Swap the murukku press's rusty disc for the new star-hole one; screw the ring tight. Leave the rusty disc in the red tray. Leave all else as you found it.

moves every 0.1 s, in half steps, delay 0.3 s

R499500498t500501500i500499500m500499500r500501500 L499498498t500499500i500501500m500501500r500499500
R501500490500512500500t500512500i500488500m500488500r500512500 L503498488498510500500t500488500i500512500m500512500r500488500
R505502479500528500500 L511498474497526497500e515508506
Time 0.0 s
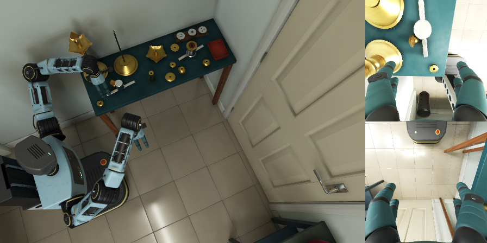C573 R454817329500600500458500591112t519434631i519566631m481566631r481434631e428780258 L399830403500600500542500409112t519566631i519434631m481434631r481566631e326799403

R515504458500560500500t500511500i500489500m500489500r500511500 L526498447495556495500t500489500i500511500m500511500r500489500e529512509
R524508440500590500500t500511499i500490499m500490499r500510499e512490443 L541498422492584492500t500489500i500511500m500511500r500489500e538504506
R528510424500614500500t500511500i500489500m500489500r500510500e513490431 L550498401491608487500t500489500i500511500m500511500r500489500e544490499
R530510417500626500500t500503500i500495500m500495500r500505500e519496424 L556498393489618485500t500489500i500511500m500511500r500489500e547480493
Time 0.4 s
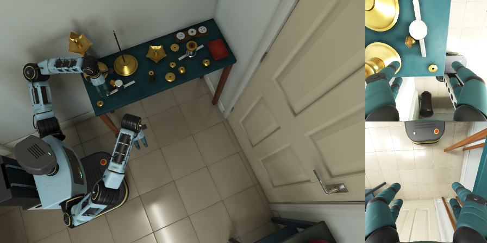C573 R454817327500600500467500594095t519445631i519556632m481556632r481444632e428780257 L400830401501600498534498406095t519555631i519444631m481444631r481556631e326799403

R530510415500632500500t500515500i500476499m500476499r500524499e517500424 L557496389490624481500t500489500i500511500m500511500r500490500e552480491
R530510415500632500500t500504500i500495500m500495500r500505500e515502425 L558498387491624479500t500489500i500511500m500511500r500489500e556480490
R532512415500634500500t500517498i500476497m500476497r500523497e514508427 L558498387494624476500t500489500i500511500m500511500r500489500e559484488
R532512415500632500500t500495500i500507500m500507500r500493500e510508430 L558498387494622474500t500488500i500511500m500511500r500489500e561486487
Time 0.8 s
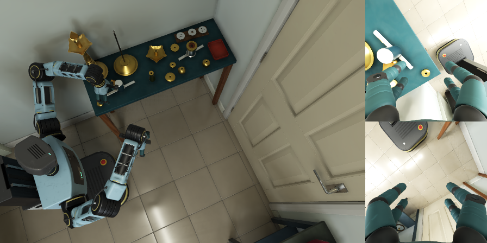C573 R458819317500600500521500598076t519455631i519546631m481547631r481453631e430778247 L407830387504600493483494402073t519544631i519454631m481454631r481546632e333798403

R532512415500632500500r500492500e512514431 L558498387495622470500t500489500i500512500m500512500r500488500e564490485
R530512415500632500500i500513500m500513500e504512435 L558498387496622468500t500494500i500511500m500511500r500489500e567492482
R530510415500634500500e506516436 L558498387499622465500t500496499i500506499m500506499r500494499e569496480
R530510415500634500500e506520437 L558498387499622463500t500496499i500505499m500505499r500495499e574500478
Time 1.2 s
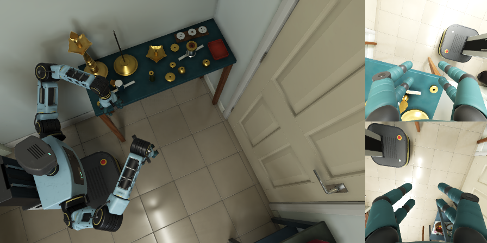C573 R465821301500600500588500547054t519463631i519533631m481533631r481466631e433778234 L418830366509598484417499445044t519528632i519468632m481468632r481532632e343795401

R532512415500634502500e505522441 L557498389500620461500t500499500i500502500m500502500e574504476
R532512417500632502500e502522443 L557498389503618457500e577506472
R532512417498632500500e499522446 L557498389503618455500e576510468
R530510417498632500500e499524446 L557496389504618452500e577512464
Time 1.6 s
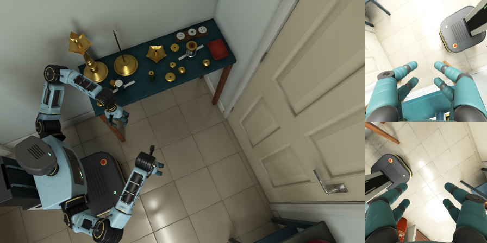C573 R470823287500600501596500471070t519457631i519543631m481543631r481458631e434781222 L428830348514596476402517512029t519522631i519477631m481477631r481524631e354793398

R530512417498632500500e498526450 L557498389507616450500e579516458
R529510419500630500500 L557498389508614446500e578520454
R525510428500616500500 L557498389511612443500e577522449
R518506445498592500500e497518470 L557498389511612441500e574524445
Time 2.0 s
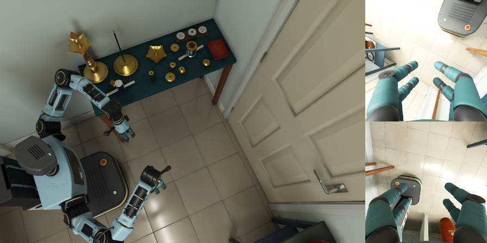C573 R475825275500600501557500418070t519457631i519543631m481543631r481457631e434785212 L437829331517593468432534564029t519523631i519477631m481477631r481522631e367794393

R511504466498560500500e504518483 L557498389511610439500e571524440
R504502483 L557498389514610438500e566526434
L557498391514606436500e563528430
L554498392515604432500e558528428
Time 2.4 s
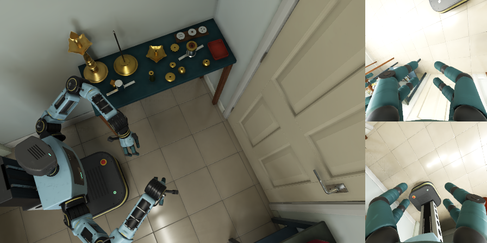C573 R480827261500600501486501401070t519457631i519543631m481543631r481457631e432788204 L448829310522589460506540591029t519523631i519477631m481477631r481522631e380798385

L549498405513590439500
L538498425513572450500
L525498453509546465500
L512500476
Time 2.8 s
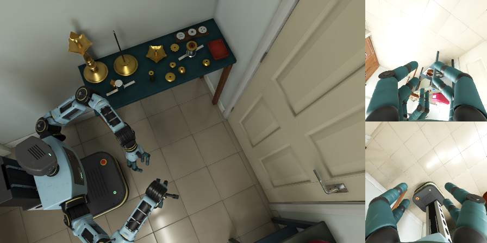C573 R481827260500600500478500402070t519457631i519543631m481543631r481457631e433790203 L457829294525584453563522574029t519523631i519477631m481477631r481522631e391802373

hold
hold
hold
hold
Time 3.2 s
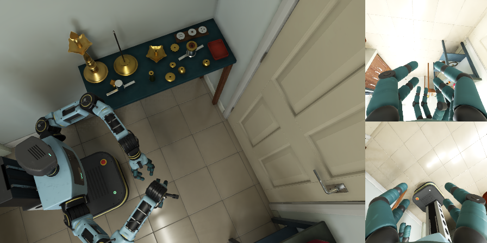C573 R481827260500600500478500402070t519457631i519543631m481543631r481457631e433790203 L463829284528581449587501549029t519523631i519477631m481477631r481522631e396805365

hold
hold
R496498501 L496496501
hold
R496496501
L496498501
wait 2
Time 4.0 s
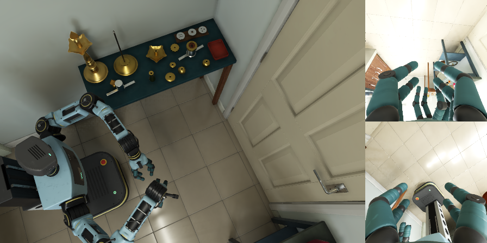C573 R481827260500600500478500402070t519457631i519543631m481543631r481457631e433790203 L463829283529581449587500549029t519523631i519477631m481477631r481522631e396804365

hold
B501499502
B505496507
B510492515
B515488524
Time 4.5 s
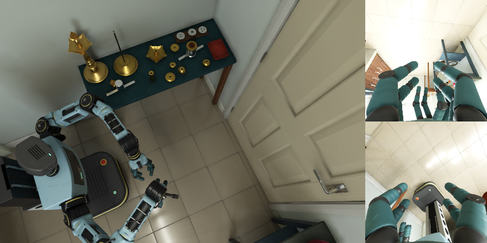C573 R481827260500600500478500402070t519457631i519543631m481543631r481457631e433790203 L463829283529581449587500549029t519523631i519477631m481477631r481522631e396804365

B520484531
B526481538
B530478545
B535475552
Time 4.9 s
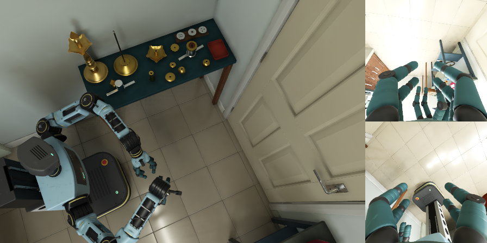C573 R484827263500600500481500402070t519457631i519543631m481543631r481457631e440790205 L466828286530581450586500551029t519523631i519477631m481477631r481522631e397805366

B539471559
B543469564
B546467569
B549465573
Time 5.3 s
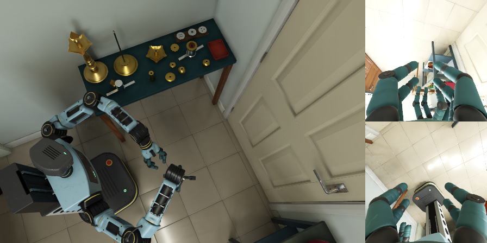C573 R502827279500600500495500400070t519457631i519543631m481543631r481457631e464790215 L480829300537581454578500563029t519523631i519477631m481477631r481522631e401805369

B552463578
B555462581
B557461584
B558460586
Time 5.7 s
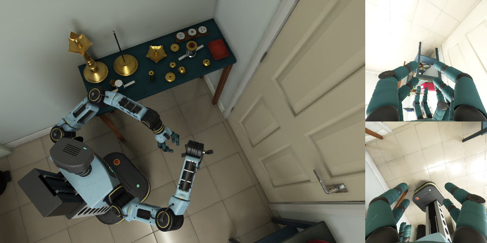C573 R522827306500600500515500401070t519457631i519543631m481543631r481457631e498790236 L497829322545581463564500577029t519523631i519477631m481477631r481522631e406805375

B559459587
B559459587
B559459587
B558460586
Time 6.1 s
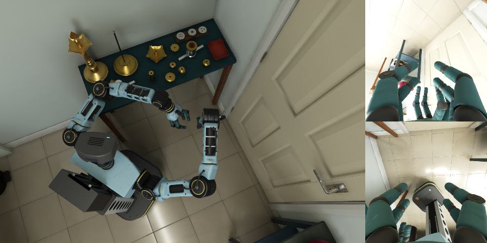C573 R539827345500600500538500408070t519457631i519543631m481543631r481457631e532790271 L511829354553581474544500590029t519523631i519477631m481477631r481522631e409805383

B557461584
B555462581
B553463579
B550464575
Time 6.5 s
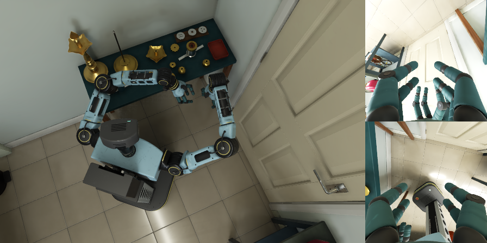C573 R547827388500600500560500420070t519457631i519543631m481543631r481457631e558790314 L517829389557581489520500598029t519523631i519477631m481477631r481522631e411804392

B547466571
B544468565
R497498497 B540471560
B536474554
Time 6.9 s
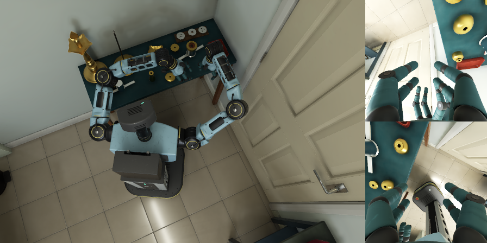C573 R544827423500600500575500434070t519457631i519543631m481543631r481457631e572790359 L515829419559581500499500600029t519523631i519477631m481477631r481522631e411804401

B531477548
B527480540
B522483533
B517487525
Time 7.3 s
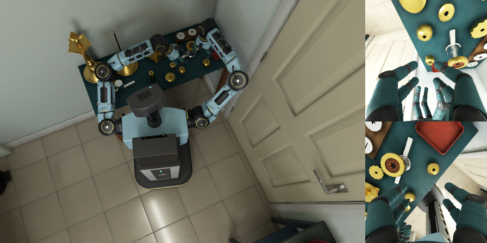C573 R535827457500600500587500451070t519457631i519543631m481543631r481457631e575790394 L507829447557581512479500598029t519523631i519477631m481477631r481522631e409804407

B511491518
B506495510
hold
hold
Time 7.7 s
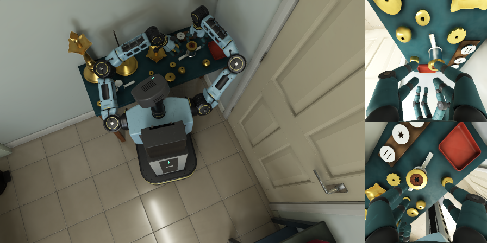C573 R528827472500600500591500459070t519457631i519543631m481543631r481457631e575790415 L502829459556581518470500595029t519523631i519477631m481477631r481522631e408804411

hold
hold
hold
L500512500500498500500
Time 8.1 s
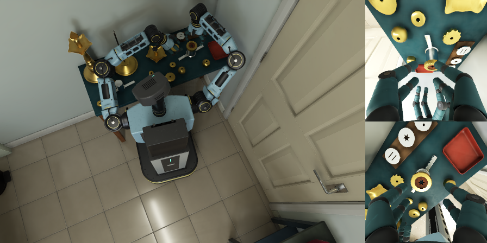C573 R526827475500600500592500461070t519457631i519543631m481543631r481457631e574790418 L500828462555581519467500595029t519523631i519477631m481477631r481522631e408804411

R499500498 L504528501500496500500
R496508499500502500500 L510558502500490500500
R492520500 L513582507500486498500
R487538503500506500500 L515598508500484498500e498530510
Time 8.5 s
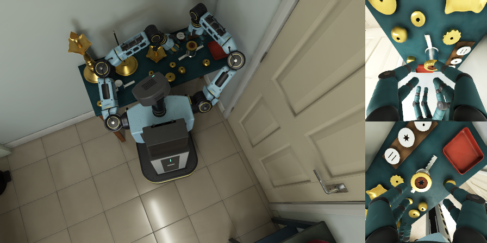C573 R527827476500600500592500461070t519457631i519543631m481543631r481457631e574790418 L500829462555581519467500594029t519523631i519477631m481477631r481522631e408805411

R483550504500508500500 L515600508500484498500e502528509
R483550504 L513582505500488500500
R485540502500506500500 L509560504500492500500
R490524499 L504532501
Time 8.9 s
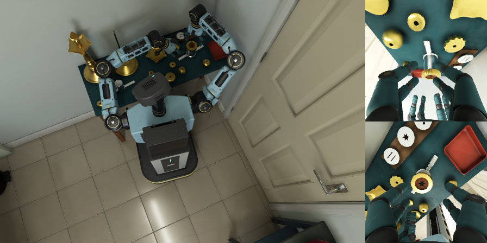C573 R526830476500600500592500460070t519457631i519543631m481543631r481457631e574791419 L502841464554581523461500592029t519523631i519477631m481477631r481522631e408809413

L500514498
L499504498502498499500
hold
hold
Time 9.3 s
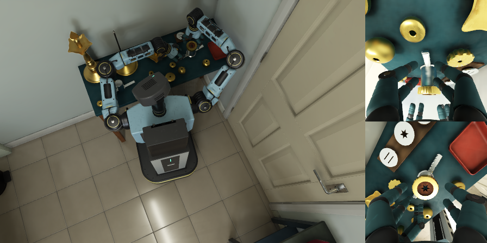C573 R523838477500600500590500457070t519457631i519543631m481543631r481457631e574792420 L504853465553581526456501590029t519523631i519477631m481477631r481522631e408812414

L499498498500500500500
L502500499
L506508500
L512518503500498500500
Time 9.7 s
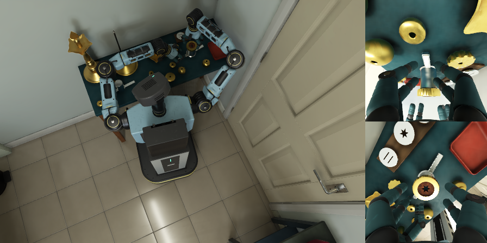C573 R523838477500600500590500456070t519457631i519543631m481543631r481457631e574792420 L504854465553580527455500589029t519523631i519477631m481477631r481522631e408812414

L515528506
L517530506
L515528506
L512520503
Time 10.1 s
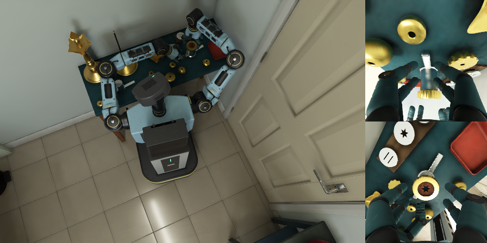C573 R523838477500600500590500456070t519457631i519543631m481543631r481457631e574792420 L506855466553581527455500589029t519523631i519477631m481477631r481522631e409813414

L506512501
R499502498 L504506501t500494500i500506500m500506500r500496501
R499512496
R499524496500502500500 L500500498t500494500i500506500m500506500r500495500
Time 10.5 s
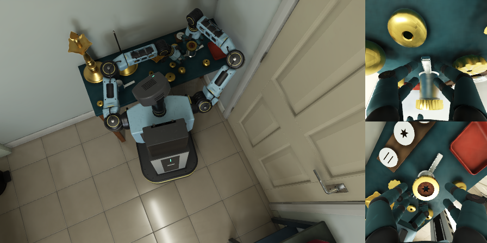C573 R523838477500600500590500456070t519457631i519543631m481543631r481457631e574792420 L508860467553581527454500589029t519523631i519477631m481477631r481522631e412816415

R499534496 L499502498t500494500i500506500m500506500r500494500
R499536498 L499504498t500494500i500506500m500506500r500494500
R499532498 Lt500494500i500506500m500506500r500494500
R499524498t500511500i500488500m500488500r500511500 L499506498t500500499i500502499m500506499r500494499
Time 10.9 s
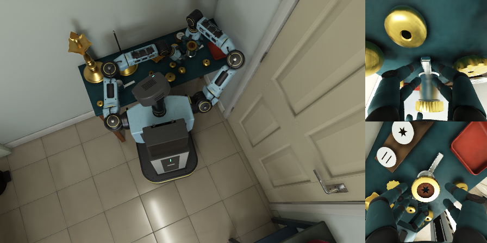C573 R523841477500600500590500456070t519457631i519543631m481543631r481457631e575793421 L509860467553580527454500589018t519517631i519482632m481483631r481518631e413816415

R499514498 Lm500506500r500494500
R499506498t500511500i500489500m500489500r500511500 Lm500506500r500495500
R499502498t500502499r500505499 L498506500m500505500r500495500
Rt500507498i500487498m500486498r500513498 Li500502499m500501499r500499499
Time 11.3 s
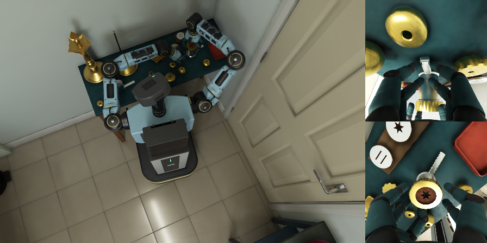C573 R523846476500600500590500456060t519462632i519538631m481538631r481462632e576795421 L509860467553580527454500589015t518515632i519483632m481490631r481511631e413816415

Rt500513497i500478495m500477495r500521495 Lt500493498i500510497m500509496r500491496
Rt500514497r500522495 Lt500488496i500519493m500516491r500484491
Lt500485494i500524489m500521488r500479488
Rm500478495
hold
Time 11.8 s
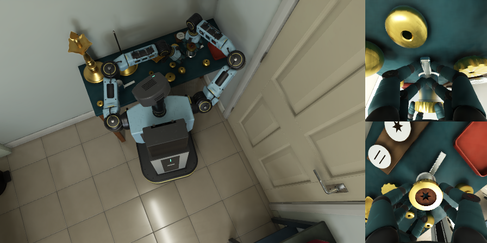C573 R523846476500600500590500456050t519466631i519532631m481533631r481466631e576795421 L509861467553580527454501589014t518514631i519484631m481495631r481507631e413816415

hold
R498500500500454500500t500521495i500467489m500465488r500534489
R498500500500408500500t500530490i500456480m500454479r500545480
R499500498500370500500i500455478m500454478r500546478
R500500498500360500500t499528491i500458481m500457481r500544481
R499500498500358500500t498523493i500463485m500462485r500538485
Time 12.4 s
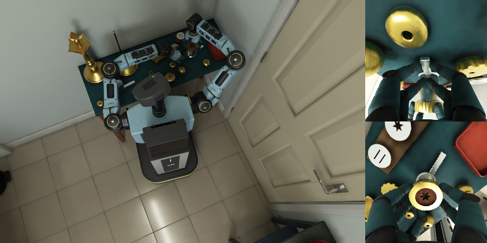C573 R523846476500600500590500456049t519467630i519532631m481533631r481467631e576796421 L509861467553580527454501589012t518513630i519484631m481495630r481506630e413816415

R499500498500356500500t498520495i500468488m500466488r500534488e505516505
R499498498500356502500t499518496i500471490m500469490r500531490
R499498498500356502500t499517496i500473491m500471491r500529491
R499500498500356502500t499516497i500473492r500528492e503512505
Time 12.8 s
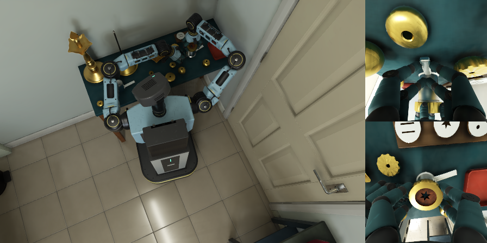C573 R523846476500600500594500535047t520468630i519531631m481533631r481467631e577799423 L509861467553580527454501589012t518513630i519484631m481495630r481506630e413816415

R499500498500356500500m501472492
R500500498500356500500i501474492
R500500500500356500500e501510504
R500500500500356500500
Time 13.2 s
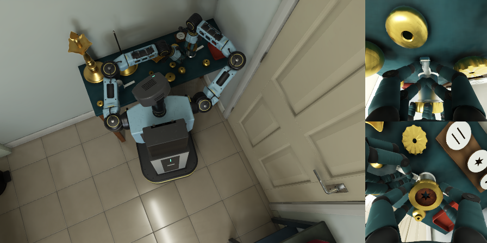C573 R523846476500600500536500593048t519467630i519532631m481533631r481467631e578802424 L509861467553580527454501589012t518513630i519484631m481495630r481506630e413816415

R500500500500358500500
R500500500500358500500e500510506
R500500500498356500500
R500500500500356500500
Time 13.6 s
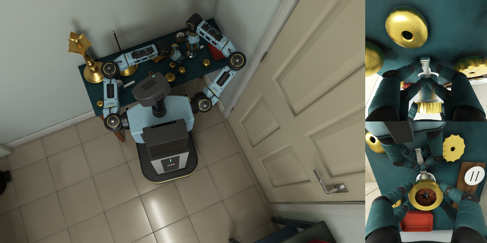C573 R523846476500600500464500593048t519467630i519532631m481533631r481467631e578803425 L509861467553580527454501589012t518513630i519485631m481495630r481506630e413816415

R500500500500356500500e499508504
R500500500500356500500
R500500500500356500500
R498500500500356500500e499506504
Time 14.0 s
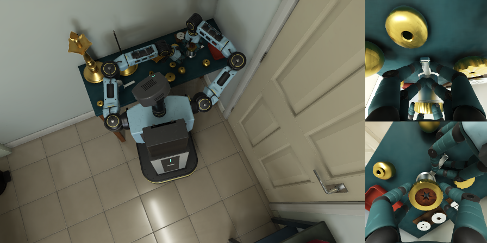C573 R523846476500600500403500526048t519467630i519532631m481533631r481467631e578805425 L509861467553580527454501589012t518513630i519485631m481495630r481506630e413816415

R498500500500358500500
R498500500500358498500
R500500500500356498500
R500500500500356500500e499506504
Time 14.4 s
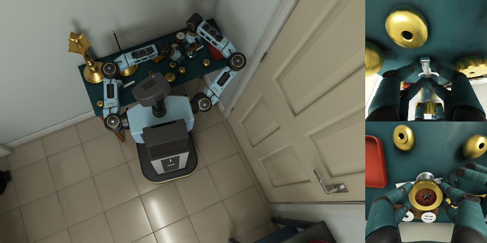C573 R523846476500600500411500455048t519467630i519532631m481533631r481467631e578807426 L509861467553580527454501589012t518513630i519485631m481495630r481506630e413816415

R498500500500360500500t499512498i501480495m501478495r501521495
R498500500500380500500t500504500i500493499m500493499r500507499
R498500500500410500500t500499500i500501500m500501500r500499500
R499500498500466500500t500497500i500503500m500503500r500497500
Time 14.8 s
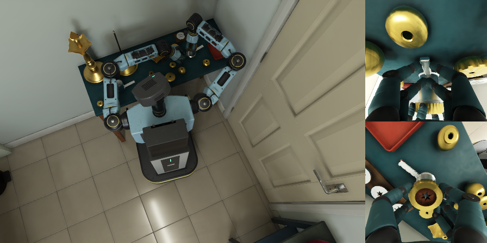C573 R523846476500600500484500401048t519467630i519532631m481533631r481467631e578808427 L509861467553580527454501589012t518513630i519484631m481495630r481506630e413816415

R499500498500520500500t500495500i500505500m500505500r500495500e500498498
R499500498500576500500t499491500i500510500m500509500r500491500
R498498500500614500500m500507500r500493500
R498498500500634498500t499496500i500505500m500504500r500496500e499490498
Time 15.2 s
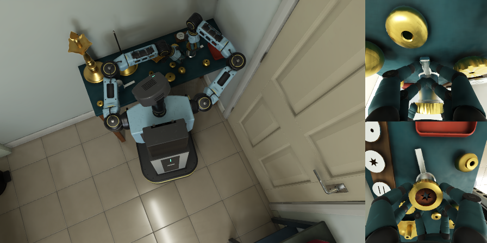C573 R523846476500600500539500408053t520465630i519534631m481535631r481464631e578809427 L509861467553580527454501589012t518513630i519484631m481495630r481506630e413816415

R498498500500642498500
R499498498500642498500
R499500498500644500500e499490496
R499500498500644500500
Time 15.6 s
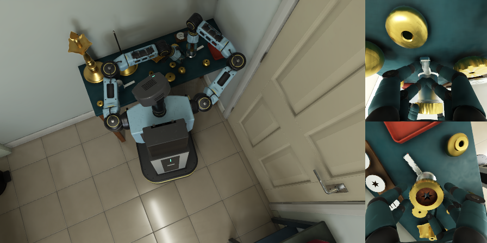C573 R523846476500600500486500401069t519457630i519542631m481542631r481457631e578809427 L509861467553580527454501589012t518513630i519485631m481495630r481506630e413816415

R498498500500644500500
R500498500500644500500e499490496
R500500500500644500500
R499500498500644500500
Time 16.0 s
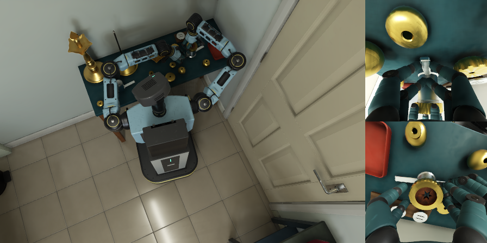C573 R523846476500600500417500444069t519457630i519542631m481542631r481457631e578807426 L509861467553580527454501589012t518513630i519485631m481495630r481506630e413816415

R499500498500644500500e499488496
R499498498500642500500
R498498500500642500500
R498498500500644500500e497488497
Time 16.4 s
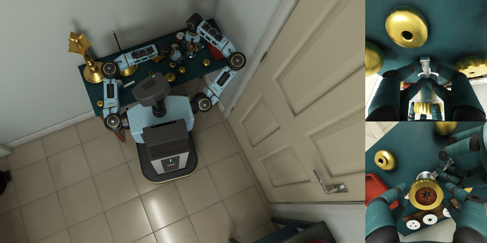C573 R523846476500600500403500524069t519457630i519542631m481542631r481457631e578805425 L509861467553580527454501589012t518513630i519485631m481495630r481506630e413816415

R498500500500644500500
R499498498500644500500
R500500498500644500500e497488495
R500498498500644498500
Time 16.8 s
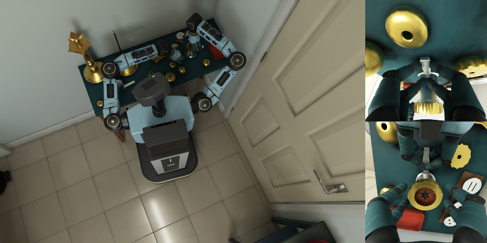C573 R523846476500600500452500588069t519457630i519542631m481542631r481457631e578804425 L509861467553580527454501589012t518513630i519485631m481495630r481506630e413816415

R500498498500644498500t500501500i500499500m500499500r500501500
R499498498500644500500t500507500i500490500m500490500r500510500e497486495
R498500500502640500500t500506500i500495500m500495500r500505500
R498500500500620500500t500503500i500496500
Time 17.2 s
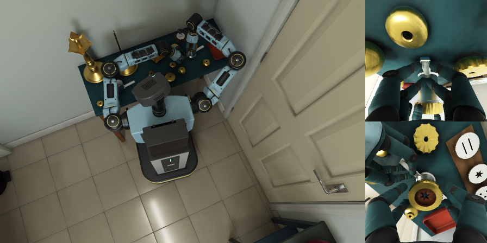C573 R523846476500600500534500594069t519457630i519542631m481542631r481457631e578801424 L509861467553580527454501589012t518513630i519485631m481495630r481506630e413816415

R499500498500590500500t500514499i500481497m500481497r500519497
R499498498500534500500t500526495i500463489m500463489r500538489
R499498498500478500500t500534489i500453478m500451478r500549478
R498498500500422500500t500525492i500461484m500458483r500541484e497502503
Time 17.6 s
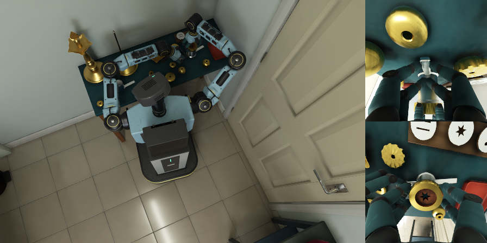C573 R523846476500600500588500548058t519463631i519537631m481537631r481463631e577800423 L509861467553580527454501589012t518513630i519485631m481495630r481506630e413816415

R498498500500386500500t499521494i500466488m500464487r500535488
R499498498500366500500t499518496i500470491m500468490r500531490
R499498498500360500500t499516497i500473492m500471492r500528492e503512505
R500498498502358500500t499514497i500475493m500473493r500526493
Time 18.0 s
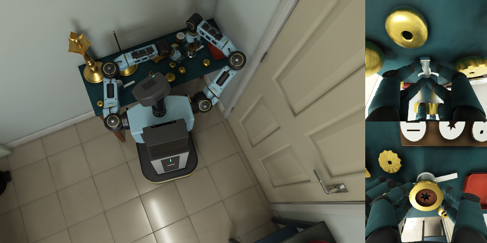C573 R523846476500600500592500540046t519469630i519531631m481534631r481467631e577800423 L509861467553580527454501589012t518513630i519485631m481495630r481506630e413816415

R500498500500356500500t499514497i500476494m500474493r500525493
R500498500500356500500i500477494m500475494r500525494e501510504
R500498500500356500500t499514497r500524494
R500498500500356500500m500474493r500526493
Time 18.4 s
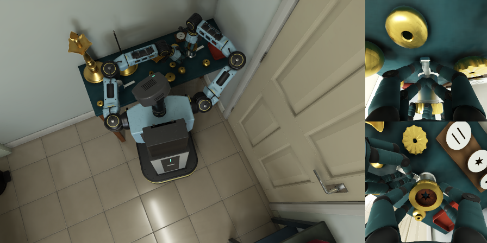C573 R523846476500600500536500593047t519468630i519532631m481534631r481467631e578802424 L509861467553580527454501589012t518513630i519485631m481495630r481506630e413816415

R500498500500356500500i500476494e501508502
R500498500500356500500
R500498500500356500500
R500498500500356500500e499508504
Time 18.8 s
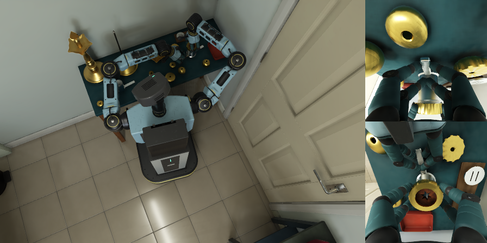C573 R523846476500600500455500589048t519468630i519532631m481534631r481466631e578804425 L509861467553580527454501589012t518513630i519485631m481495630r481506630e413816415

R500498500500358500500
R500498500500358500500
R500498500500356500500e499508506
R498498500500356500500
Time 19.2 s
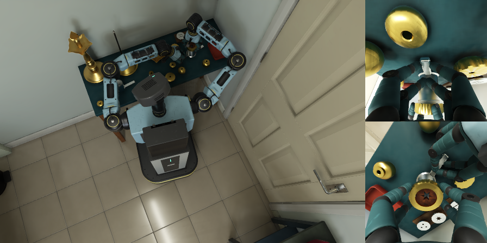C573 R523846476500600500403500526048t519468630i519532631m481534631r481467631e578805425 L509861467553580527454501589012t518513630i519485631m481495630r481506630e413816415

R498498500500356500500
R498498500500356500500e499506504
R499498498500356500500
R499498498500356500500
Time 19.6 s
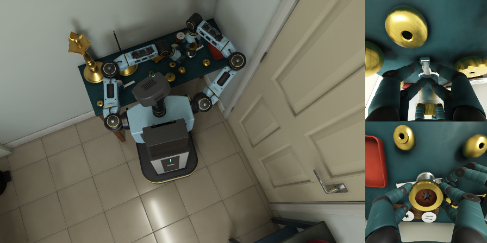C573 R523846476500600500416500446048t519468630i519532631m481534631r481467631e578807426 L509861467553580527454501589012t518513630i519485631m481495630r481506630e413816415

R499498498500356500500t500511498i500482496m500479496r500520496e500506502
R499498498500356500500t500504499i500494499m500493499r500507499
R499498498500364500500t500499500i500501500m500501500r500499500
R499498498500404500500t500497500i500503500m500503500r500497500
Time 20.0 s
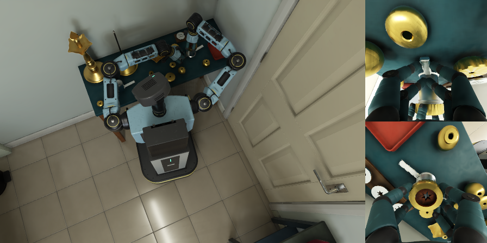C573 R523846476500600500484500401048t519468630i519532631m481534631r481466631e578808427 L509861467553580527454501589012t518513630i519485631m481495630r481506630e413816415

R498498500500448500500t500495500i500505500m500505500r500495500
Rt499494500i500506500m500505500r500495500
Rt499495501i500505500m500503500r500497500
R499500498t499498501i500503500m500501500r500499500
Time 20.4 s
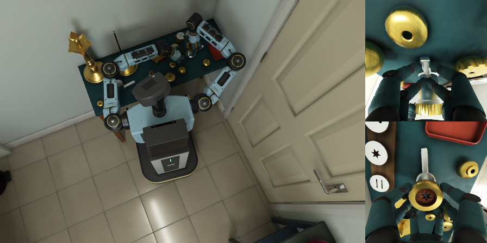C573 R523846476500600500557500418052t519466630i519534631m481536631r481464631e578810427 L509861467553580527454501589012t518513630i519485631m481495630r481506630e413816415

Ri500501500
hold
R498498500500512500500t500497500i500503500m500503500r500497500
R498498500500534500500e500494498
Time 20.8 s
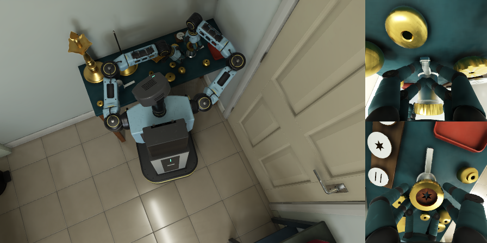C573 R523846476500600500564500423063t518460631i519539631m481540631r481460631e578810427 L509861467553580527454501589012t518513630i519485631m481495630r481506630e413816415

R498498500500568500500
R499500498500600500500
R499500498500622500500e501492496
R499500498500634500500
R499498498500638498500
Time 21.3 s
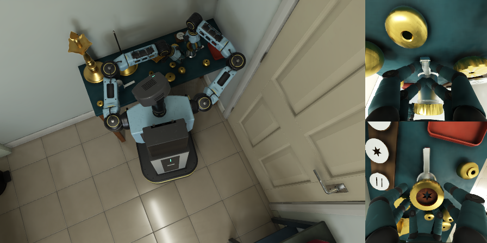C573 R523846476500600500550500413068t518458631i519542631m481542631r481458631e578809427 L509861467553580527454501589012t518513630i519485631m481495630r481506630e413816415

R499498498500638498500e499490496
R498500500500638500500
R500500500500638500500
R500500500500638500500e499492498
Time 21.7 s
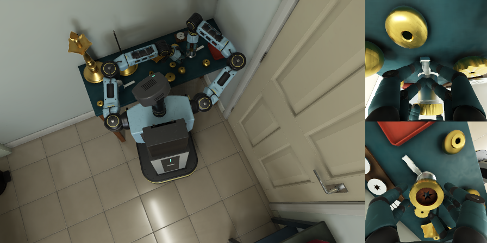C573 R523846476500600500478500402069t518457631i519542631m481542631r481458631e578808426 L509861467553580527454501589012t518513630i519485631m481495630r481506630e413816415

R498498500500638500500
R499498498500638500500
R499498498500638500500e499492498
R499498498500638500500
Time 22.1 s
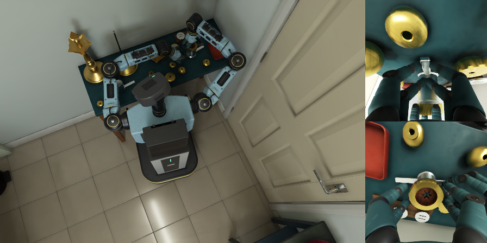C573 R523846476500600500415500448069t518457631i519542631m481542631r481458631e578807426 L509861467553580527454501589012t518513630i519485631m481495630r481506630e413816415

R498498500500638500500e497486495
R498500500500640500500
R498500500500640500500
R499498498500638500500e499490496
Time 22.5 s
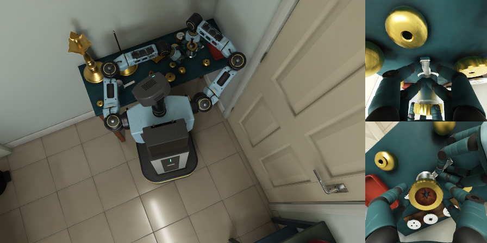C573 R523846476500600500403500525069t518457631i519542631m481542631r481458631e578805425 L509861467553580527454501589012t518513630i519485631m481495630r481506630e413816415

R500498498500638500500
R500498498500638500500
R500500498500638500500e497486495
R498500500500638500500
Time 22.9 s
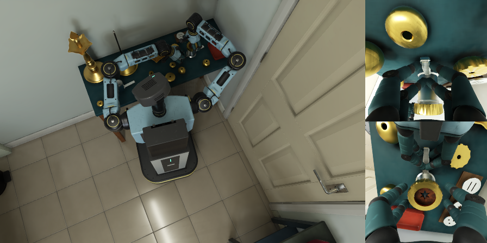C573 R523846476500600500452500588069t518457631i519542631m481542631r481458631e578804425 L509861467553580527454501589012t518513630i519485631m481495630r481506630e413816415

R499498498500638500500
R499498498500638500500
R499498498500638498500e497486495
R498500500500638498500t500503500i500495500m500495500r500505500
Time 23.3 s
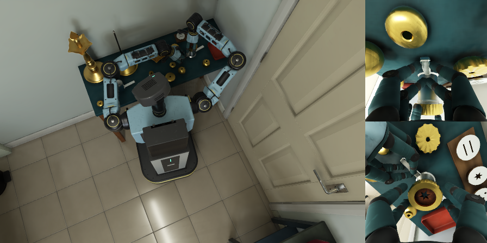C573 R523846476500600500530500596069t518457631i519542631m481542631r481458631e578802424 L509861467553580527454501589012t518513630i519485631m481495630r481506630e413816415

R498500500500638498500t500512499i500482498m500482498r500518498
R499500498500628500500t500510500i500490500m500490500r500510500e495486495
R499498498500606500500t500507499i500490499m500490499r500510499
Rt500515497i500475494m500474494r500526494
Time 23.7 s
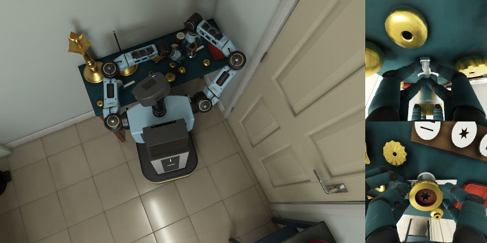C573 R523846476500600500589500545068t518458631i519541631m481542631r481458631e577800423 L509861467553580527454501589012t518513630i519485631m481495630r481506630e413816415

R498498500500506500500t500526492i500458483m500456483r500543483
R498498500502450500500t500528491i500456480m500453480r500546480
R499498498502402500500t500524493i500460483m500458483r500542483
R499498498500374500500t500521495i500465487m500463487r500537487e503512505
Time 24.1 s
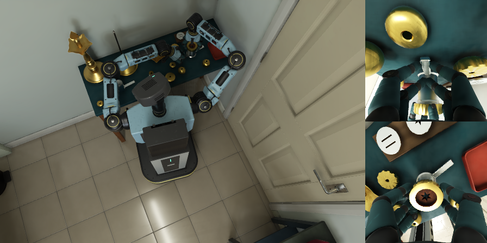C573 R523846476500600499598500483050t518467631i519533631m481535631r481466631e577798422 L509861467553580527454501589012t518513630i519485631m481495630r481506630e413816415

R499498498500362500500t499518496i500469489m500467489r500533489
R499498498500358500500t499516497i500471491m500469491r500531491
R499498498500356500500t499515497i500473492m500471492r500529492e501510504
R499498498500356500500t499514497i500474492m500472492r500528492
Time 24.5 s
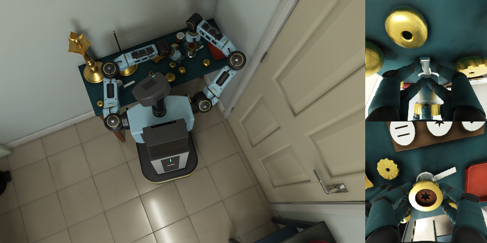C573 R523846476500600500599500515047t519468630i519531631m481533631r481467631e577799423 L509861467553580527454501589012t518513630i519485631m481495630r481506630e413816415

R498498500500356500500
R498498500500356500500e501510504
R500498500500356500500
R500498498500356500500t500516497i500473492m500471491r500530491
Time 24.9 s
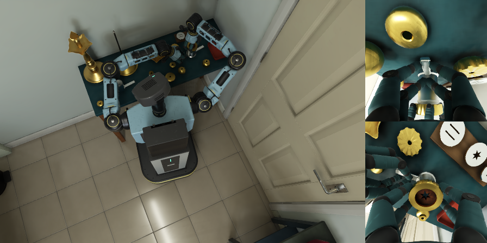C573 R523846476500600500556500583048t519468630i519531631m481533631r481466631e577801424 L509861467553580527454501589012t518513630i519485631m481495630r481506630e413816415

R500498498500356500500e501508504
R500498498498358500500
R500498500498358500500
R500498500498358500500
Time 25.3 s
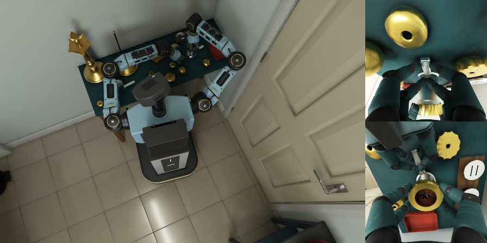C573 R523846476500600500475500597048t519467630i519531631m481533631r481466631e578803425 L509861467553580527454501589012t518513630i519485631m481495630r481506630e413816415

R500498500500356500500e501508502 Li499523489
R500498500500356500500 Li499523489
R500498500500356500500 Li499523490
R500498500500356500500t499514497i501474492m501472492r501529492e499508504 Li499523490
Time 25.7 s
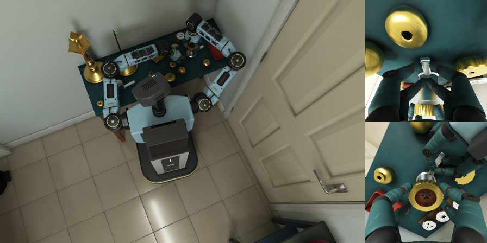C573 R523846476500600500407500538048t519468630i519531631m481533631r481466631e578805425 L509861467553580527454501589012t518513630i519485631m481495630r481506630e413816415

R500498500500356500500 Li499523490
R500498500500356500500 Li499523489
R498496500500356500500e499506504 Li499523489
R499496498500356500500 Li499523490
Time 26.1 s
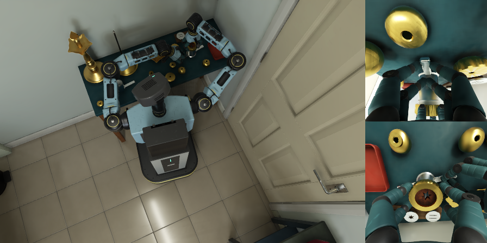C573 R523846476500600500406500466048t519468630i519531631m481533631r481466631e578807426 L509861467553580527454501589012t518513630i519485631m481495630r481506630e413816415

R499494498500356500500 Li499523490
R499494498500356498500e497502503 Li499523489
R499492498500358500500t499515497i501473492m501471491r501530491 Li499523489
R499492498502382500500 Li499523489
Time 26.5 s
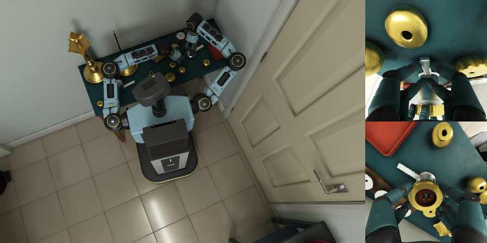C573 R523845476500600500473500404048t519468630i519531631m481533631r481466631e578808426 L509861467553580527454501589012t518513630i519485631m481495630r481506630e413816415

R499494498500426500500 Li499523490
Ri501473492m501471492r501529492 Li499523490
Li499523489
Li499523489
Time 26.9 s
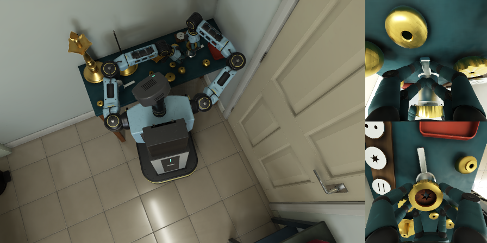C573 R523845476500600499551500414048t519468630i519531631m481533631r481466631e578809427 L509861467553580527454501589012t518513630i519485631m481495630r481506630e413816415

Ri501473492m501471491r501530491 Li499523489
Rt500511498i501480495m501478495r501523495 Li499523489
R500500500502506500500t500504500i500493499m500492499r500508499 Li499523489
R500502500502514500500t500499500i500501500m500501500r500499500 Li499523489
R498502500500534500500t500497500i500503500m500503500r500497500 Li499523489
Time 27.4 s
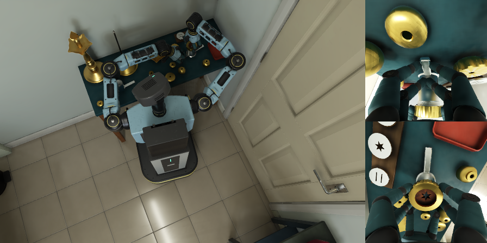C573 R523845476500600500562499422048t519467630i519531631m481533631r481466631e578809427 L509861467553580527454501589012t518513630i519485631m481495630r481506630e413816415

R499500498500554500500t500495500i500505500m500505500r500495500 Li498523490
R497498497500584500500t500491500i500510500m500508500r500491500e499492498 Li498523490
R497498497500608500500i500510500r500494500 Li498523490
R499500498500626500500t500496500i500507500m500504500 Li498523490
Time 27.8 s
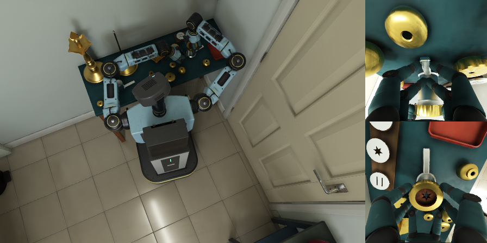C573 R523845476500600500556500417052t519465631i519534631m481536631r481464631e578809427 L509861467553580527454501589012t518513630i519485630m481495630r481506630e413816415

R498500500500632500500i500502500m500501500e499490498 Li498523490
R498500500500634500500i500499500 Li498523489
R497498497500634500500 Li498523489
R499498498500634500500 Li498523490
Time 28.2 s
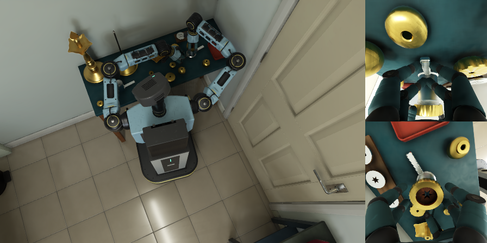C573 R523845476500600500504500400070t519457631i519543631m481543631r481458631e578808427 L509861467553580527454501589012t518513630i519485631m481495630r481506630e413816415

R499498498500632500500e499490498 Li498523490
R498498500500632500500 Li498523490
R498498500500632500500 Li498523490
R498498500500634500500e497490497 Li498523490
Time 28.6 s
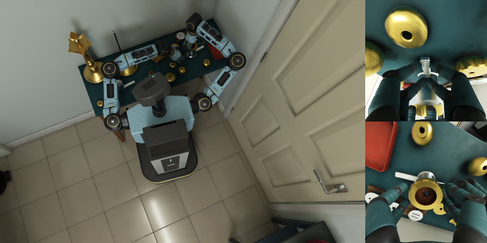C573 R523845476500600500425500433069t519457631i519543631m481543631r481458631e578807426 L509861467553580527454501589012t518513630i519485631m481495630r481506630e413816415

R499500498500634500500 Li498523490
R499500498500634500500 Li498523490
R499500498500634500500e499490496 Li498523490
R500498498500634500500 Li498523490
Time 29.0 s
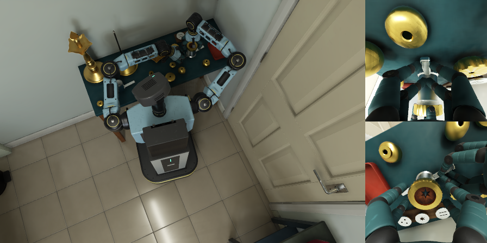C573 R523845476500600500400500495069t519457631i519543631m481543631r481458631e578806426 L509861467553580527454501589012t518513630i519485631m481495630r481506630e413816415

R500498500500632500500t500501500i500499500 Li498523490
R499498498500632500500t500507500i500489500m500490500r500510500e499492498 Li498523489
R499500498500630500500t500505500i500495500m500496500r500505500 Li498523490
R499498498500614500500t500504500m500496500e497486495 Li498523490
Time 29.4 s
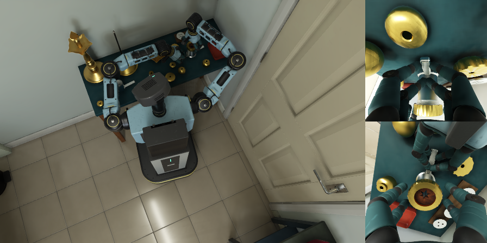C573 R523845476500600500432500573069t519457631i519543631m481543631r481458631e578804425 L509861467553580527454501589012t518513630i519485631m481495630r481506630e413816415

R498498500500586500500t500513498i500482497m500482497r500518497 Li498523490
R498498500500534500500t500525494i500464489m500464489r500536489 Li498523490
R498500500500478500500t500533489i500452478m500452478r500548478 Li498523490
R499498498500424500500t499526493i500461485m500461485r500541484 Li498523490
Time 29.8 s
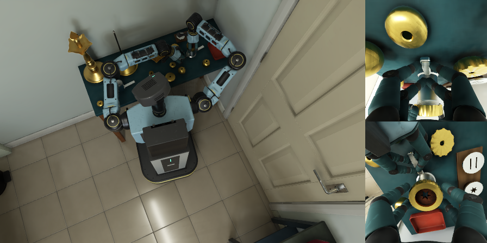C573 R523845476500600500497500600058t519463631i519537631m481537631r481463631e578803424 L509861467553580527454501589012t518513630i519485631m481495630r481506630e413816415

R499498498500386500500t499522494i500464487m500464487r500537487e501508504 Li498523489
R500498498500366500500t499519495i500468489m500468489r500533489 Li498523489
R500498498500358500500t499518496i500470491m500470491r500531491 Li498523490
R500498498500356500500t499517497i500472492m500472492r500529492e501510504 Li498523490
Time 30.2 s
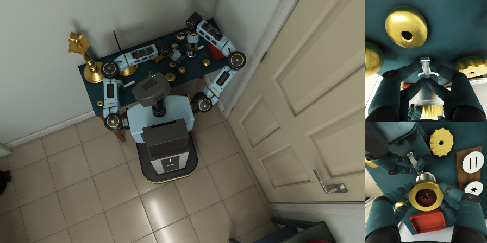C573 R523845476500600500483500599047t519469630i519532630m481533631r481466631e577802424 L509861467553580527454501589012t518513630i519485631m481495630r481506630e413816415

R498498500500356500500t499516497i500473492m500473492 Li498523490
R498498500500356500500m500473493r500528493 Li498523489
R498498500500356500500e499508504 Li498523489
R499498498500356500500 Li498523489
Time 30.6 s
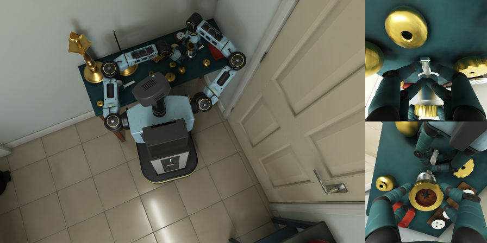C573 R523845476500600500423500564048t519468630i519532631m481533631r481466631e578804425 L509861467553580527454501589012t518513630i519485631m481495630r481506630e413816415

R499498498500356500500 Li498523490
R498498500500356500500e499506504 Li498523490
R498498500500356500500 Li498523490
R498498500500356500500 Li498523489
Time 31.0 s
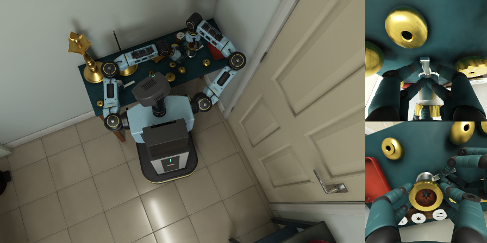C573 R523845476500600500403500475048t519468630i519532631m481533631r481466631e578806426 L509861467553580527454501589012t518513630i519485631m481495630r481506630e413816415

R499496498500358500500e499508504 Li498523489
R499494498500358500500 Li498523489
R499494498500356500500 Li498523489
R499494498500356500500e500504502 Li498523490
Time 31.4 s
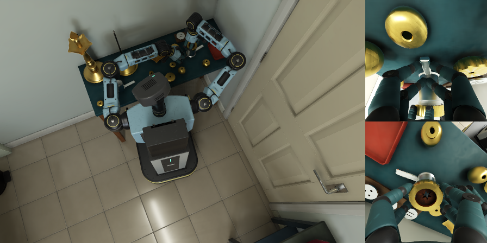C573 R523845476500600500454500411048t519468630i519532631m481533631r481466631e578807426 L509861467553580527454501589012t518513630i519485631m481495630r481506630e413816415

R499496498500364500500 Li498523490
R499496498502404500500 Li498523489
R498496500500448500500 Li498523489
R498498500500482500500 Li498523489
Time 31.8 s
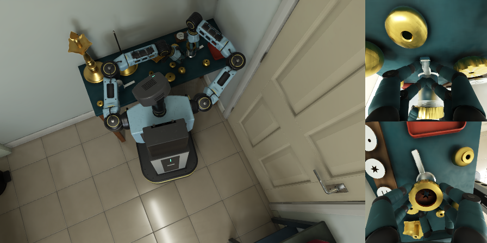C573 R523845476500600500525499403048t519468630i519532631m481533631r481466631e578809427 L509861467553580527454501589012t518513630i519485631m481495630r481506630e413816415

Li498523490
Li498523490
Li498523490
R499494498t500513497i500477494m500477494r500524494 Li498523489
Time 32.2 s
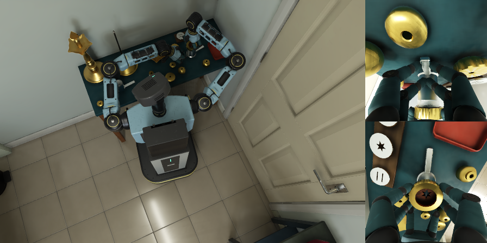C573 R523844476500600500563500422048t519468630i519532631m481533631r481466631e578809427 L509861467553580527454501589012t518513630i519485630m481495630r481506630e413816415

R499490498t500512498i500480495m500480495r500522495 Li498523489
R501478488500510500500t500511498i500481496m500481496r500520496 Li498523490
R504468468500524500500t499510499i500483497m500483497r500519497 Li498523490
R510468438500544500500t499509499m500484497r500518497 Li498523490
R516482407500564500500i500484497r500517497e544504458 Li498523489
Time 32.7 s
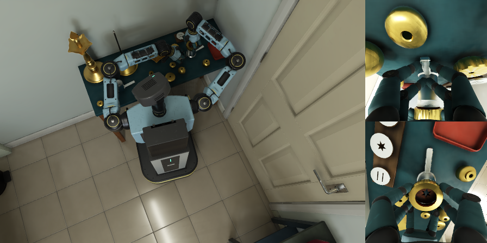C573 R523843476500600500563500422048t519468630i519532631m481533631r481466631e578809427 L509861467553580527454501589012t518513630i519485630m481495630r481506630e413816415

R520510391500578500500t500509499m500485497e555516446 Li498523489
R519544393500584500500i500485497r500516497 Li498523490
R515576417498580500500 Li498523490
R508600446498570500500t499508499r500517497 Li498523490
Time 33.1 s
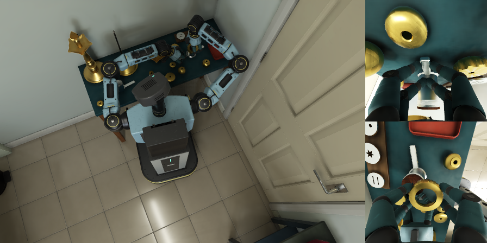C573 R525839466500600501540501408049t519468630i519532631m481533631r481466631e582809424 L509861467553580527454501589012t518513630i519485631m481495630r481506630e413816415

R503602472498552501500 Li498523490
R501588488498532501500m500486498r500516497 Li498523490
R500562494i500486497 Li498523490
R499538498 Li498523490
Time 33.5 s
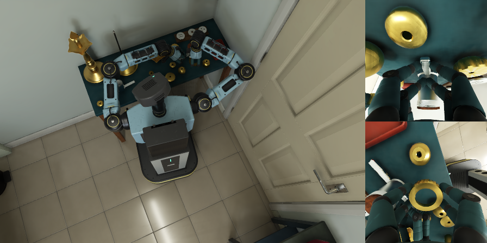C573 R527850453500600501501501400049t519468631i519532631m481533631r481465631e590815415 L509861467553580527454501589012t518513630i519485630m481495630r481506630e413816415

R499520498t500504499i500493499m500493499r500508499 Li498523490
Rt501500500i500499500m500499500r500499500 Li498523490
Rt500498500i500502500m500502500r500498500 Li498523490
R500500500t500496500i500504500m500504500r500496500 Li498523490
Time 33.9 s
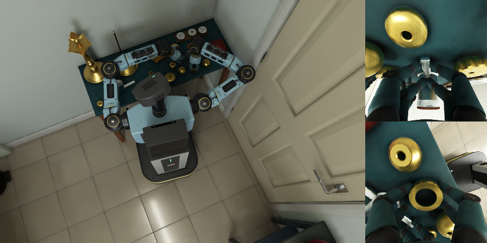C573 R527863452500600500487500401049t519467631i519533631m481534631r481466631e592819414 L509861467553580527454501589012t518513630i519485631m481495630r481506630e413816415

Rt499494500i500507500m500506500r500495500 Li498523490
Rt499494500m500506500r500495500 Li498523490
Ri500504500m500503500r500497500 Li498523490
Rt500499500r500499500 Li498523490
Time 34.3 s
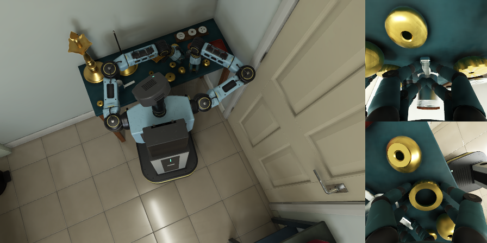C573 R527864452500600500487500401055t519464631i519536631m481537631r481462631e592819414 L509861467553580527454501589012t518513630i519485631m481495630r481506630e413816415

Li498523490
Li498523490
R499496498 Li498523490
R499490498 Li498523490
R498474500500510498500r500501500 Li498523490
R500450502500526500500 Li498523490
R507424512500548500500e490472506 Li498523490
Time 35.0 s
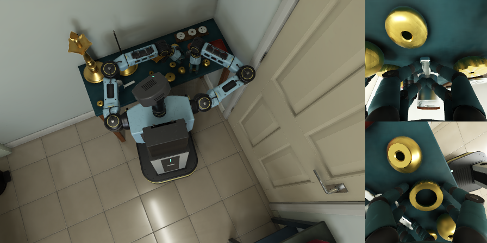C573 R527864452500600500487500401064t518460631i519540631m481540631r481459631e592819413 L509861467553580527454501589012t518513630i519485631m481495630r481506630e413816415

R518406527500570500500 Li498523490
R524404550500586500500t500505500i500495500m500495500r500505500 Li498523490
R525416572500596500500 Li498523490
R506434588500600498500i500495500m500495500 Li498523490
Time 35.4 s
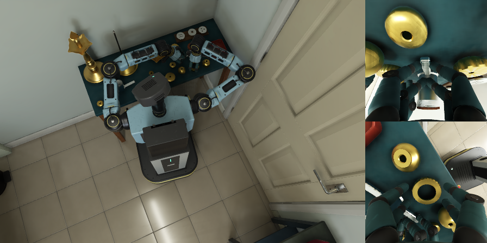C573 R527859452500600500479500402064t518460631i519540631m481540631r481460631e592817414 L509861467553580527454501589012t518513630i519485631m481495630r481506630e413816415

R476456595499604498500t500504500i500494500m500494500r500506500e442452551 Li498523490
R453474585500594498500t500500501i500499500m500499500r500501500e435454553 Li498523490
R448488565502576499500t500500501e441464545 Li498523490
R459496541502550499500i500501500m500501500r500499500e460480529 Li498523490
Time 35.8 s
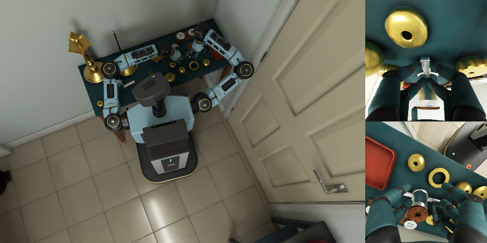C573 R531842463499600500430499429056t518464631i519536631m481536631r481464631e588811418 L509861467553580527454501589012t518513630i519485630m481495630r481506630e413816415

Li498523489
Li498523489
Li498523490
Li498523490
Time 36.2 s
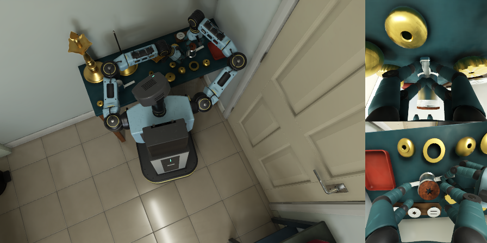C573 R525839475500600499406500466054t518465631i519535631m481535631r481465631e578805426 L509861467553580527454501589012t518513630i519485631m481495630r481506630e413816415

Li498523490
Li498523490
R497506497 Li498523490
R497514495 Li498523490
R498526493 Li498523490
R498532493 Li498523490
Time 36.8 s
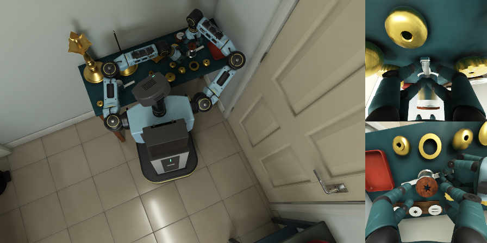C573 R523839476500600500404500473054t518465632i519535631m481535631r481465631e577804426 L509861467553580527454501589012t518513630i519485630m481495630r481506630e413816415

R499532496 Li498523490
R499524498t500506499i500494500m500494500r500506500 Li498523490
R499516498t500502499i500498500m500498500r500502500 Li498523490
Rt500505499i500492499m500492499r500508499 Li498523490
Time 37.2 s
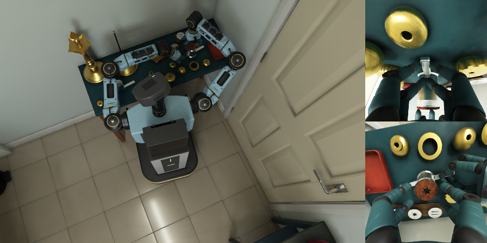C573 R523842476500600500404500473054t518465632i519535631m481535631r481465631e578806426 L509861467553580527454501589012t518513630i519485630m481495630r481506630e413816415

R499504498t500505500i500495500m500495500r500505500 Li498523490
Rm500495500r500505500 Li498523490
Rt500504500i500496500m500496500r500499500 Li498523490
Rt500501500i500499500m500498500r500502500 Li498523490
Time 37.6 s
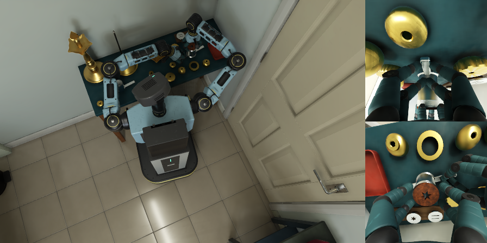C573 R523846475500600500404500473047t518468631i519531631m481531631r481469631e578807426 L509861467553580527454501589012t518513630i519485630m481495630r481506630e413816415

R498494500t500504499i500493498m500492498r500509498 Li498523490
R498486500t500508498i500487497m500487497r500516497 Li498523490
R498472500t500507498i500490497m500489497r500513497 Li497523490
R499460498i500491498 Li497523490
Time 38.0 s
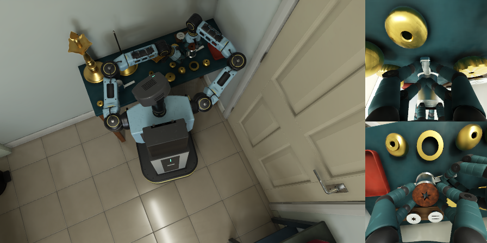C573 R523846475500600500404500473038t518472631i519527631m481527631r481471631e578807426 L509861467553580527454501589012t518513630i519485630m481495630r481506630e413816415

R499466498 Li497523490
Rt500505499 Li497523490
Li497523490
Li497523490
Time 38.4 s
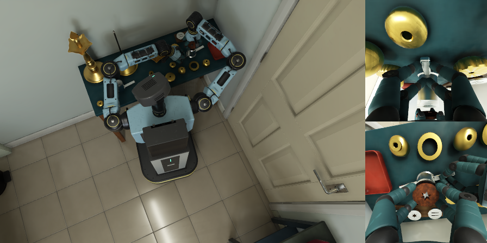C573 R523842476500600500404500473035t519474630i519525630m481525631r481473631e578806426 L509861467553580527454501589012t518513630i519485630m481495630r481506630e413816415

Li497523490
Li497523490
R506496500500508500500 Li497523490
R518490501500518500500 Li497523490
R542486505500542500500e517498484 Li497523490
R570486510500568500500e527502474 Li497523490
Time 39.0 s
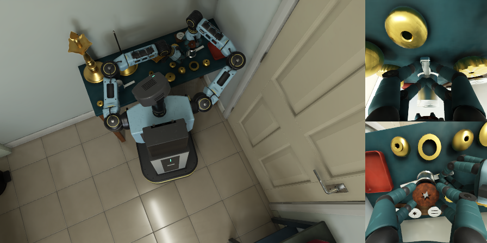C573 R523840476500600500404500473035t519474630i519525630m481525631r481473631e577805426 L509861467553580527454501589012t518513630i519485630m481495630r481506630e413816415

R596496512500588500500 Li497523490
R610510514500596500500t500506499i500489497m500488497r500512497 Li497523490
R612528514500600498500t500507498i500487496m500487496r500514496 Li497523490
R606542515500604498500t500509498i500485496m500485496r500516496 Li497523490
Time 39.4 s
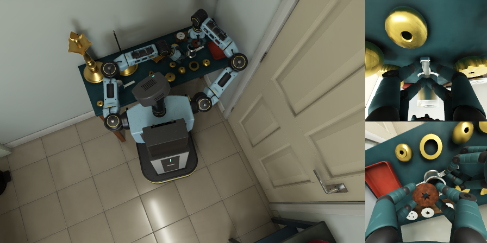C573 R531838477500600500400500499035t519474630i519525630m481525631r481473631e580805424 L509861467553580527454501589012t518513630i519485630m481495630r481506630e413816415

R600554513500610498500 Li497523490
R596562512500614498500 Li497523490
R586560510500604498500e525526473 Li497523490
R568550507500582498500 Li497523490
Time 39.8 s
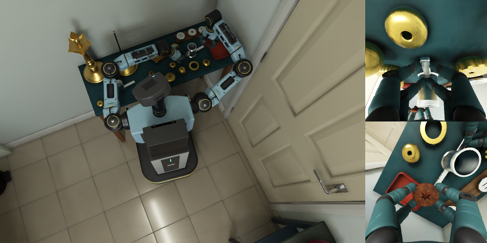C573 R547842479499600500412500548034t519475630i519525630m481525630r481474631e587810418 L509861467553580527454501589012t518513630i519485630m481495630r481506630e413816415

R544534505500554498500 Li497523490
Li497523490
R506506500t499506499i500488497m500488497r500513496 Li497523490
R500500498502502500500t499504499i501491498m501491497r501511497 Li497523490
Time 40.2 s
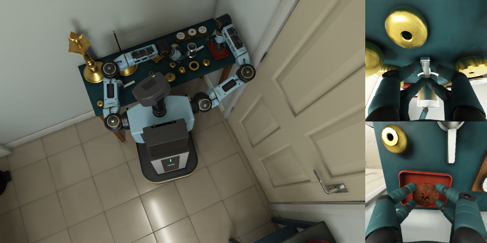C573 R563853481500600500459500591034t519475630i519525630m481525630r481474631e592816413 L509861467553580527454501589012t518513630i519485630m481495630r481506630e412816415

Rm501490498 Li497523490
Rt500505499 Li497523490
R498500500 Li497523490
R498506500 Li497523490
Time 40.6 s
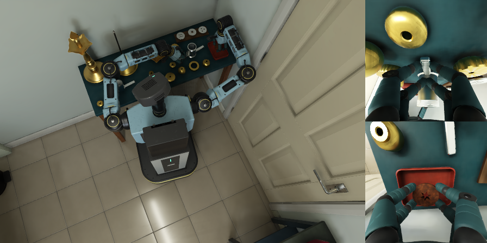C573 R565855482500600500467500594035t519474630i519525630m481525630r481474631e593817413 L509861467553580527454501589012t518513630i519485631m481495630r481506630e413816415

R498516500 Li497523490
R498528500 Li497523490
R498536500 Li497523490
R498534500 Li497523490
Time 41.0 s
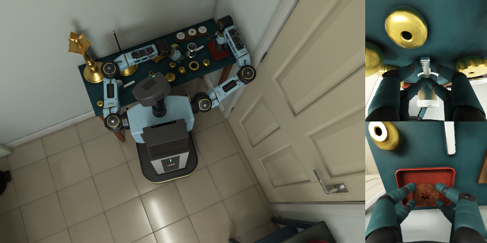C573 R565855482500600500467500594035t519474630i519525630m481525631r481474631e593817412 L509861467553580527454501589012t518513630i519485631m481495630r481506630e413816415

R498528500t500504499i501493498m501492498r501508498 Li497523490
R498518500t500501500i500498500m500497500r500503500 Li497523490
Rt500499500i500501500m500501500r500499500 Li497523490
Rt500497500i500503500m500503500r500497500 Li497523490
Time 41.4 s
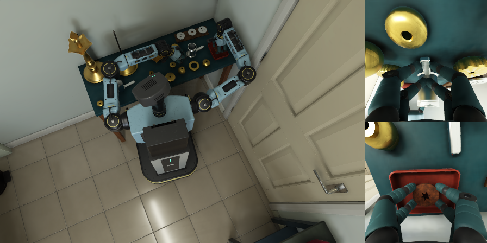C573 R565860482500600500467500594035t519474630i519525630m481525631r481474631e593819412 L509861467553580527454501589012t518513630i519485630m481495630r481506630e413816415

Rt500496500i500504500m500504500r500496500 Li497523490
R500496498 Li497523490
R498488500 Li497523490
R488470507500498500500m500502500 Li497523490
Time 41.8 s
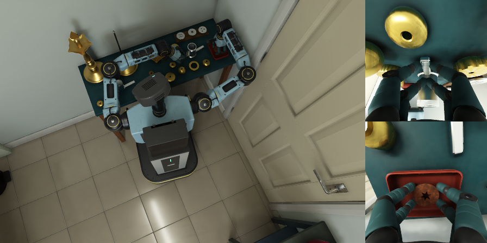C573 R565863482500600500467500594040t519472630i519528631m481527631r481472631e593819412 L509861467553580527454501589012t518513630i519485630m481495630r481506630e413816415

R473454518i500502500m500502500 Li497523490
R447448536500494500500r500499500 Li497523490
R426450553500492500500t500496500i500505500m500504500r500496500 Li497523490
R406460567500492500500m500504500 Li497523490
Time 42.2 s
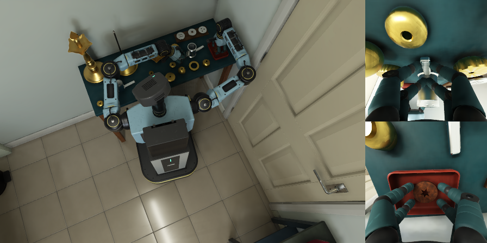C573 R564860483500600500466500594044t519470630i519530631m481530631r481469631e593819412 L509861467553580527454501589012t518513630i519485630m481495630r481506630e413816415

R397470573500492500500e410454578 Li497523490
R394482576500492500500 Li497523490
R391490577502492500500 Li497523490
R394502576502492500500 Li497523490
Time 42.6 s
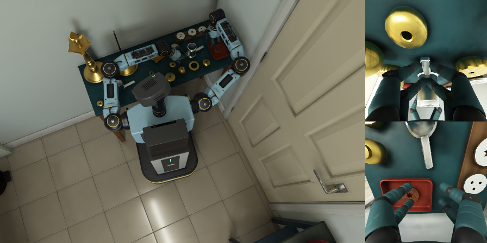C573 R552852492500600499463500593051t519466630i519534631m481533631r481466631e585812422 L509861467553580527454501589012t518513630i519485631m481495630r481506630e413816415

R399510573502492500500 Li497523490
R417516559502492499500 Li497523490
R440516542504494499500 Li497523490
R467512523 Li497523490
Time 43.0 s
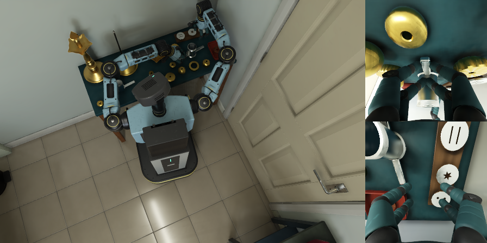C573 R534851505500600499458501591053t519466630i519535631m481534631r481466631e567807434 L509861467553580527454501589012t518513630i519485631m481495630r481506630e413816415

Li497523490
R496500501 Li497523490
R498498500 Li497523490
R499498498500500500500 Li497523490
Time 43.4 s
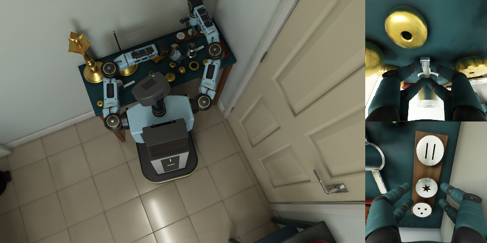C573 R525854512500600500455500590053t519466630i519535631m481534631r481466631e552809441 L509861467553580527454501589012t518513630i519485631m481495630r481506630e413816415

Li497523490
Li497523490
R500504498 Li497523490
R500510498 Li497523490
R501520496 Li497523490
R499528496 Li497523490
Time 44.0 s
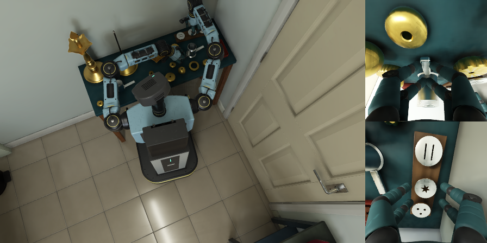C573 R524854512500600500455500589053t519466630i519535631m481534631r481466631e552809441 L509861467553580527454501589012t518513630i519485631m481495630r481506630e413816415

R499532496 Li497523490
R499528498 Li497523490
R499520498t500510500i500489500m500489500r500511500 Li497523490
R499512498t500503500i500495500m500495500r500505500 Li497523490
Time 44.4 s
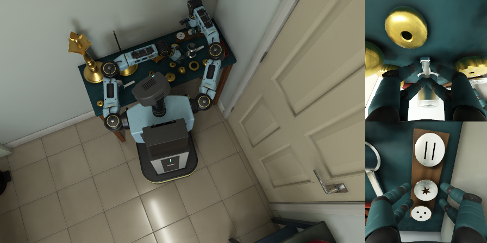C573 R525857512500600500455500589053t519466630i519535631m481534631r481466631e553810441 L509861467553580527454501589012t518513630i519485631m481495630r481506630e413816415

R499506498t500503500 Li497523490
Rt500504500i500496500m500495500r500505500 Li497523490
Li497523490
Ri500496500 Li497523490
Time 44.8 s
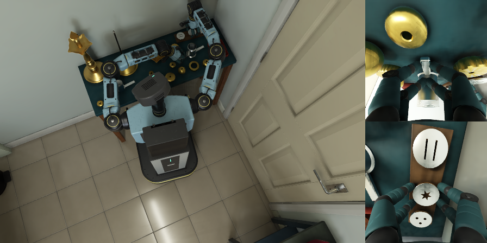C573 R525861512500600500455500589042t519471631i519529631m481529631r481471631e554812441 L509861467553580527454501589012t518513630i519485631m481495630r481506630e413816415

R499496498t500501500i500496499m500496499r500504499e491492502 Li497523490
R499490498t499505499i500490498m500489497r500510497 Li497523490
R498472493500488500500t499510498i500483496m500483495r500516495 Li497523490
R498448483500470500500t500510497r500516495 Li497523490
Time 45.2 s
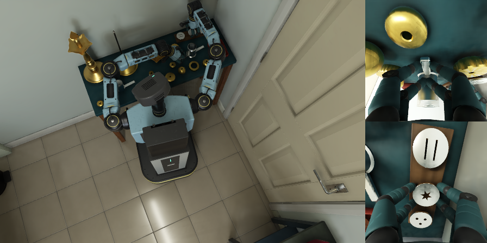C573 R525861512500600500455500589039t519473631i519528631m481527631r481473631e554812441 L509861467553580527454501589012t518513630i519485631m481495630r481506630e413816415

R497426464500442500500 Li497523490
R496410441500414500500 Li497523490
R495410416500394500500 Li497523490
R494420395500384500500i500484495e572472454 Li497523490
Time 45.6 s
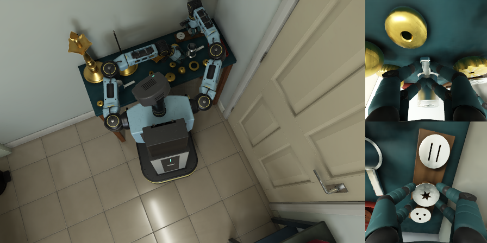C573 R525856511500600500447500585036t519474630i519526631m481525631r481475631e554809441 L509861467553580527454501589012t518513630i519485631m481495630r481506630e413816415

R493440381500382500500e573482455 Li497523490
R493464372498380500500e574496453 Li496523490
R493484383496390499500e564508459 Li496523490
R494496403496410499500 Lt501487494i496523490
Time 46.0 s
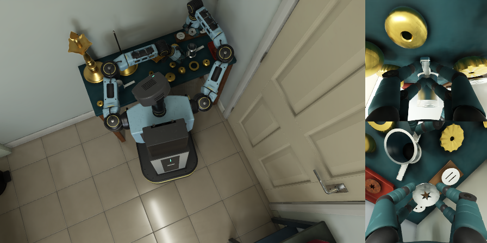C573 R524842497500600501408499540036t519475630i519526631m481525631r481475630e563804435 L509861467553580527454501589012t518513630i519485631m481495630r481506630e413816415

R496502435498440500500 Li496523490
R497502462498468500500 Li496523490
Li496523490
Li496523490
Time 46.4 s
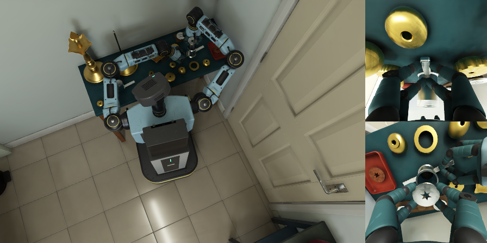C573 R523839479500600501402500481036t519474630i519526631m481525631r481475630e575804428 L509861467553580527454501589012t519513630i519485631m481495630r481506630e413816415

Li497523490
R498500500 Li497523490
Li497523490
Li497523490
R498500500 Li497523490
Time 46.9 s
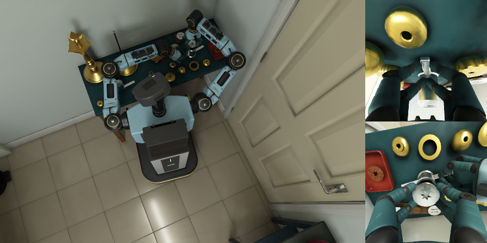C573 R523839476500600500404500473036t519474630i519526631m481525631r481475630e577805426 L509861467553580527454500589012t519513630i519485631m481495630r481506630e413816415

Li497523490
R498500500 Li497523490
Li497523490
Li497523490
Li497523490
Li497523490
Li497523490
R498506500 Li497523490
R498516500 Li497523490
R498526501 Li497523490
R500532500 Li497523490
R500530500 Li497523490
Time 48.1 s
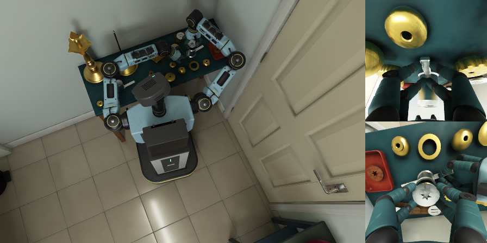C573 R523839476500600500404500473036t519474630i519526631m481525631r481475630e577805426 L509861467553580527454500589012t519513630i519485631m481495630r481506630e413816415

R498524500t499506499i500488497m500489497r500511498 Li497523490
R498516500t500502499i500496499m500496499r500504499 Li497523490
R499508498t500499500i500501500m500501500r500499500 Li497523490
Rt500497500i500503500m500503500r500497500 Lt500487495i497523490
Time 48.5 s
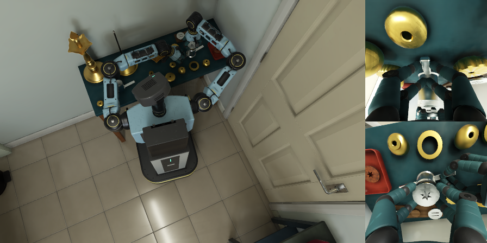C573 R523844476500600500404500473036t519474630i519526631m481525631r481475630e578807426 L509861467553580527454500589012t519513630i519485631m481495630r481506630e413816415

Rt500495500i500505500m500505500r500495500 Li497523490
R498496500t500494500i500506500m500507500r500494500 Li497523490
R499486498500498500500t499495501m500507500 Li497523490
R499464496500486500500t499498501m500504500 Li497523490
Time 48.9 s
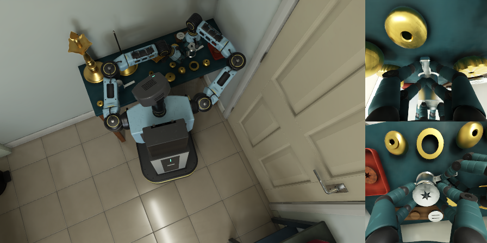C573 R523846476500600500404500473039t519472630i519528631m481527631r481473631e578808426 L509861467553580527454500589012t519513630i519485631m481495630r481506630e413816415

R501440488500470500500i500501500 Li498523490
R504422470500450500500e499474489 Li498523490
R507418448500434500500t500494500i500506500m500506500r500493500 Li498523490
R512446422500422500500t500491500i500508500m500508500r500491500 Li498523490
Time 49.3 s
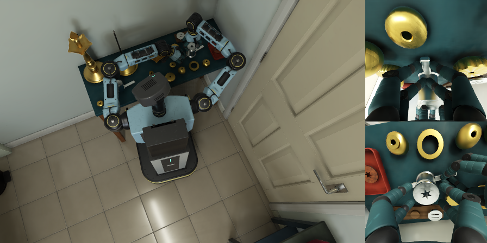C573 R523844476500600500404500471051t519466631i519533631m481533631r481467631e578808427 L509861467553580527454500589012t519513630i519485631m481495630r481506630e413816415

R516484407500418500500 Li498523490
R516536407498416500500t500496500 Li498523490
R513574417498418500500 Li498523490
R508602436498420500500 Li498523490
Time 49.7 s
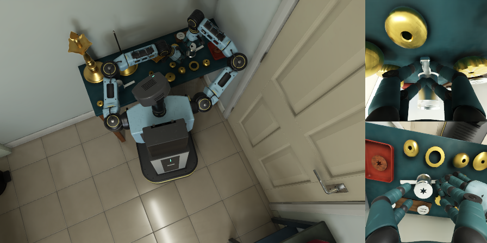C573 R524833471500600500416500446056t518464631i519536631m481536631r481464631e579804424 L509861467553580527454500589012t519513630i519485631m481495630r481506630e413816415

R505610456498424500500 Li498523490
R503596474498438500500 Li498523490
R502572486498454500500 Li498523490
R500542494500474500500 Li498523490
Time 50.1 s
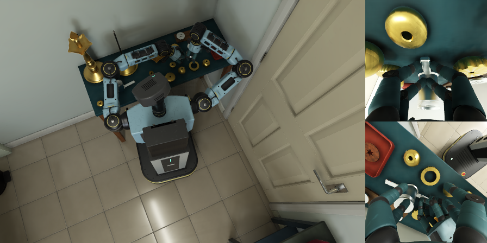C573 R526841455500600501456500410067t518458631i519541631m481541631r481459631e588812418 L509861467553580527454500589012t519513630i519485631m481495630r481506630e413816415

Li498523490
Li498523490
Li498523490
Li498523490
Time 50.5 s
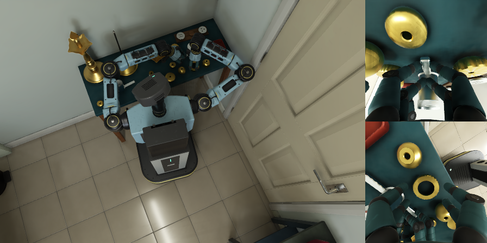C573 R527855452500600500485500401067t518458631i519541631m481541631r481459631e591818415 L509861467553580527454500589012t519513630i519485631m481495630r481506630e413816415

Li498523490
R499504498 Li498523490
R499510498 Li498523490
R500520498e503500495 Li498523489
R500530500 Li498523489
R499532498 Li498523490
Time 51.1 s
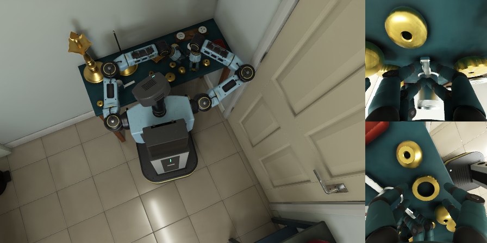C573 R527856452500600500487500401067t518458631i519541631m481541631r481458631e591818415 L509861467553580527454500589012t519513630i519485631m481495630r481506630e413816415

R499528498 Li498523490
R499520498t500512500i500489500m500489500r500511500 Li498523490
R500512500t500503500i500494500m500494500r500506500 Li498523489
R498506500t500503500i500496500m500496500 Li498523489
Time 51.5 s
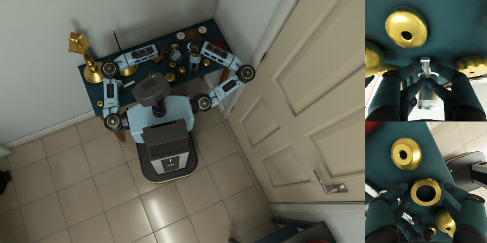C573 R527861452500600500487500401067t518458631i519541631m481541631r481458631e592819414 L509861467553580527454500589012t519513630i519485631m481495630r481506630e413816415

Rt500505500m500499500 Li498523489
Rt500506499i500493499m500493499r500507499 Li498523490
Rt500509498i500486498m500487498r500514498 Li498523490
R500496498t500511498i500481497m500481497r500518497 Li498523489
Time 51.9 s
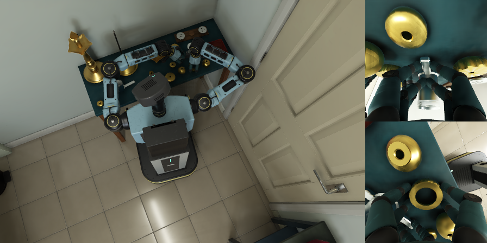C573 R527863452500600500487500401056t518463631i519536631m481535631r481464631e592819414 L509861467553580527454500589012t519513630i519485631m481495630r481506630e413816415

R500492498 Li498523489
R500474500500496500500m500483497 Li498523489
R498452500500490500500 Li498523489
R497424503500478500500 Li498523489
R496398507500466500500 Li499523489
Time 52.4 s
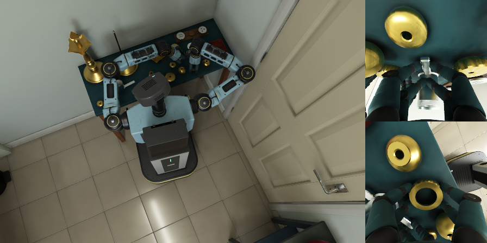C573 R527863452500600500487500401051t519467631i519534631m481533631r481466631e592819414 L509861467553580527454500589012t519513630i519485631m481495630r481506630e413816415

R494392525500458498500 Li499523489
R489402551500452498500e462456536 Li499523489
R484428580500450500500e449456545 Li499523490
R480456602500452500500e442460549 Li499523490
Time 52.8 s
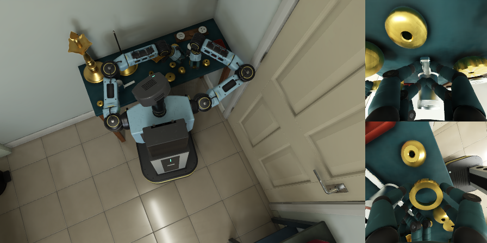C573 R527852453500600500497500400050t519467631i519534631m481533631r481466631e591816415 L509861467553580527454500589012t519513630i519485631m481495630r481506630e413816415

R482478603500458500500 Li499523490
R484492585502468499500 Li499523489
R489498557502480499500 Li499523489
Li499523489
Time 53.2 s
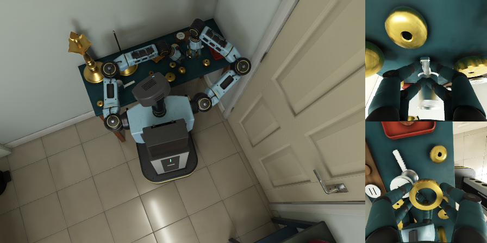C573 R525839464500600499525499403050t519467631i519534631m481533631r481466631e583809422 L509861467553580527454500589012t519513630i519485631m481495630r481506630e413816415

R497500512502496500500 Li499523489
hold
hold
R499500498
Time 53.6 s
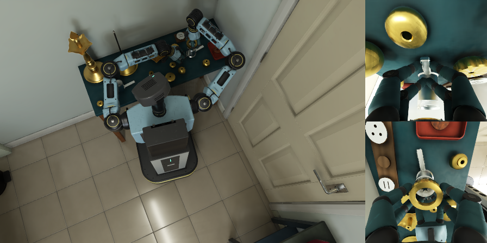C573 R523838476500600499539499408050t519467631i519534631m481533631r481466631e576807428 L509861467553580527454500589012t519513630i519485631m481495630r481506630e413816415

Rt500512498i500480496m500481496r500519496
R499506498t500514497i500477494m500478494r500523495
R499512498i500476494m500477494
R499520498
R499524498
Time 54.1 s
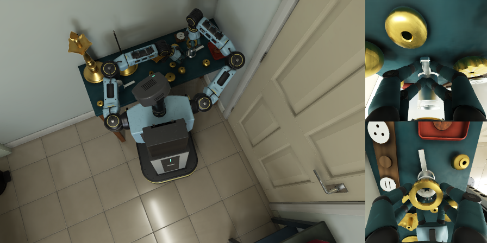C573 R523838476500600500539500408050t519467631i519534631m481533631r481466631e577807428 L509861467553580527454500589012t519513630i519485631m481495630r481506630e413816415

R499522498
R499518498
R500512500
R500508500
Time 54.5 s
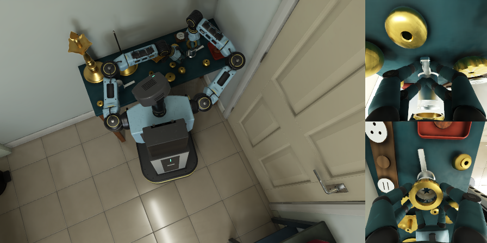C573 R523841476500600500539500408050t519467631i519533631m481533631r481466631e577808428 L509861467553580527454500589012t519513630i519485631m481495630r481506630e413816415

R500506500
R499508498500498500500
R499506498500488500500
R499506498500474500500
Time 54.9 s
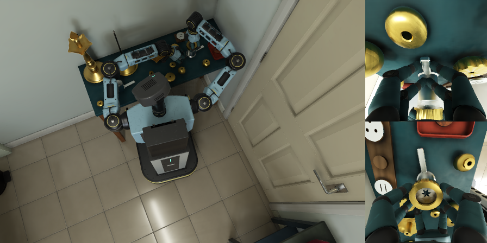C573 R523844476500600500539500408050t519467631i519533631m481533631r481466631e578810427 L509861467553580527454500589012t519513630i519485631m481495630r481506630e413816415

R499502498500464500500
R499504498500462500500
R499504498500472500500
R501504496
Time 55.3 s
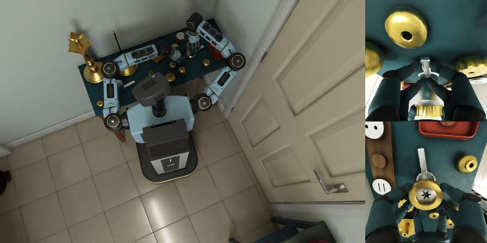C573 R523845476500600500545500411050t519467631i519533631m481532631r481466631e578810427 L509861467553580527454500589012t519513630i519485631m481495630r481506630e413816415

Rm501480495r501524494
Ri501479494m501481495r501525494 L498506501
hold
hold
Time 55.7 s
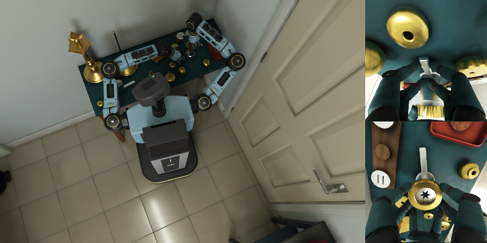C573 R522845476499600500558501418049t520467630i519532631m481531630r481466631e578811428 L509861467553580527454501589012t519512630i519484631m481495630r481506630e413816415

R500504498499518498500t498519496i501473492m501475492r501531491
R500504498499546498500t498520495i501471491m501473491r501532490e498494500
R500504498499582498500i501471491m501473491r501532490
R498502500498612500500i501471492m501473492r501531491
R498502501500630500500t499519496i501471491m501473492r501531491e499492498
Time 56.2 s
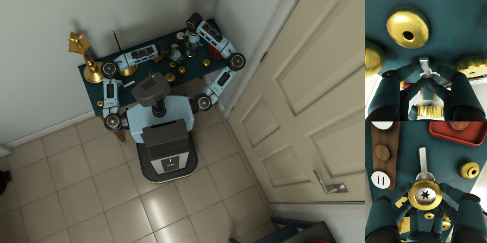C573 R522845476499600501553501415049t520467630i519532630m481531630r481466631e578811428 L509861467553580527454501589012t519512630i519484631m481495630r481506630e413816415

R498502501500640500500i501472491m501473492r501531491
R498502501500642500500i501471491m501473492r501530491
R498502501500642500500i501472491m501473492r501530491e499490498
R500502502500642500500i502472491m502473492r502530491
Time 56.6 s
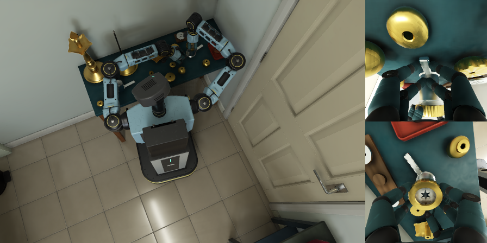C573 R522845476500600500493500400049t520467630i519532631m481531630r481466631e578810427 L509861467553580527454501589012t519512630i519484631m481495630r481506630e413816415

R500502500500642500500t498518496i502472491m502473492r502529491
R500502500500642500500i502472491m502473492r502529491e499490498
R500502500500642500500i502472492m502473492r502529492
R498502500498642500500i502472491m502473492r502529491
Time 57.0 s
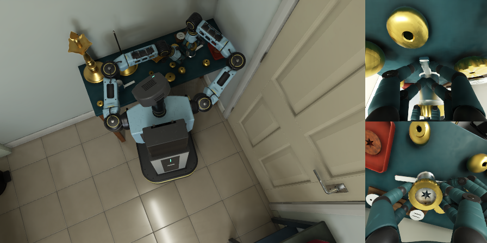C573 R522845476500600500429500429049t520467630i519532631m481531630r481467631e578808427 L509861467553580527454501589012t519512630i519484631m481495630r481506630e413816415

R498502500498642500500i502472491m502473492r502530491e496490499
R498502500498642500500i502472491m502473492r502530491
R498502500500642498500t499519496i502472491m502473492r502530491
R498502500500640498500i502472491m502473492r502530491e499490496 Lt499489496i500525489
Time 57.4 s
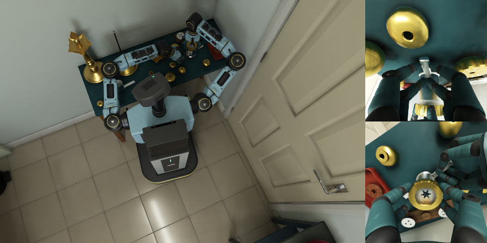C573 R522845476499600500401499514049t519467630i519532631m481531631r481467631e578807426 L509861467553580527454501589012t519512630i519484631m481495630r481506630e413816415

R498502500500640500500i502472491m502473492r502530491
R498502500500640500500i502472491m502473492r502530491
R498502500500642500500i502472491m502473492r502530491e499490496
R498502500500642500500i502472491m502473492r502530491
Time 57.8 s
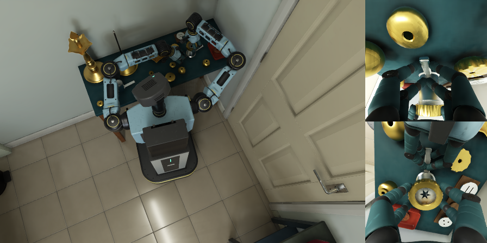C573 R522845476500600500443500582049t519467630i519532631m481531631r481467631e578805426 L509861467553580527454501589012t519512630i519484631m481495630r481506630e413816415

R498502500500642500500i502472491m502473492r502529491
R496502499500640500500t499518496i502472491m502473492r502529491e497488495
R496502499500640500500i502472491m502473492r502529491
R496502499500640500500i502472491m502473492r502529491
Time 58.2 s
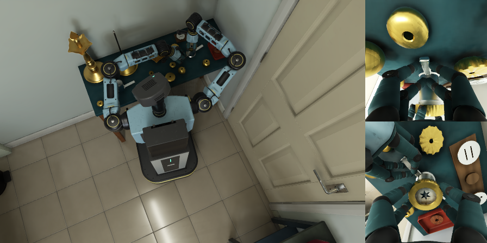C573 R522845476500600500522500598049t519467630i519532631m481531631r481467631e577804425 L509861467553580527454501589012t518513630i519484631m481495630r481506630e413816415

R496502499500642500500i502472492m502473492r502529492e497488495
R498502500500642500500i502472492m502473492r502529492
R498502500500638500500t499513498i502479495m502480495r502522495
R498502500500618502500t500505500i501493499m501493499r501508499e499488496
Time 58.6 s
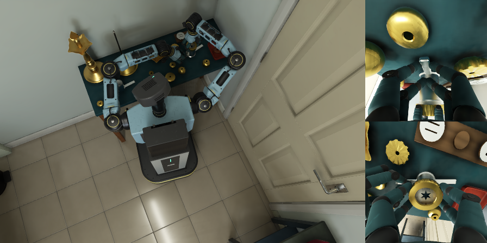C573 R522845476500600500586500551049t520467630i519532631m481531631r481467630e577802425 L509861467553580527454501589012t518513630i519484631m481495630r481506630e413816415

R498502500500588500500t500499500i500501500m500501500r500499500
R498502500500534500500t500497500i500503500m500503500r500497500
R498502500500480500500t500495500i500504500m500504500r500495500
R498502500500424500500t499490500i500509500m500509500r500491500
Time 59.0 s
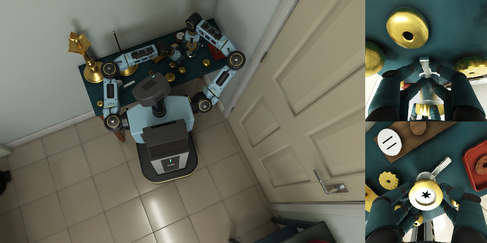C573 R522845476500600500599500484050t520467630i519533631m481532630r481467631e577800424 L509861467553580527454501589013t518513630i519484631m481495630r481506630e413816415

R498500500500388500500t499493500i500508500m500510500
R499498498500368500500i500505500r500496500e501510502
R499498498500362502500m500502500
R499498498500360502500
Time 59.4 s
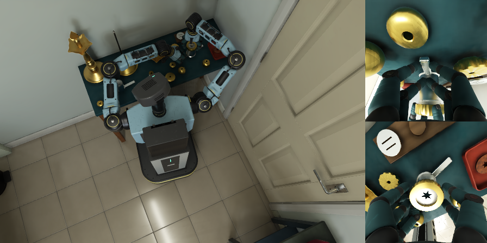C573 R522846476500600500598500483060t520462631i519538631m481538631r481462631e577800424 L509861467553580527454501589012t518513630i519484631m481495630r481506630e413816415

R500498500500358500500e501510504
R500498500500358500500
R498498500500358500500
R498500500500360500500e501508504
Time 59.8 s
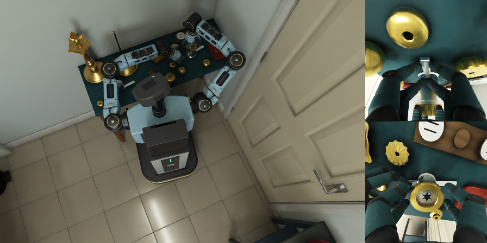C573 R522846476500600500576500565069t519458631i519543631m481544631r481457631e577802425 L509861467553580527454501589012t518513630i519484631m481495630r481506630e413816415

R498500500500360500500
R500500498500360500500
R500498498500358500500e501510504
R500498500500358500500
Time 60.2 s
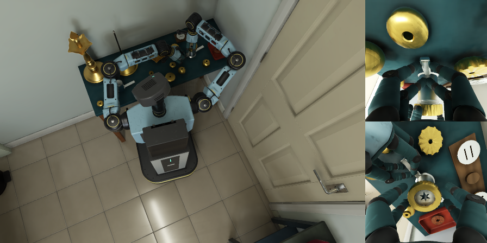C573 R522846476500600500504500600069t519458631i519543631m481543631r481457631e577804425 L509861467553580527454501589012t518513630i519484631m481495630r481506630e413816415

R498500500500358500500
R498500500500360500500e499506504
R499500498500360500500
R498498500500360500500
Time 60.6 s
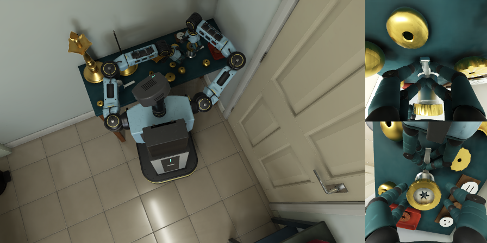C573 R522845476500600500429500571069t519458630i519543631m481543631r481457631e578805426 L509861467553580527454501589012t518513631i519484631m481495630r481506630e413816415

R499500498500358500500
R498500500500358500500e497506505
R498500500500360500500
R498498500500360500500
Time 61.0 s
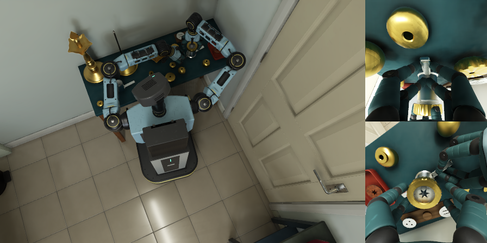C573 R522845476500600500400500507069t519458630i519543631m481543631r481457631e578807426 L509861467553580527454501589012t518513631i519484631m481495630r481506630e413816415

R499500498500360498500e499508504
R500500498500358500500
R500500498502358500500t500501500i500499500m500499500r500501500e500504502
R500500500500360500500t500507500i500491500m500490500r500509500
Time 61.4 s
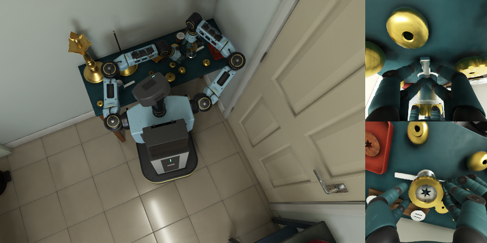C573 R522845476500600500434499424069t519458630i519543631m481543631r481457631e578808427 L509861467553580527454501589012t518513631i519484631m481495630r481506630e413816415

R498498500502364500500t500506500i500495500m500494500r500505500
R498498500500382500500t500503500m500497500
R498500500500406500500t500511499i500482498m500483498r500517498e500502502
R498500500500442500500t500522496i500464491m500465491r500535491
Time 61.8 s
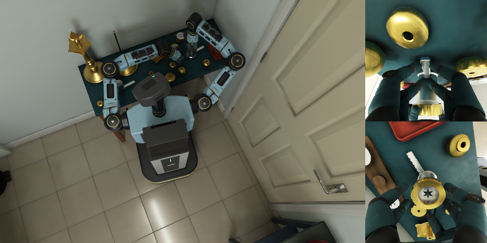C573 R522846476500600500511500401063t519461631i519540631m481539631r481461631e578810428 L509861467553580527454501589012t518513631i519484631m481495630r481506630e413816415

Rt500531491i500452481m500454481r500546481
Rt500527491i500457482m500459483r500540483
Rt499523493i500462485m500464486r500536486
Rt499519495i500466489m500468489r500531489
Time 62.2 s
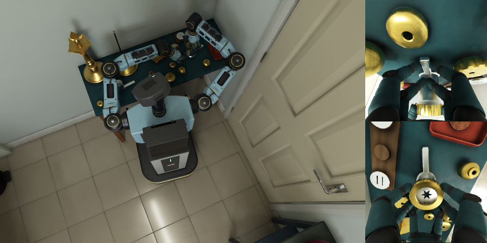C573 R522846476500600500558500419051t519467630i519534631m481532631r481469631e578810428 L509861467553580527454501589012t518513631i519484631m481495630r481506630e413816415

Rt499516496i500470491m500472491r500527491
R500498500500512500500t499514497i500473493m500475493r500524493
R500500500500534500500i500474494m500476494r500523494
R500500500500566500500
R498500500502600499500t499515497i500473493m500475493r500524493
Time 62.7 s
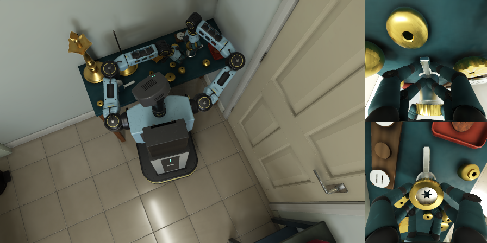C573 R522846476500600500559500419050t519468630i519534631m481532631r481469631e578810428 L509861467553580527454501589012t518513631i519484631m481495630r481506630e413816415

R498500500500624498500i500472492m500474493r500525493e499492498
R498500500500636500500
R498500500500640500500
R498500500500642500500e499488496
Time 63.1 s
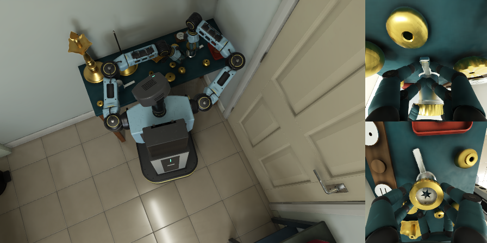C573 R522846476500600500523500403051t519467630i519534631m481533631r481469631e578810428 L509861467553580527454501589012t518513631i519484631m481495630r481506630e413816415

R498500500500642498500
R498500500500642498500
R499500498500640500500
R499500498500640500500e501492496
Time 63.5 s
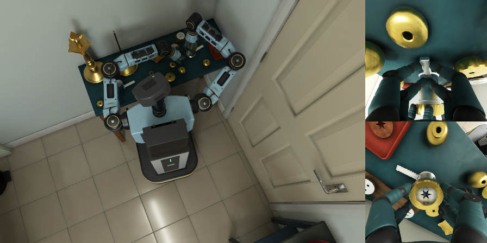C573 R522846476500600500445499417051t519467630i519534631m481533631r481469631e578809427 L509861467553580527454501589012t518513631i519484631m481495630r481506630e413816415

R499500498500640500500
R496500499500642500500t500517497i500472492m500473492r500526492
R496500499500642500500e499492498
R496500499500642500500
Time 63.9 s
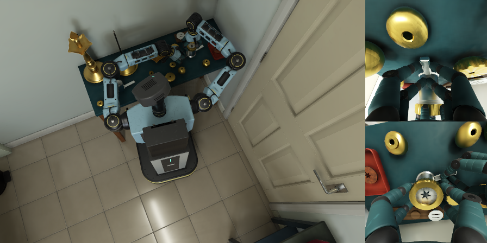C573 R523846476500600500401500484051t519467630i519534631m481532631r481469631e578808427 L509861467553581527454501589012t518513631i519484631m481495630r481506630e413816415

R497500497500640500500
R497500497500640500500e499488496
R497500497500640500500
R496500499500642500500
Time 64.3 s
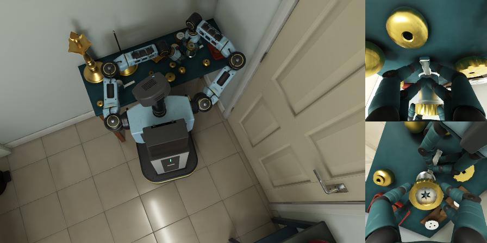C573 R522846477500600500415500553050t519467630i519533631m481532631r481468631e578806426 L509861467553580527454501589012t518513631i519484631m481495630r481506630e413816415

R496500499500642500500t499516497m500475493e499490496 Lt501488495i499524489
R496500499502642500500
R499500498502640500500
R499500498502640500500e500490494
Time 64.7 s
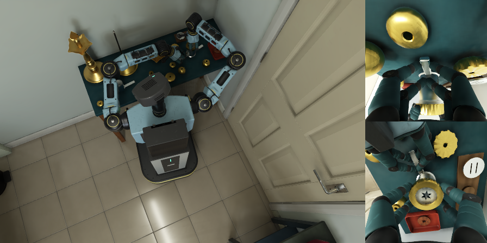C573 R522846476501600500481500598050t519467630i519533631m481532631r481468631e577804426 L509861467553580527454501589012t518513631i519484631m481495630r481506630e412816415

R499500498500640500500
R498498500500642500500
R498498500500642500500e497486495
R498500500502640500500
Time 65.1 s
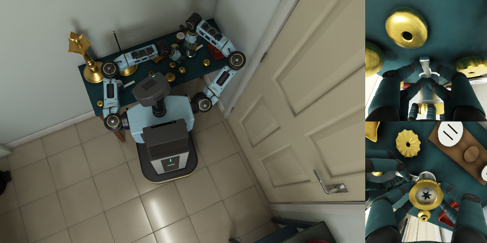C573 R522846476500600500567500575050t519467630i519533631m481532631r481468631e577803425 L509861467553580527454500589012t519513630i519484631m481495630r481506630e413816415

R498500500502628500500t500508499i500486498m500487498r500514498
R498498500500608500500t500501500i500501500m500501500r500501500
R498498500500564500500t500498500i500502500m500502500r500498500
R500500500500508500500t500496500i500504500m500504500r500496500e498496500
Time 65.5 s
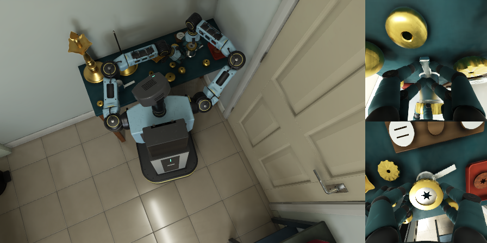C573 R522846476500600500600500502051t519467630i519533631m481532631r481468631e577801424 L509861467553580527454500589012t519513630i519484631m481495630r481506630e413816415

R500500500500450500500t500491500i500507500m500508500r500490500
R500500500500402500500i500508500m500509500r500489500
R499498498500376500500t499495500i500505500m500507500r500493500e501510504
R499500498500364500500i500502500m500502500r500498500
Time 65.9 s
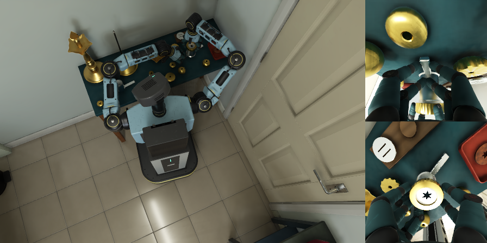C573 R522846476500600500596500471057t519464630i519537631m481536631r481465631e577800424 L509861467553580527454500589012t519513630i519484631m481495630r481506630e413816415

R499498498500360500500
R498500500500358500500e501510504
R500500500500358500500
R498500500500360500500t500500501
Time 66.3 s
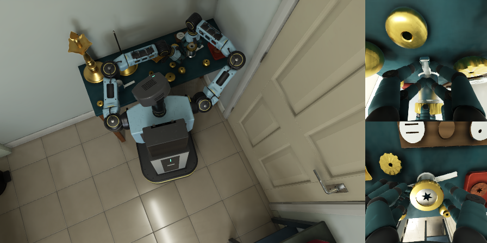C573 R522846476500600500592500539069t518457630i519543631m481543631r481457631e577801424 L509861467553580527454500589012t519513630i519484631m481495630r481506630e413816415

R499500498500360500500e501510504
R499498498500360500500
R500498498500358500500
R500498500500358500500e499506504
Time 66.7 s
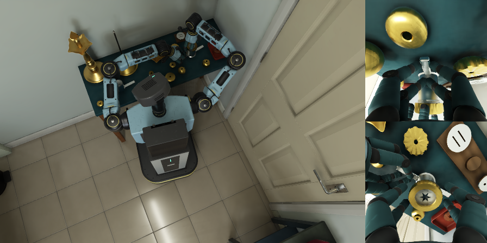C573 R522846476500600500543500590070t518457631i519543631m481543631r481457631e577803425 L509861467553580527454500589012t519513630i519484631m481495630r481506630e413816415

R500500500500358500500
R498500500500360500500
R499500498500360500500
R499500498500360500500e499506504
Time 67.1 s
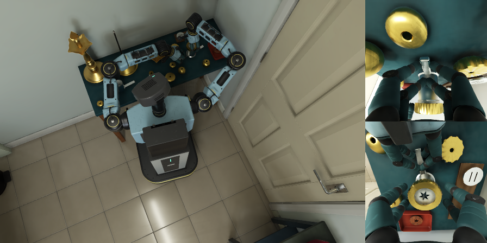C573 R522846476500600500454500589070t518457631i519543631m481543631r481457631e578805426 L509861467553580527454500589012t519513630i519484631m481495630r481506630e413816415

R499500498500358500500
R498498500500358500500
R498498500500358498500
R498500500500360498500e497506505
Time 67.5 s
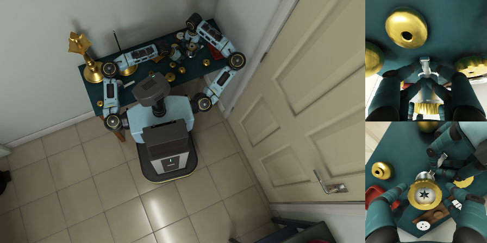C573 R522846476500600500404500527070t518457631i519543631m481543631r481457631e578807426 L509861467553580527454500589012t519513630i519484631m481495630r481506630e413816415

R499500498500360500500
R499500498500360500500
R500500498500360500500e499506504
R500500500500358500500
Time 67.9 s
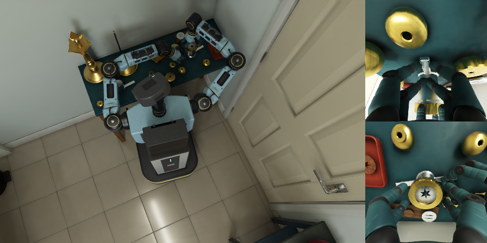C573 R522846476500600500415500448070t518457631i519543631m481543631r481457631e578808427 L509861467553580527454500589012t519513630i519484631m481495630r481506630e413816415

R500498500500358500500t500502500i500495500m500495500r500505500
R498498500500358500500t500512499i500480498m500480498r500520498e500506502
R498498500502372500500t500510500i500490500m500490500r500510500
R499500498500394500500t500504500i500493500m500493500r500507500
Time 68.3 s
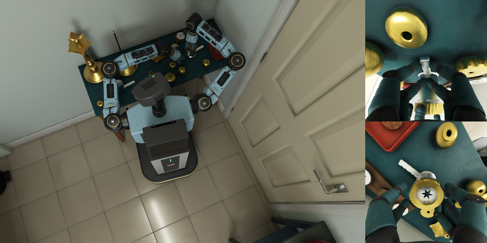C573 R522846476500600500480500402069t518457631i519543631m481543631r481457631e578809427 L509861467553580527454500589012t519513630i519484631m481495630r481506630e413816415

R500500498500426500500t500512498i500478495m500478495r500522495
R500500498500458500500t500525493i500460485m500460485r500540485
Rt500530490i500455479m500455479r500546479
Rt500527492i500458482m500459482r500542482
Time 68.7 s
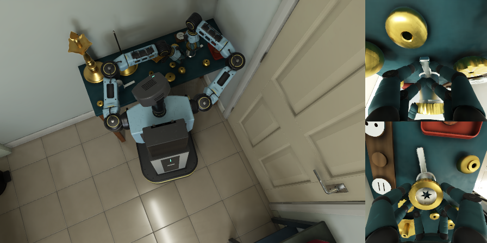C573 R522846476500600500544500410054t518464631i519535631m481534631r481466631e578810428 L509861467553580527454500589012t519513630i519484631m481495630r481506630e413816415

Rt500523493i500462485m500462485r500538485
Rt500521495i500465488m500465488r500535488
R498498500500504500500t500518496i500468490m500469490r500531490
R498498500500524500500i500469490m500470490
R498500500500550500500t499517497i500470491m500470491r500530491e501492496
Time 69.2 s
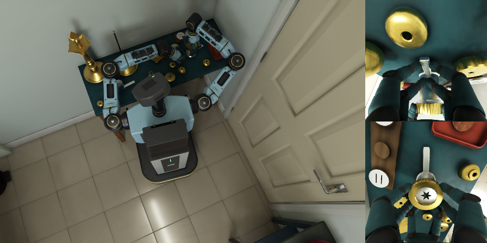C573 R522846476500600500560500420050t519467630i519533631m481532631r481468631e578811428 L509861467553580527454500589012t519513630i519484631m481495630r481506630e413816415

R500500500502586499500
R500500500502614499500m500471491
R500500500500632498500
R500500500500638500500e499492498
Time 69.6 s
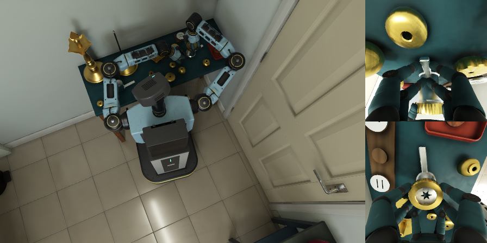C573 R522846476500600499545500411050t519466631i519533631m481532631r481468631e578811428 L509861467553580527454500589012t519513630i519484631m481495630r481506630e413816415

R498500500500640500500
R498500500500640500500
R498500500500640500500e499490498
R498500500500640500500
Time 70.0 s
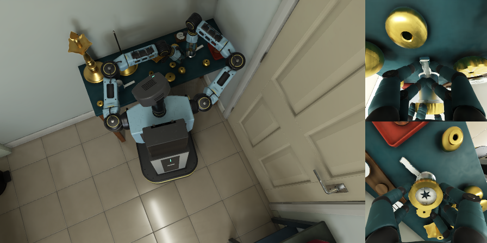C573 R522846476500600500473500404051t519466631i519533631m481532631r481468631e578810428 L509861467553580527454500589012t519513630i519484631m481495630r481506630e413816415

R498500500500642500500
R498500500500642500500
R498500500500642500500e499490498
R498500500500640500500
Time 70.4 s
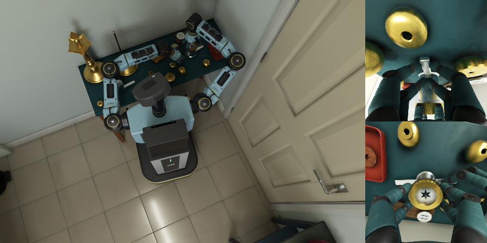C573 R522846476500600500411500454051t519466631i519533631m481532631r481468631e578808427 L509861467553580527454500589012t519513630i519484631m481495630r481506630e413816415

R499498498500640500500
R499500498500640500500e497488497
R499500498500642500500
R497500497500642500500
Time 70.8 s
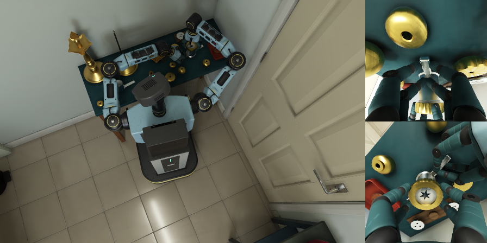C573 R522846477500600500406500534051t519466631i519533631m481532631r481468631e578807426 L509861467553580527454500589012t519513630i519484631m481495630r481506630e413816415

R496500499500642500500
R496500499500640500500e497490497
R496500499500640502500
R499500498500640502500
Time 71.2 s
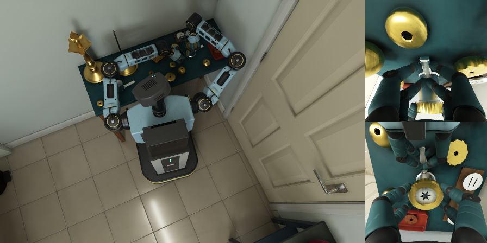C573 R523846476500600500461500592051t519466631i519533631m481532631r481468631e578805426 L509861467553580527454500589012t519513630i519484631m481495630r481506630e413816415

R499500498500642500500e499488496
R499500498500642500500 Lt499488495i501524489
R496498499500642500500 Li501524489
R496498499500640500500e497488495 Li501524489
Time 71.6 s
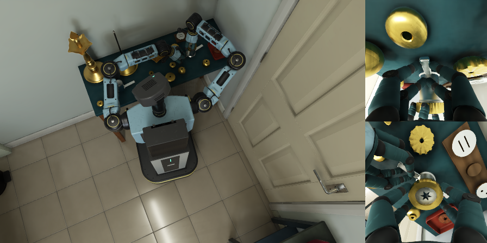C573 R522846477500600500541500591051t519466631i519533631m481532631r481468631e577804425 L509861467553580527454500589012t519513630i519484631m481495630r481506630e413816415

R498498500500640500500 Lt500488495i501524489
R499498498500636500500t500513497i500477494m500478494r500523494 Li501524489
R499500498502618500500t500504500i500492499m500492499r500508499e497488495 Li501524489
R498498500502590500500t500499500i500501500m500501500r500499500 Li501524489
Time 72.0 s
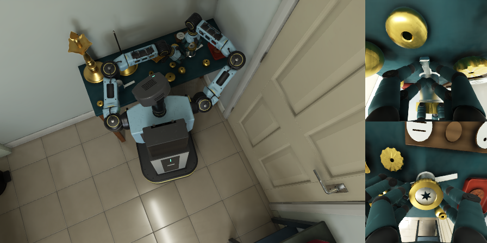C573 R522846476500600500591500541051t519466631i519533631m481532631r481468631e577802425 L509861467553580527454500589012t518513630i519484631m481495630r481506630e413816415

R498498500500536500500t500497500i500503500m500503500r500497500 Li501524489
R498498500500480500500t500495500i500505500m500504500r500495500 Li501524489
R498500500500424500500t500491500i500508500m500509500r500491500 Li501524489
R498500500500388500500t500494500i500508500m500509500e500510506 Li501524489
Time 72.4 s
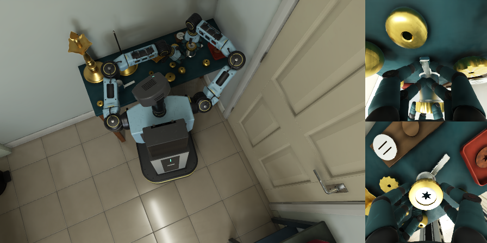C573 R522846476500600500596500473053t519465631i519534631m481534631r481466631e577800424 L509861467553580527454501589012t518513630i519484631m481495630r481506630e413816415

R500500498500368500500t500497500i500505500m500506500r500495500 Li501524489
R500500498500360500500i500501500m500502500 Li501524489
R500500498500360500500t500501500e501510504 Li501524489
R498500500500358500500m500499500 Li501524489
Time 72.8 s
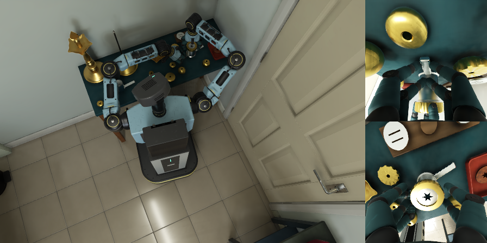C573 R522846476500600500600500510069t519457631i519542631m481542631r481458631e577801424 L509861467553580527454501589012t518513630i519484631m481495630r481506630e413816415

R498498500500360500500 Li501524489
R498498500500358500500e501508504 Li501524489
R499498498500360500500 Li501524489
R500500498500358500500 Li501524489
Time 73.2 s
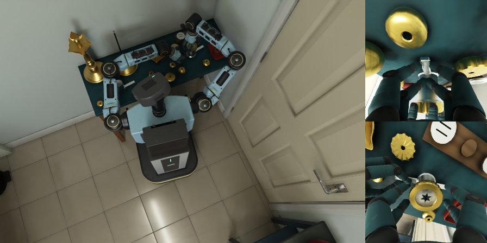C573 R522846476500600500561500579069t519458631i519543631m481543631r481458631e577803425 L509861467553580527454501589012t518513630i519485631m481495630r481506630e413816415

R500500498500360500500e501510504 Li501524489
R500500500500360500500 Li501524489
R498500500500360500500 Li501524489
R498500500500358500500e499508504 Li501524489
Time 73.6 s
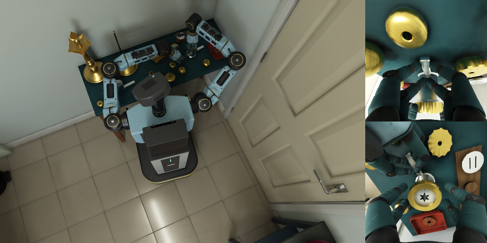C573 R522846476500600500483500599069t519458631i519543631m481543631r481457631e578805426 L509861467553580527454500589012t518513630i519485631m481495630r481506630e413816415

R499500498500358500500 Li501524489
R499498498500358500500 Li501524489
R499498498500360500500e497506505 Li501524489
R498500500500360498500 Li501524489
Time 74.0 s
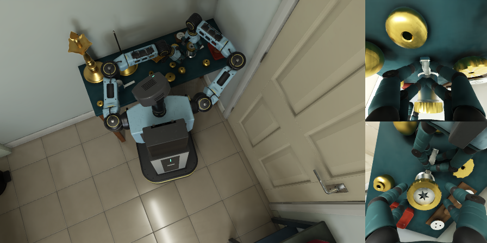C573 R522846477500600500416500555069t519458631i519543631m481543631r481457631e578807426 L509861467553580527454501589012t518513630i519485631m481495630r481506630e413816415

R498500500500360500500 Li501524489
R498500500500358500500e499506504 Li501524489
R500500498500358500500 Li501524489
R500498498500358500500 Li501524489
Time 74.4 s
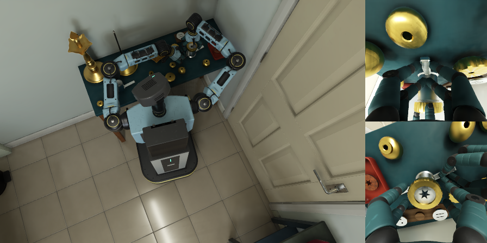C573 R522846476500600500403500476069t519458631i519543631m481543631r481457631e578808427 L509861467553580527454501589012t518513630i519485631m481495630r481506630e413816415

R499498498500360500500e497506505 Li501524489
R498500500500360500500t500501500i500499500m500499500r500501500 Li501524489
R498500500502360500500t500507500i500490500m500490500r500510500 Li501524489
R498500500502362500500t500505500i500495500m500495500r500505500e500504502 Li501524489
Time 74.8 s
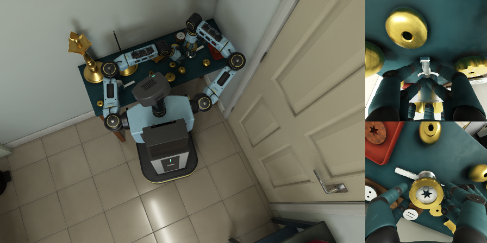C573 R522846476500600500452499412069t519458631i519543631m481543631r481457631e578809427 L509861467553580527454500589012t518513630i519485631m481495630r481506630e413816415

R499498498502382500500t500512500i500488500m500488500r500512500 Li501524489
R500498498500406500500t500508499i500486498m500487498r500513498 Li501524489
R500498498500442500500t500519496i500468492m500469492r500530492 Li501524489
Rt500530490i500454481m500455481r500543482 Li501524489
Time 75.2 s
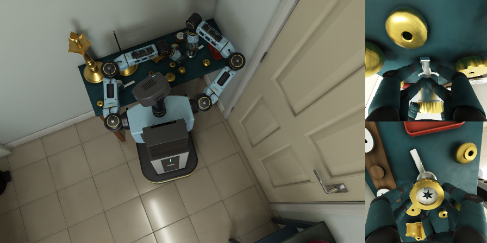C573 R522846476500600500530500405059t519463631i519538631m481537631r481463631e578811428 L509861467553580527454501589012t518513630i519485631m481495630r481506630e413816415

Rt500530490i500454480m500455480r500543481 Li501524489
R500498500 Li501524489
Li501524489
Li501524489
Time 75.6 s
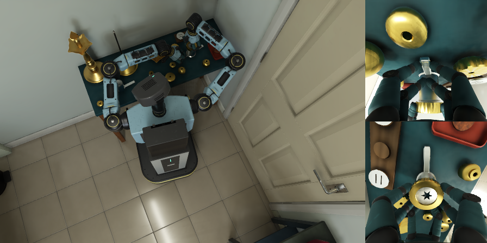C573 R522846476500600500559500419051t519467630i519534631m481532631r481469631e578811428 L509861467553580527454501589012t518513630i519485631m481495630r481506630e413816415

R500500500500514498500 Li501524489
R500500500500536498500 Li501524489
R500502500500566498500 Li501524489
R500502500500598500500e501494496 Li501524489
R500504500500620500500 Li501524489
R500504500500630500500 Li501524489
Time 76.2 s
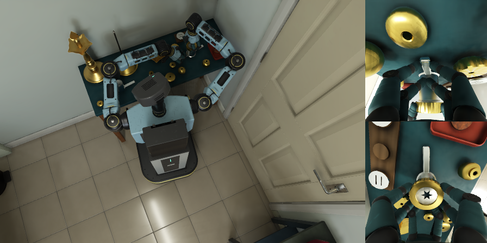C573 R522846476500600500557500418050t519467630i519534631m481532631r481469631e578811428 L509861467553580527454500589012t518513630i519485631m481495630r481506630e413816415

R500506500500628498500 Li501524489
R500508500500618498500e500494498 Li501524489
R500508500500608498500e501492496 Li501524489
R498508500500602500500e501492496 Li501524489
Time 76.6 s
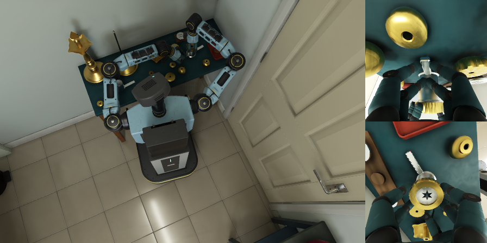C573 R522847476500600500506500400050t520468630i519534631m481532631r481469631e578810427 L509861467553580527454500589012t518513630i519485631m481495630r481506630e413816415

R498508500500600500500 Li501524489
R498508500500600500500 Li501524489
R498508500500600500500 Li501524489
R498508500498600500500 Li501524489
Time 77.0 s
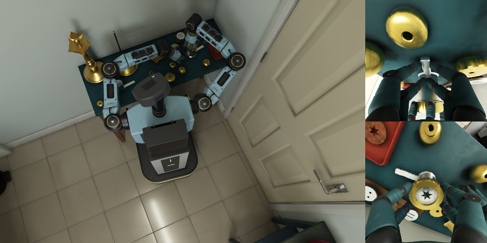C573 R522847476500600500437500422050t520467630i519534631m481532631r481469631e578809427 L509861467553580527454500589012t518513630i519485631m481495630r481506630e413816415

R498508500498600500500e498494500 Li501524489
R496508499498600500500e499492498 Li501523489
R496508499500600500500e499492498 Li501524489
R496508499500600500500e498494500 Li501524489
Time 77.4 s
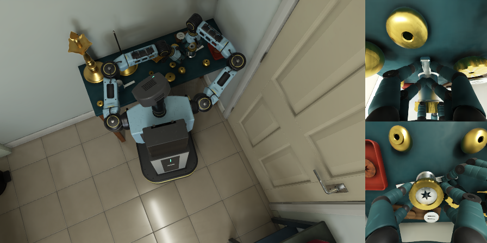C573 R523847476500600500405500468050t520467630i519534631m481532631r481469631e578809427 L509861467553580527454500589012t518513630i519485631m481495630r481506630e413816415

R497508497500600500500 Li501524489
R497508497498600500500 Li501523489
R497508497498600500500 Li501524489
R496508499498600500500 Li501524489
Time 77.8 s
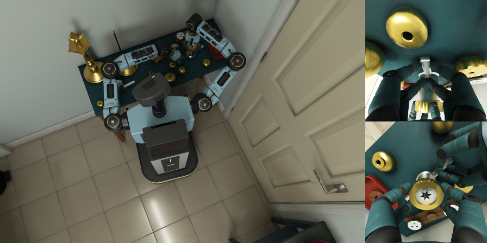C573 R523847476500600500403500525050t520467630i519533631m481532631r481469631e578807426 L509861467553580527454500589012t518513630i519485631m481495630r481506630e413816415

R496508499500600500500e499492498 Li501523489
R496508499500600500500 Li501523489
R496508499500600500500 Li501524489
R496508499500600500500 Li501524489
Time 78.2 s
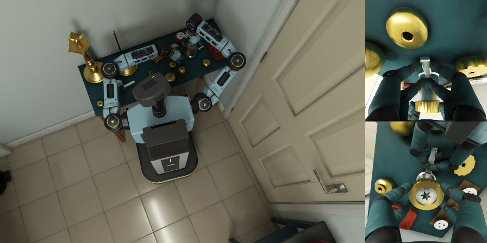C573 R523847476500600500432500573050t520467630i519533631m481532631r481469631e578807426 L509861467553580527454500589012t518513630i519485631m481495630r481506630e413816415

R496508499500600500500 Li501523489
R496508501500600500500e499492498 Lt500487494i501523489
R498508501500602502500e499490496 Lt500486494i501522489
R500500500500490500500e500502500 L500500500500500500500i501520491
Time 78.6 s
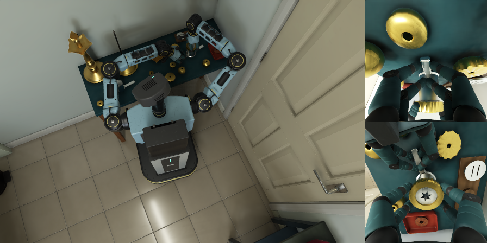C573 R523847476500600500482500598050t520467630i519533631m481532631r481469631e578805426 L509861467553580527454500589012t518514630i519485630m481495630r481506630e413816415

Ri501457480m501457480r501543480 Li501517492
Li501515493
Rt498528491i501457480m501457480r501544480 Lt501484494i501519491
Ri501456480m501457480r501544480 Li501522490
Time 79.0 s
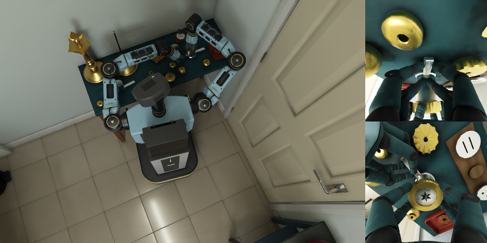C573 R522847476500600500527500596048t520468630i519532631m481531630r481468631e578804425 L508861468552580528454499589012t518518631i519490629m481495630r481506630e412816415

R500500494498502500500t498527492i501457481m501458481r501543481 Li501523489
R499502496498512500500i502458481m502458481r502542481
R499502496498522500500t499522494i501465487m501465487r501535487
R499502496498522500500t499508498i501486497m501486497r501514497 Li501523489
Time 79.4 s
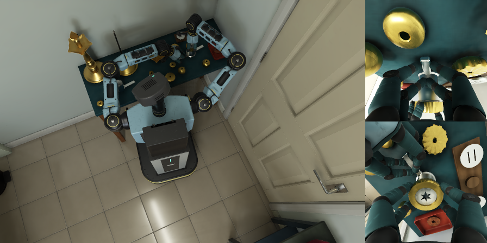C573 R523847476500600501505499600048t521468630i519532631m481532630r481468631e578805425 L508861467553581527454500589012t519513630i519485631m481495630r481506630e413816415

Rt500499500i500501500m500501500r500499500 Li501523489
Rt500497500i500503500m500503500r500497500 Li501522489
Rt500498500i500504500m500503500r500497500 Lt500486494i501522489
Rm500502500 Li501522489
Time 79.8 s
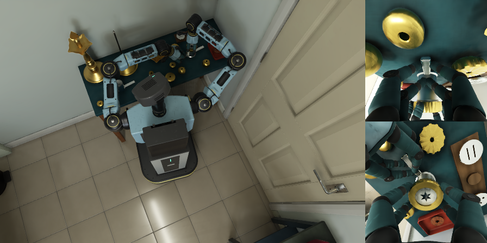C573 R523847476500600501513499599049t520467630i519532631m481532631r481468631e578805425 L508861468553581527454500589012t519514630i519486630m481495630r481506630e412816415

Rt500496500i500505500m500505500r500496500 Lt500489495i501518492m500516491r500484491
R500494498t499494500i500505500m500506500r500494500 L501498496t500496498i500507497m500506497r500494497
R500486498t499495501 L501496496t500501500i500499500m500499500r500501500
R499462498t499497501i500503500 L499494498t500503500i500497500m500497500r500503500
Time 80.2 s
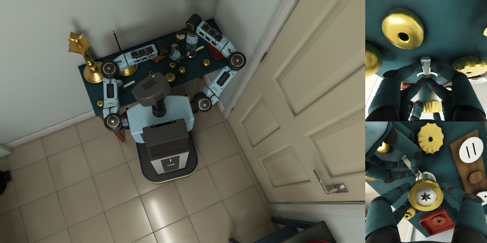C573 R523847476500600500515500599056t520464630i519536631m481535630r481464631e578805425 L508861468552581527454500589012t519514630i519486630m481495630r481506630e412816415

R498438500t499499501 L499492498t500504500i500495500m500495500r500505500
R499428498 L497490497t500511500i500489500m500484500r500514500
R499434498 L495486497t500507500i500492500
R499456498 L487472493t500503500i500497500m500488500r500511500
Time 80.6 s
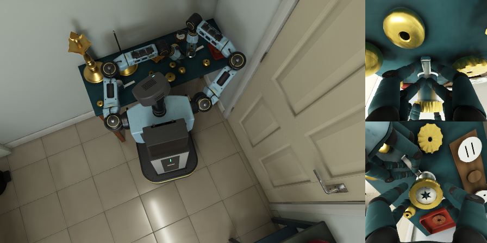C573 R523845476500600500516500599066t520459631i519540631m481540630r481459631e578805425 L508860467552581527454500589016t519516631i519484631m481493631r481508630e413816415

L476460488m500494500
L471456484
L471460484
L478474488
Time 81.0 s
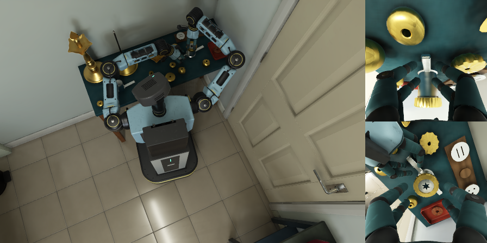C573 R523835476500600500516500599067t519458631i519541631m481541630r481458631e576801426 L508858467553581527454500589033t519524631i519475631m481479631r481520630e412815415

L490486491
hold
hold
hold
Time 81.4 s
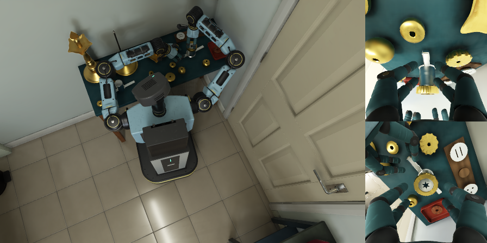C573 R523834476500600500516500599067t519458631i519541631m481541630r481458631e575801426 L503852465553580528454500589030t519523631i519477631m481477631r481523630e407812413

hold
hold
R499498496
hold
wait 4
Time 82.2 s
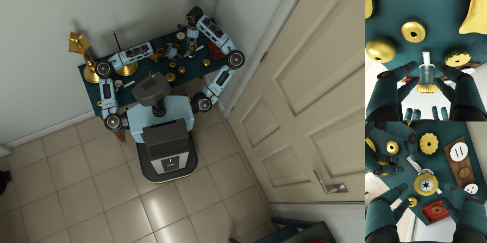C573 R523834476500600500516500599067t519458631i519541631m481541630r481458631e575801426 L503851465553581527454500589030t519523631i519477631m481477631r481523630e407812413

hold
hold
hold
hold
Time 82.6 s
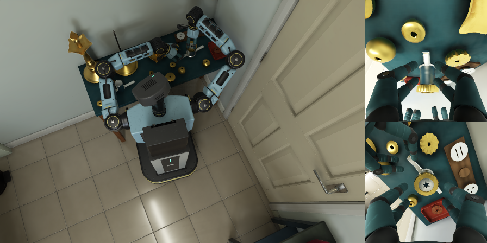C573 R523834476500600500516500599067t519458631i519541631m481541630r481458631e575801425 L503851465553581527454500589030t519523631i519477631m481477631r481523630e407812413

hold
hold
hold
hold
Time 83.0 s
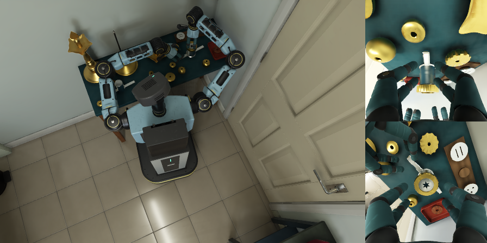C573 R523834476500600500516500599067t519458631i519541631m481541630r481458631e575801425 L503851465553581527454500589030t519523631i519477631m481477631r481523630e407812413

done
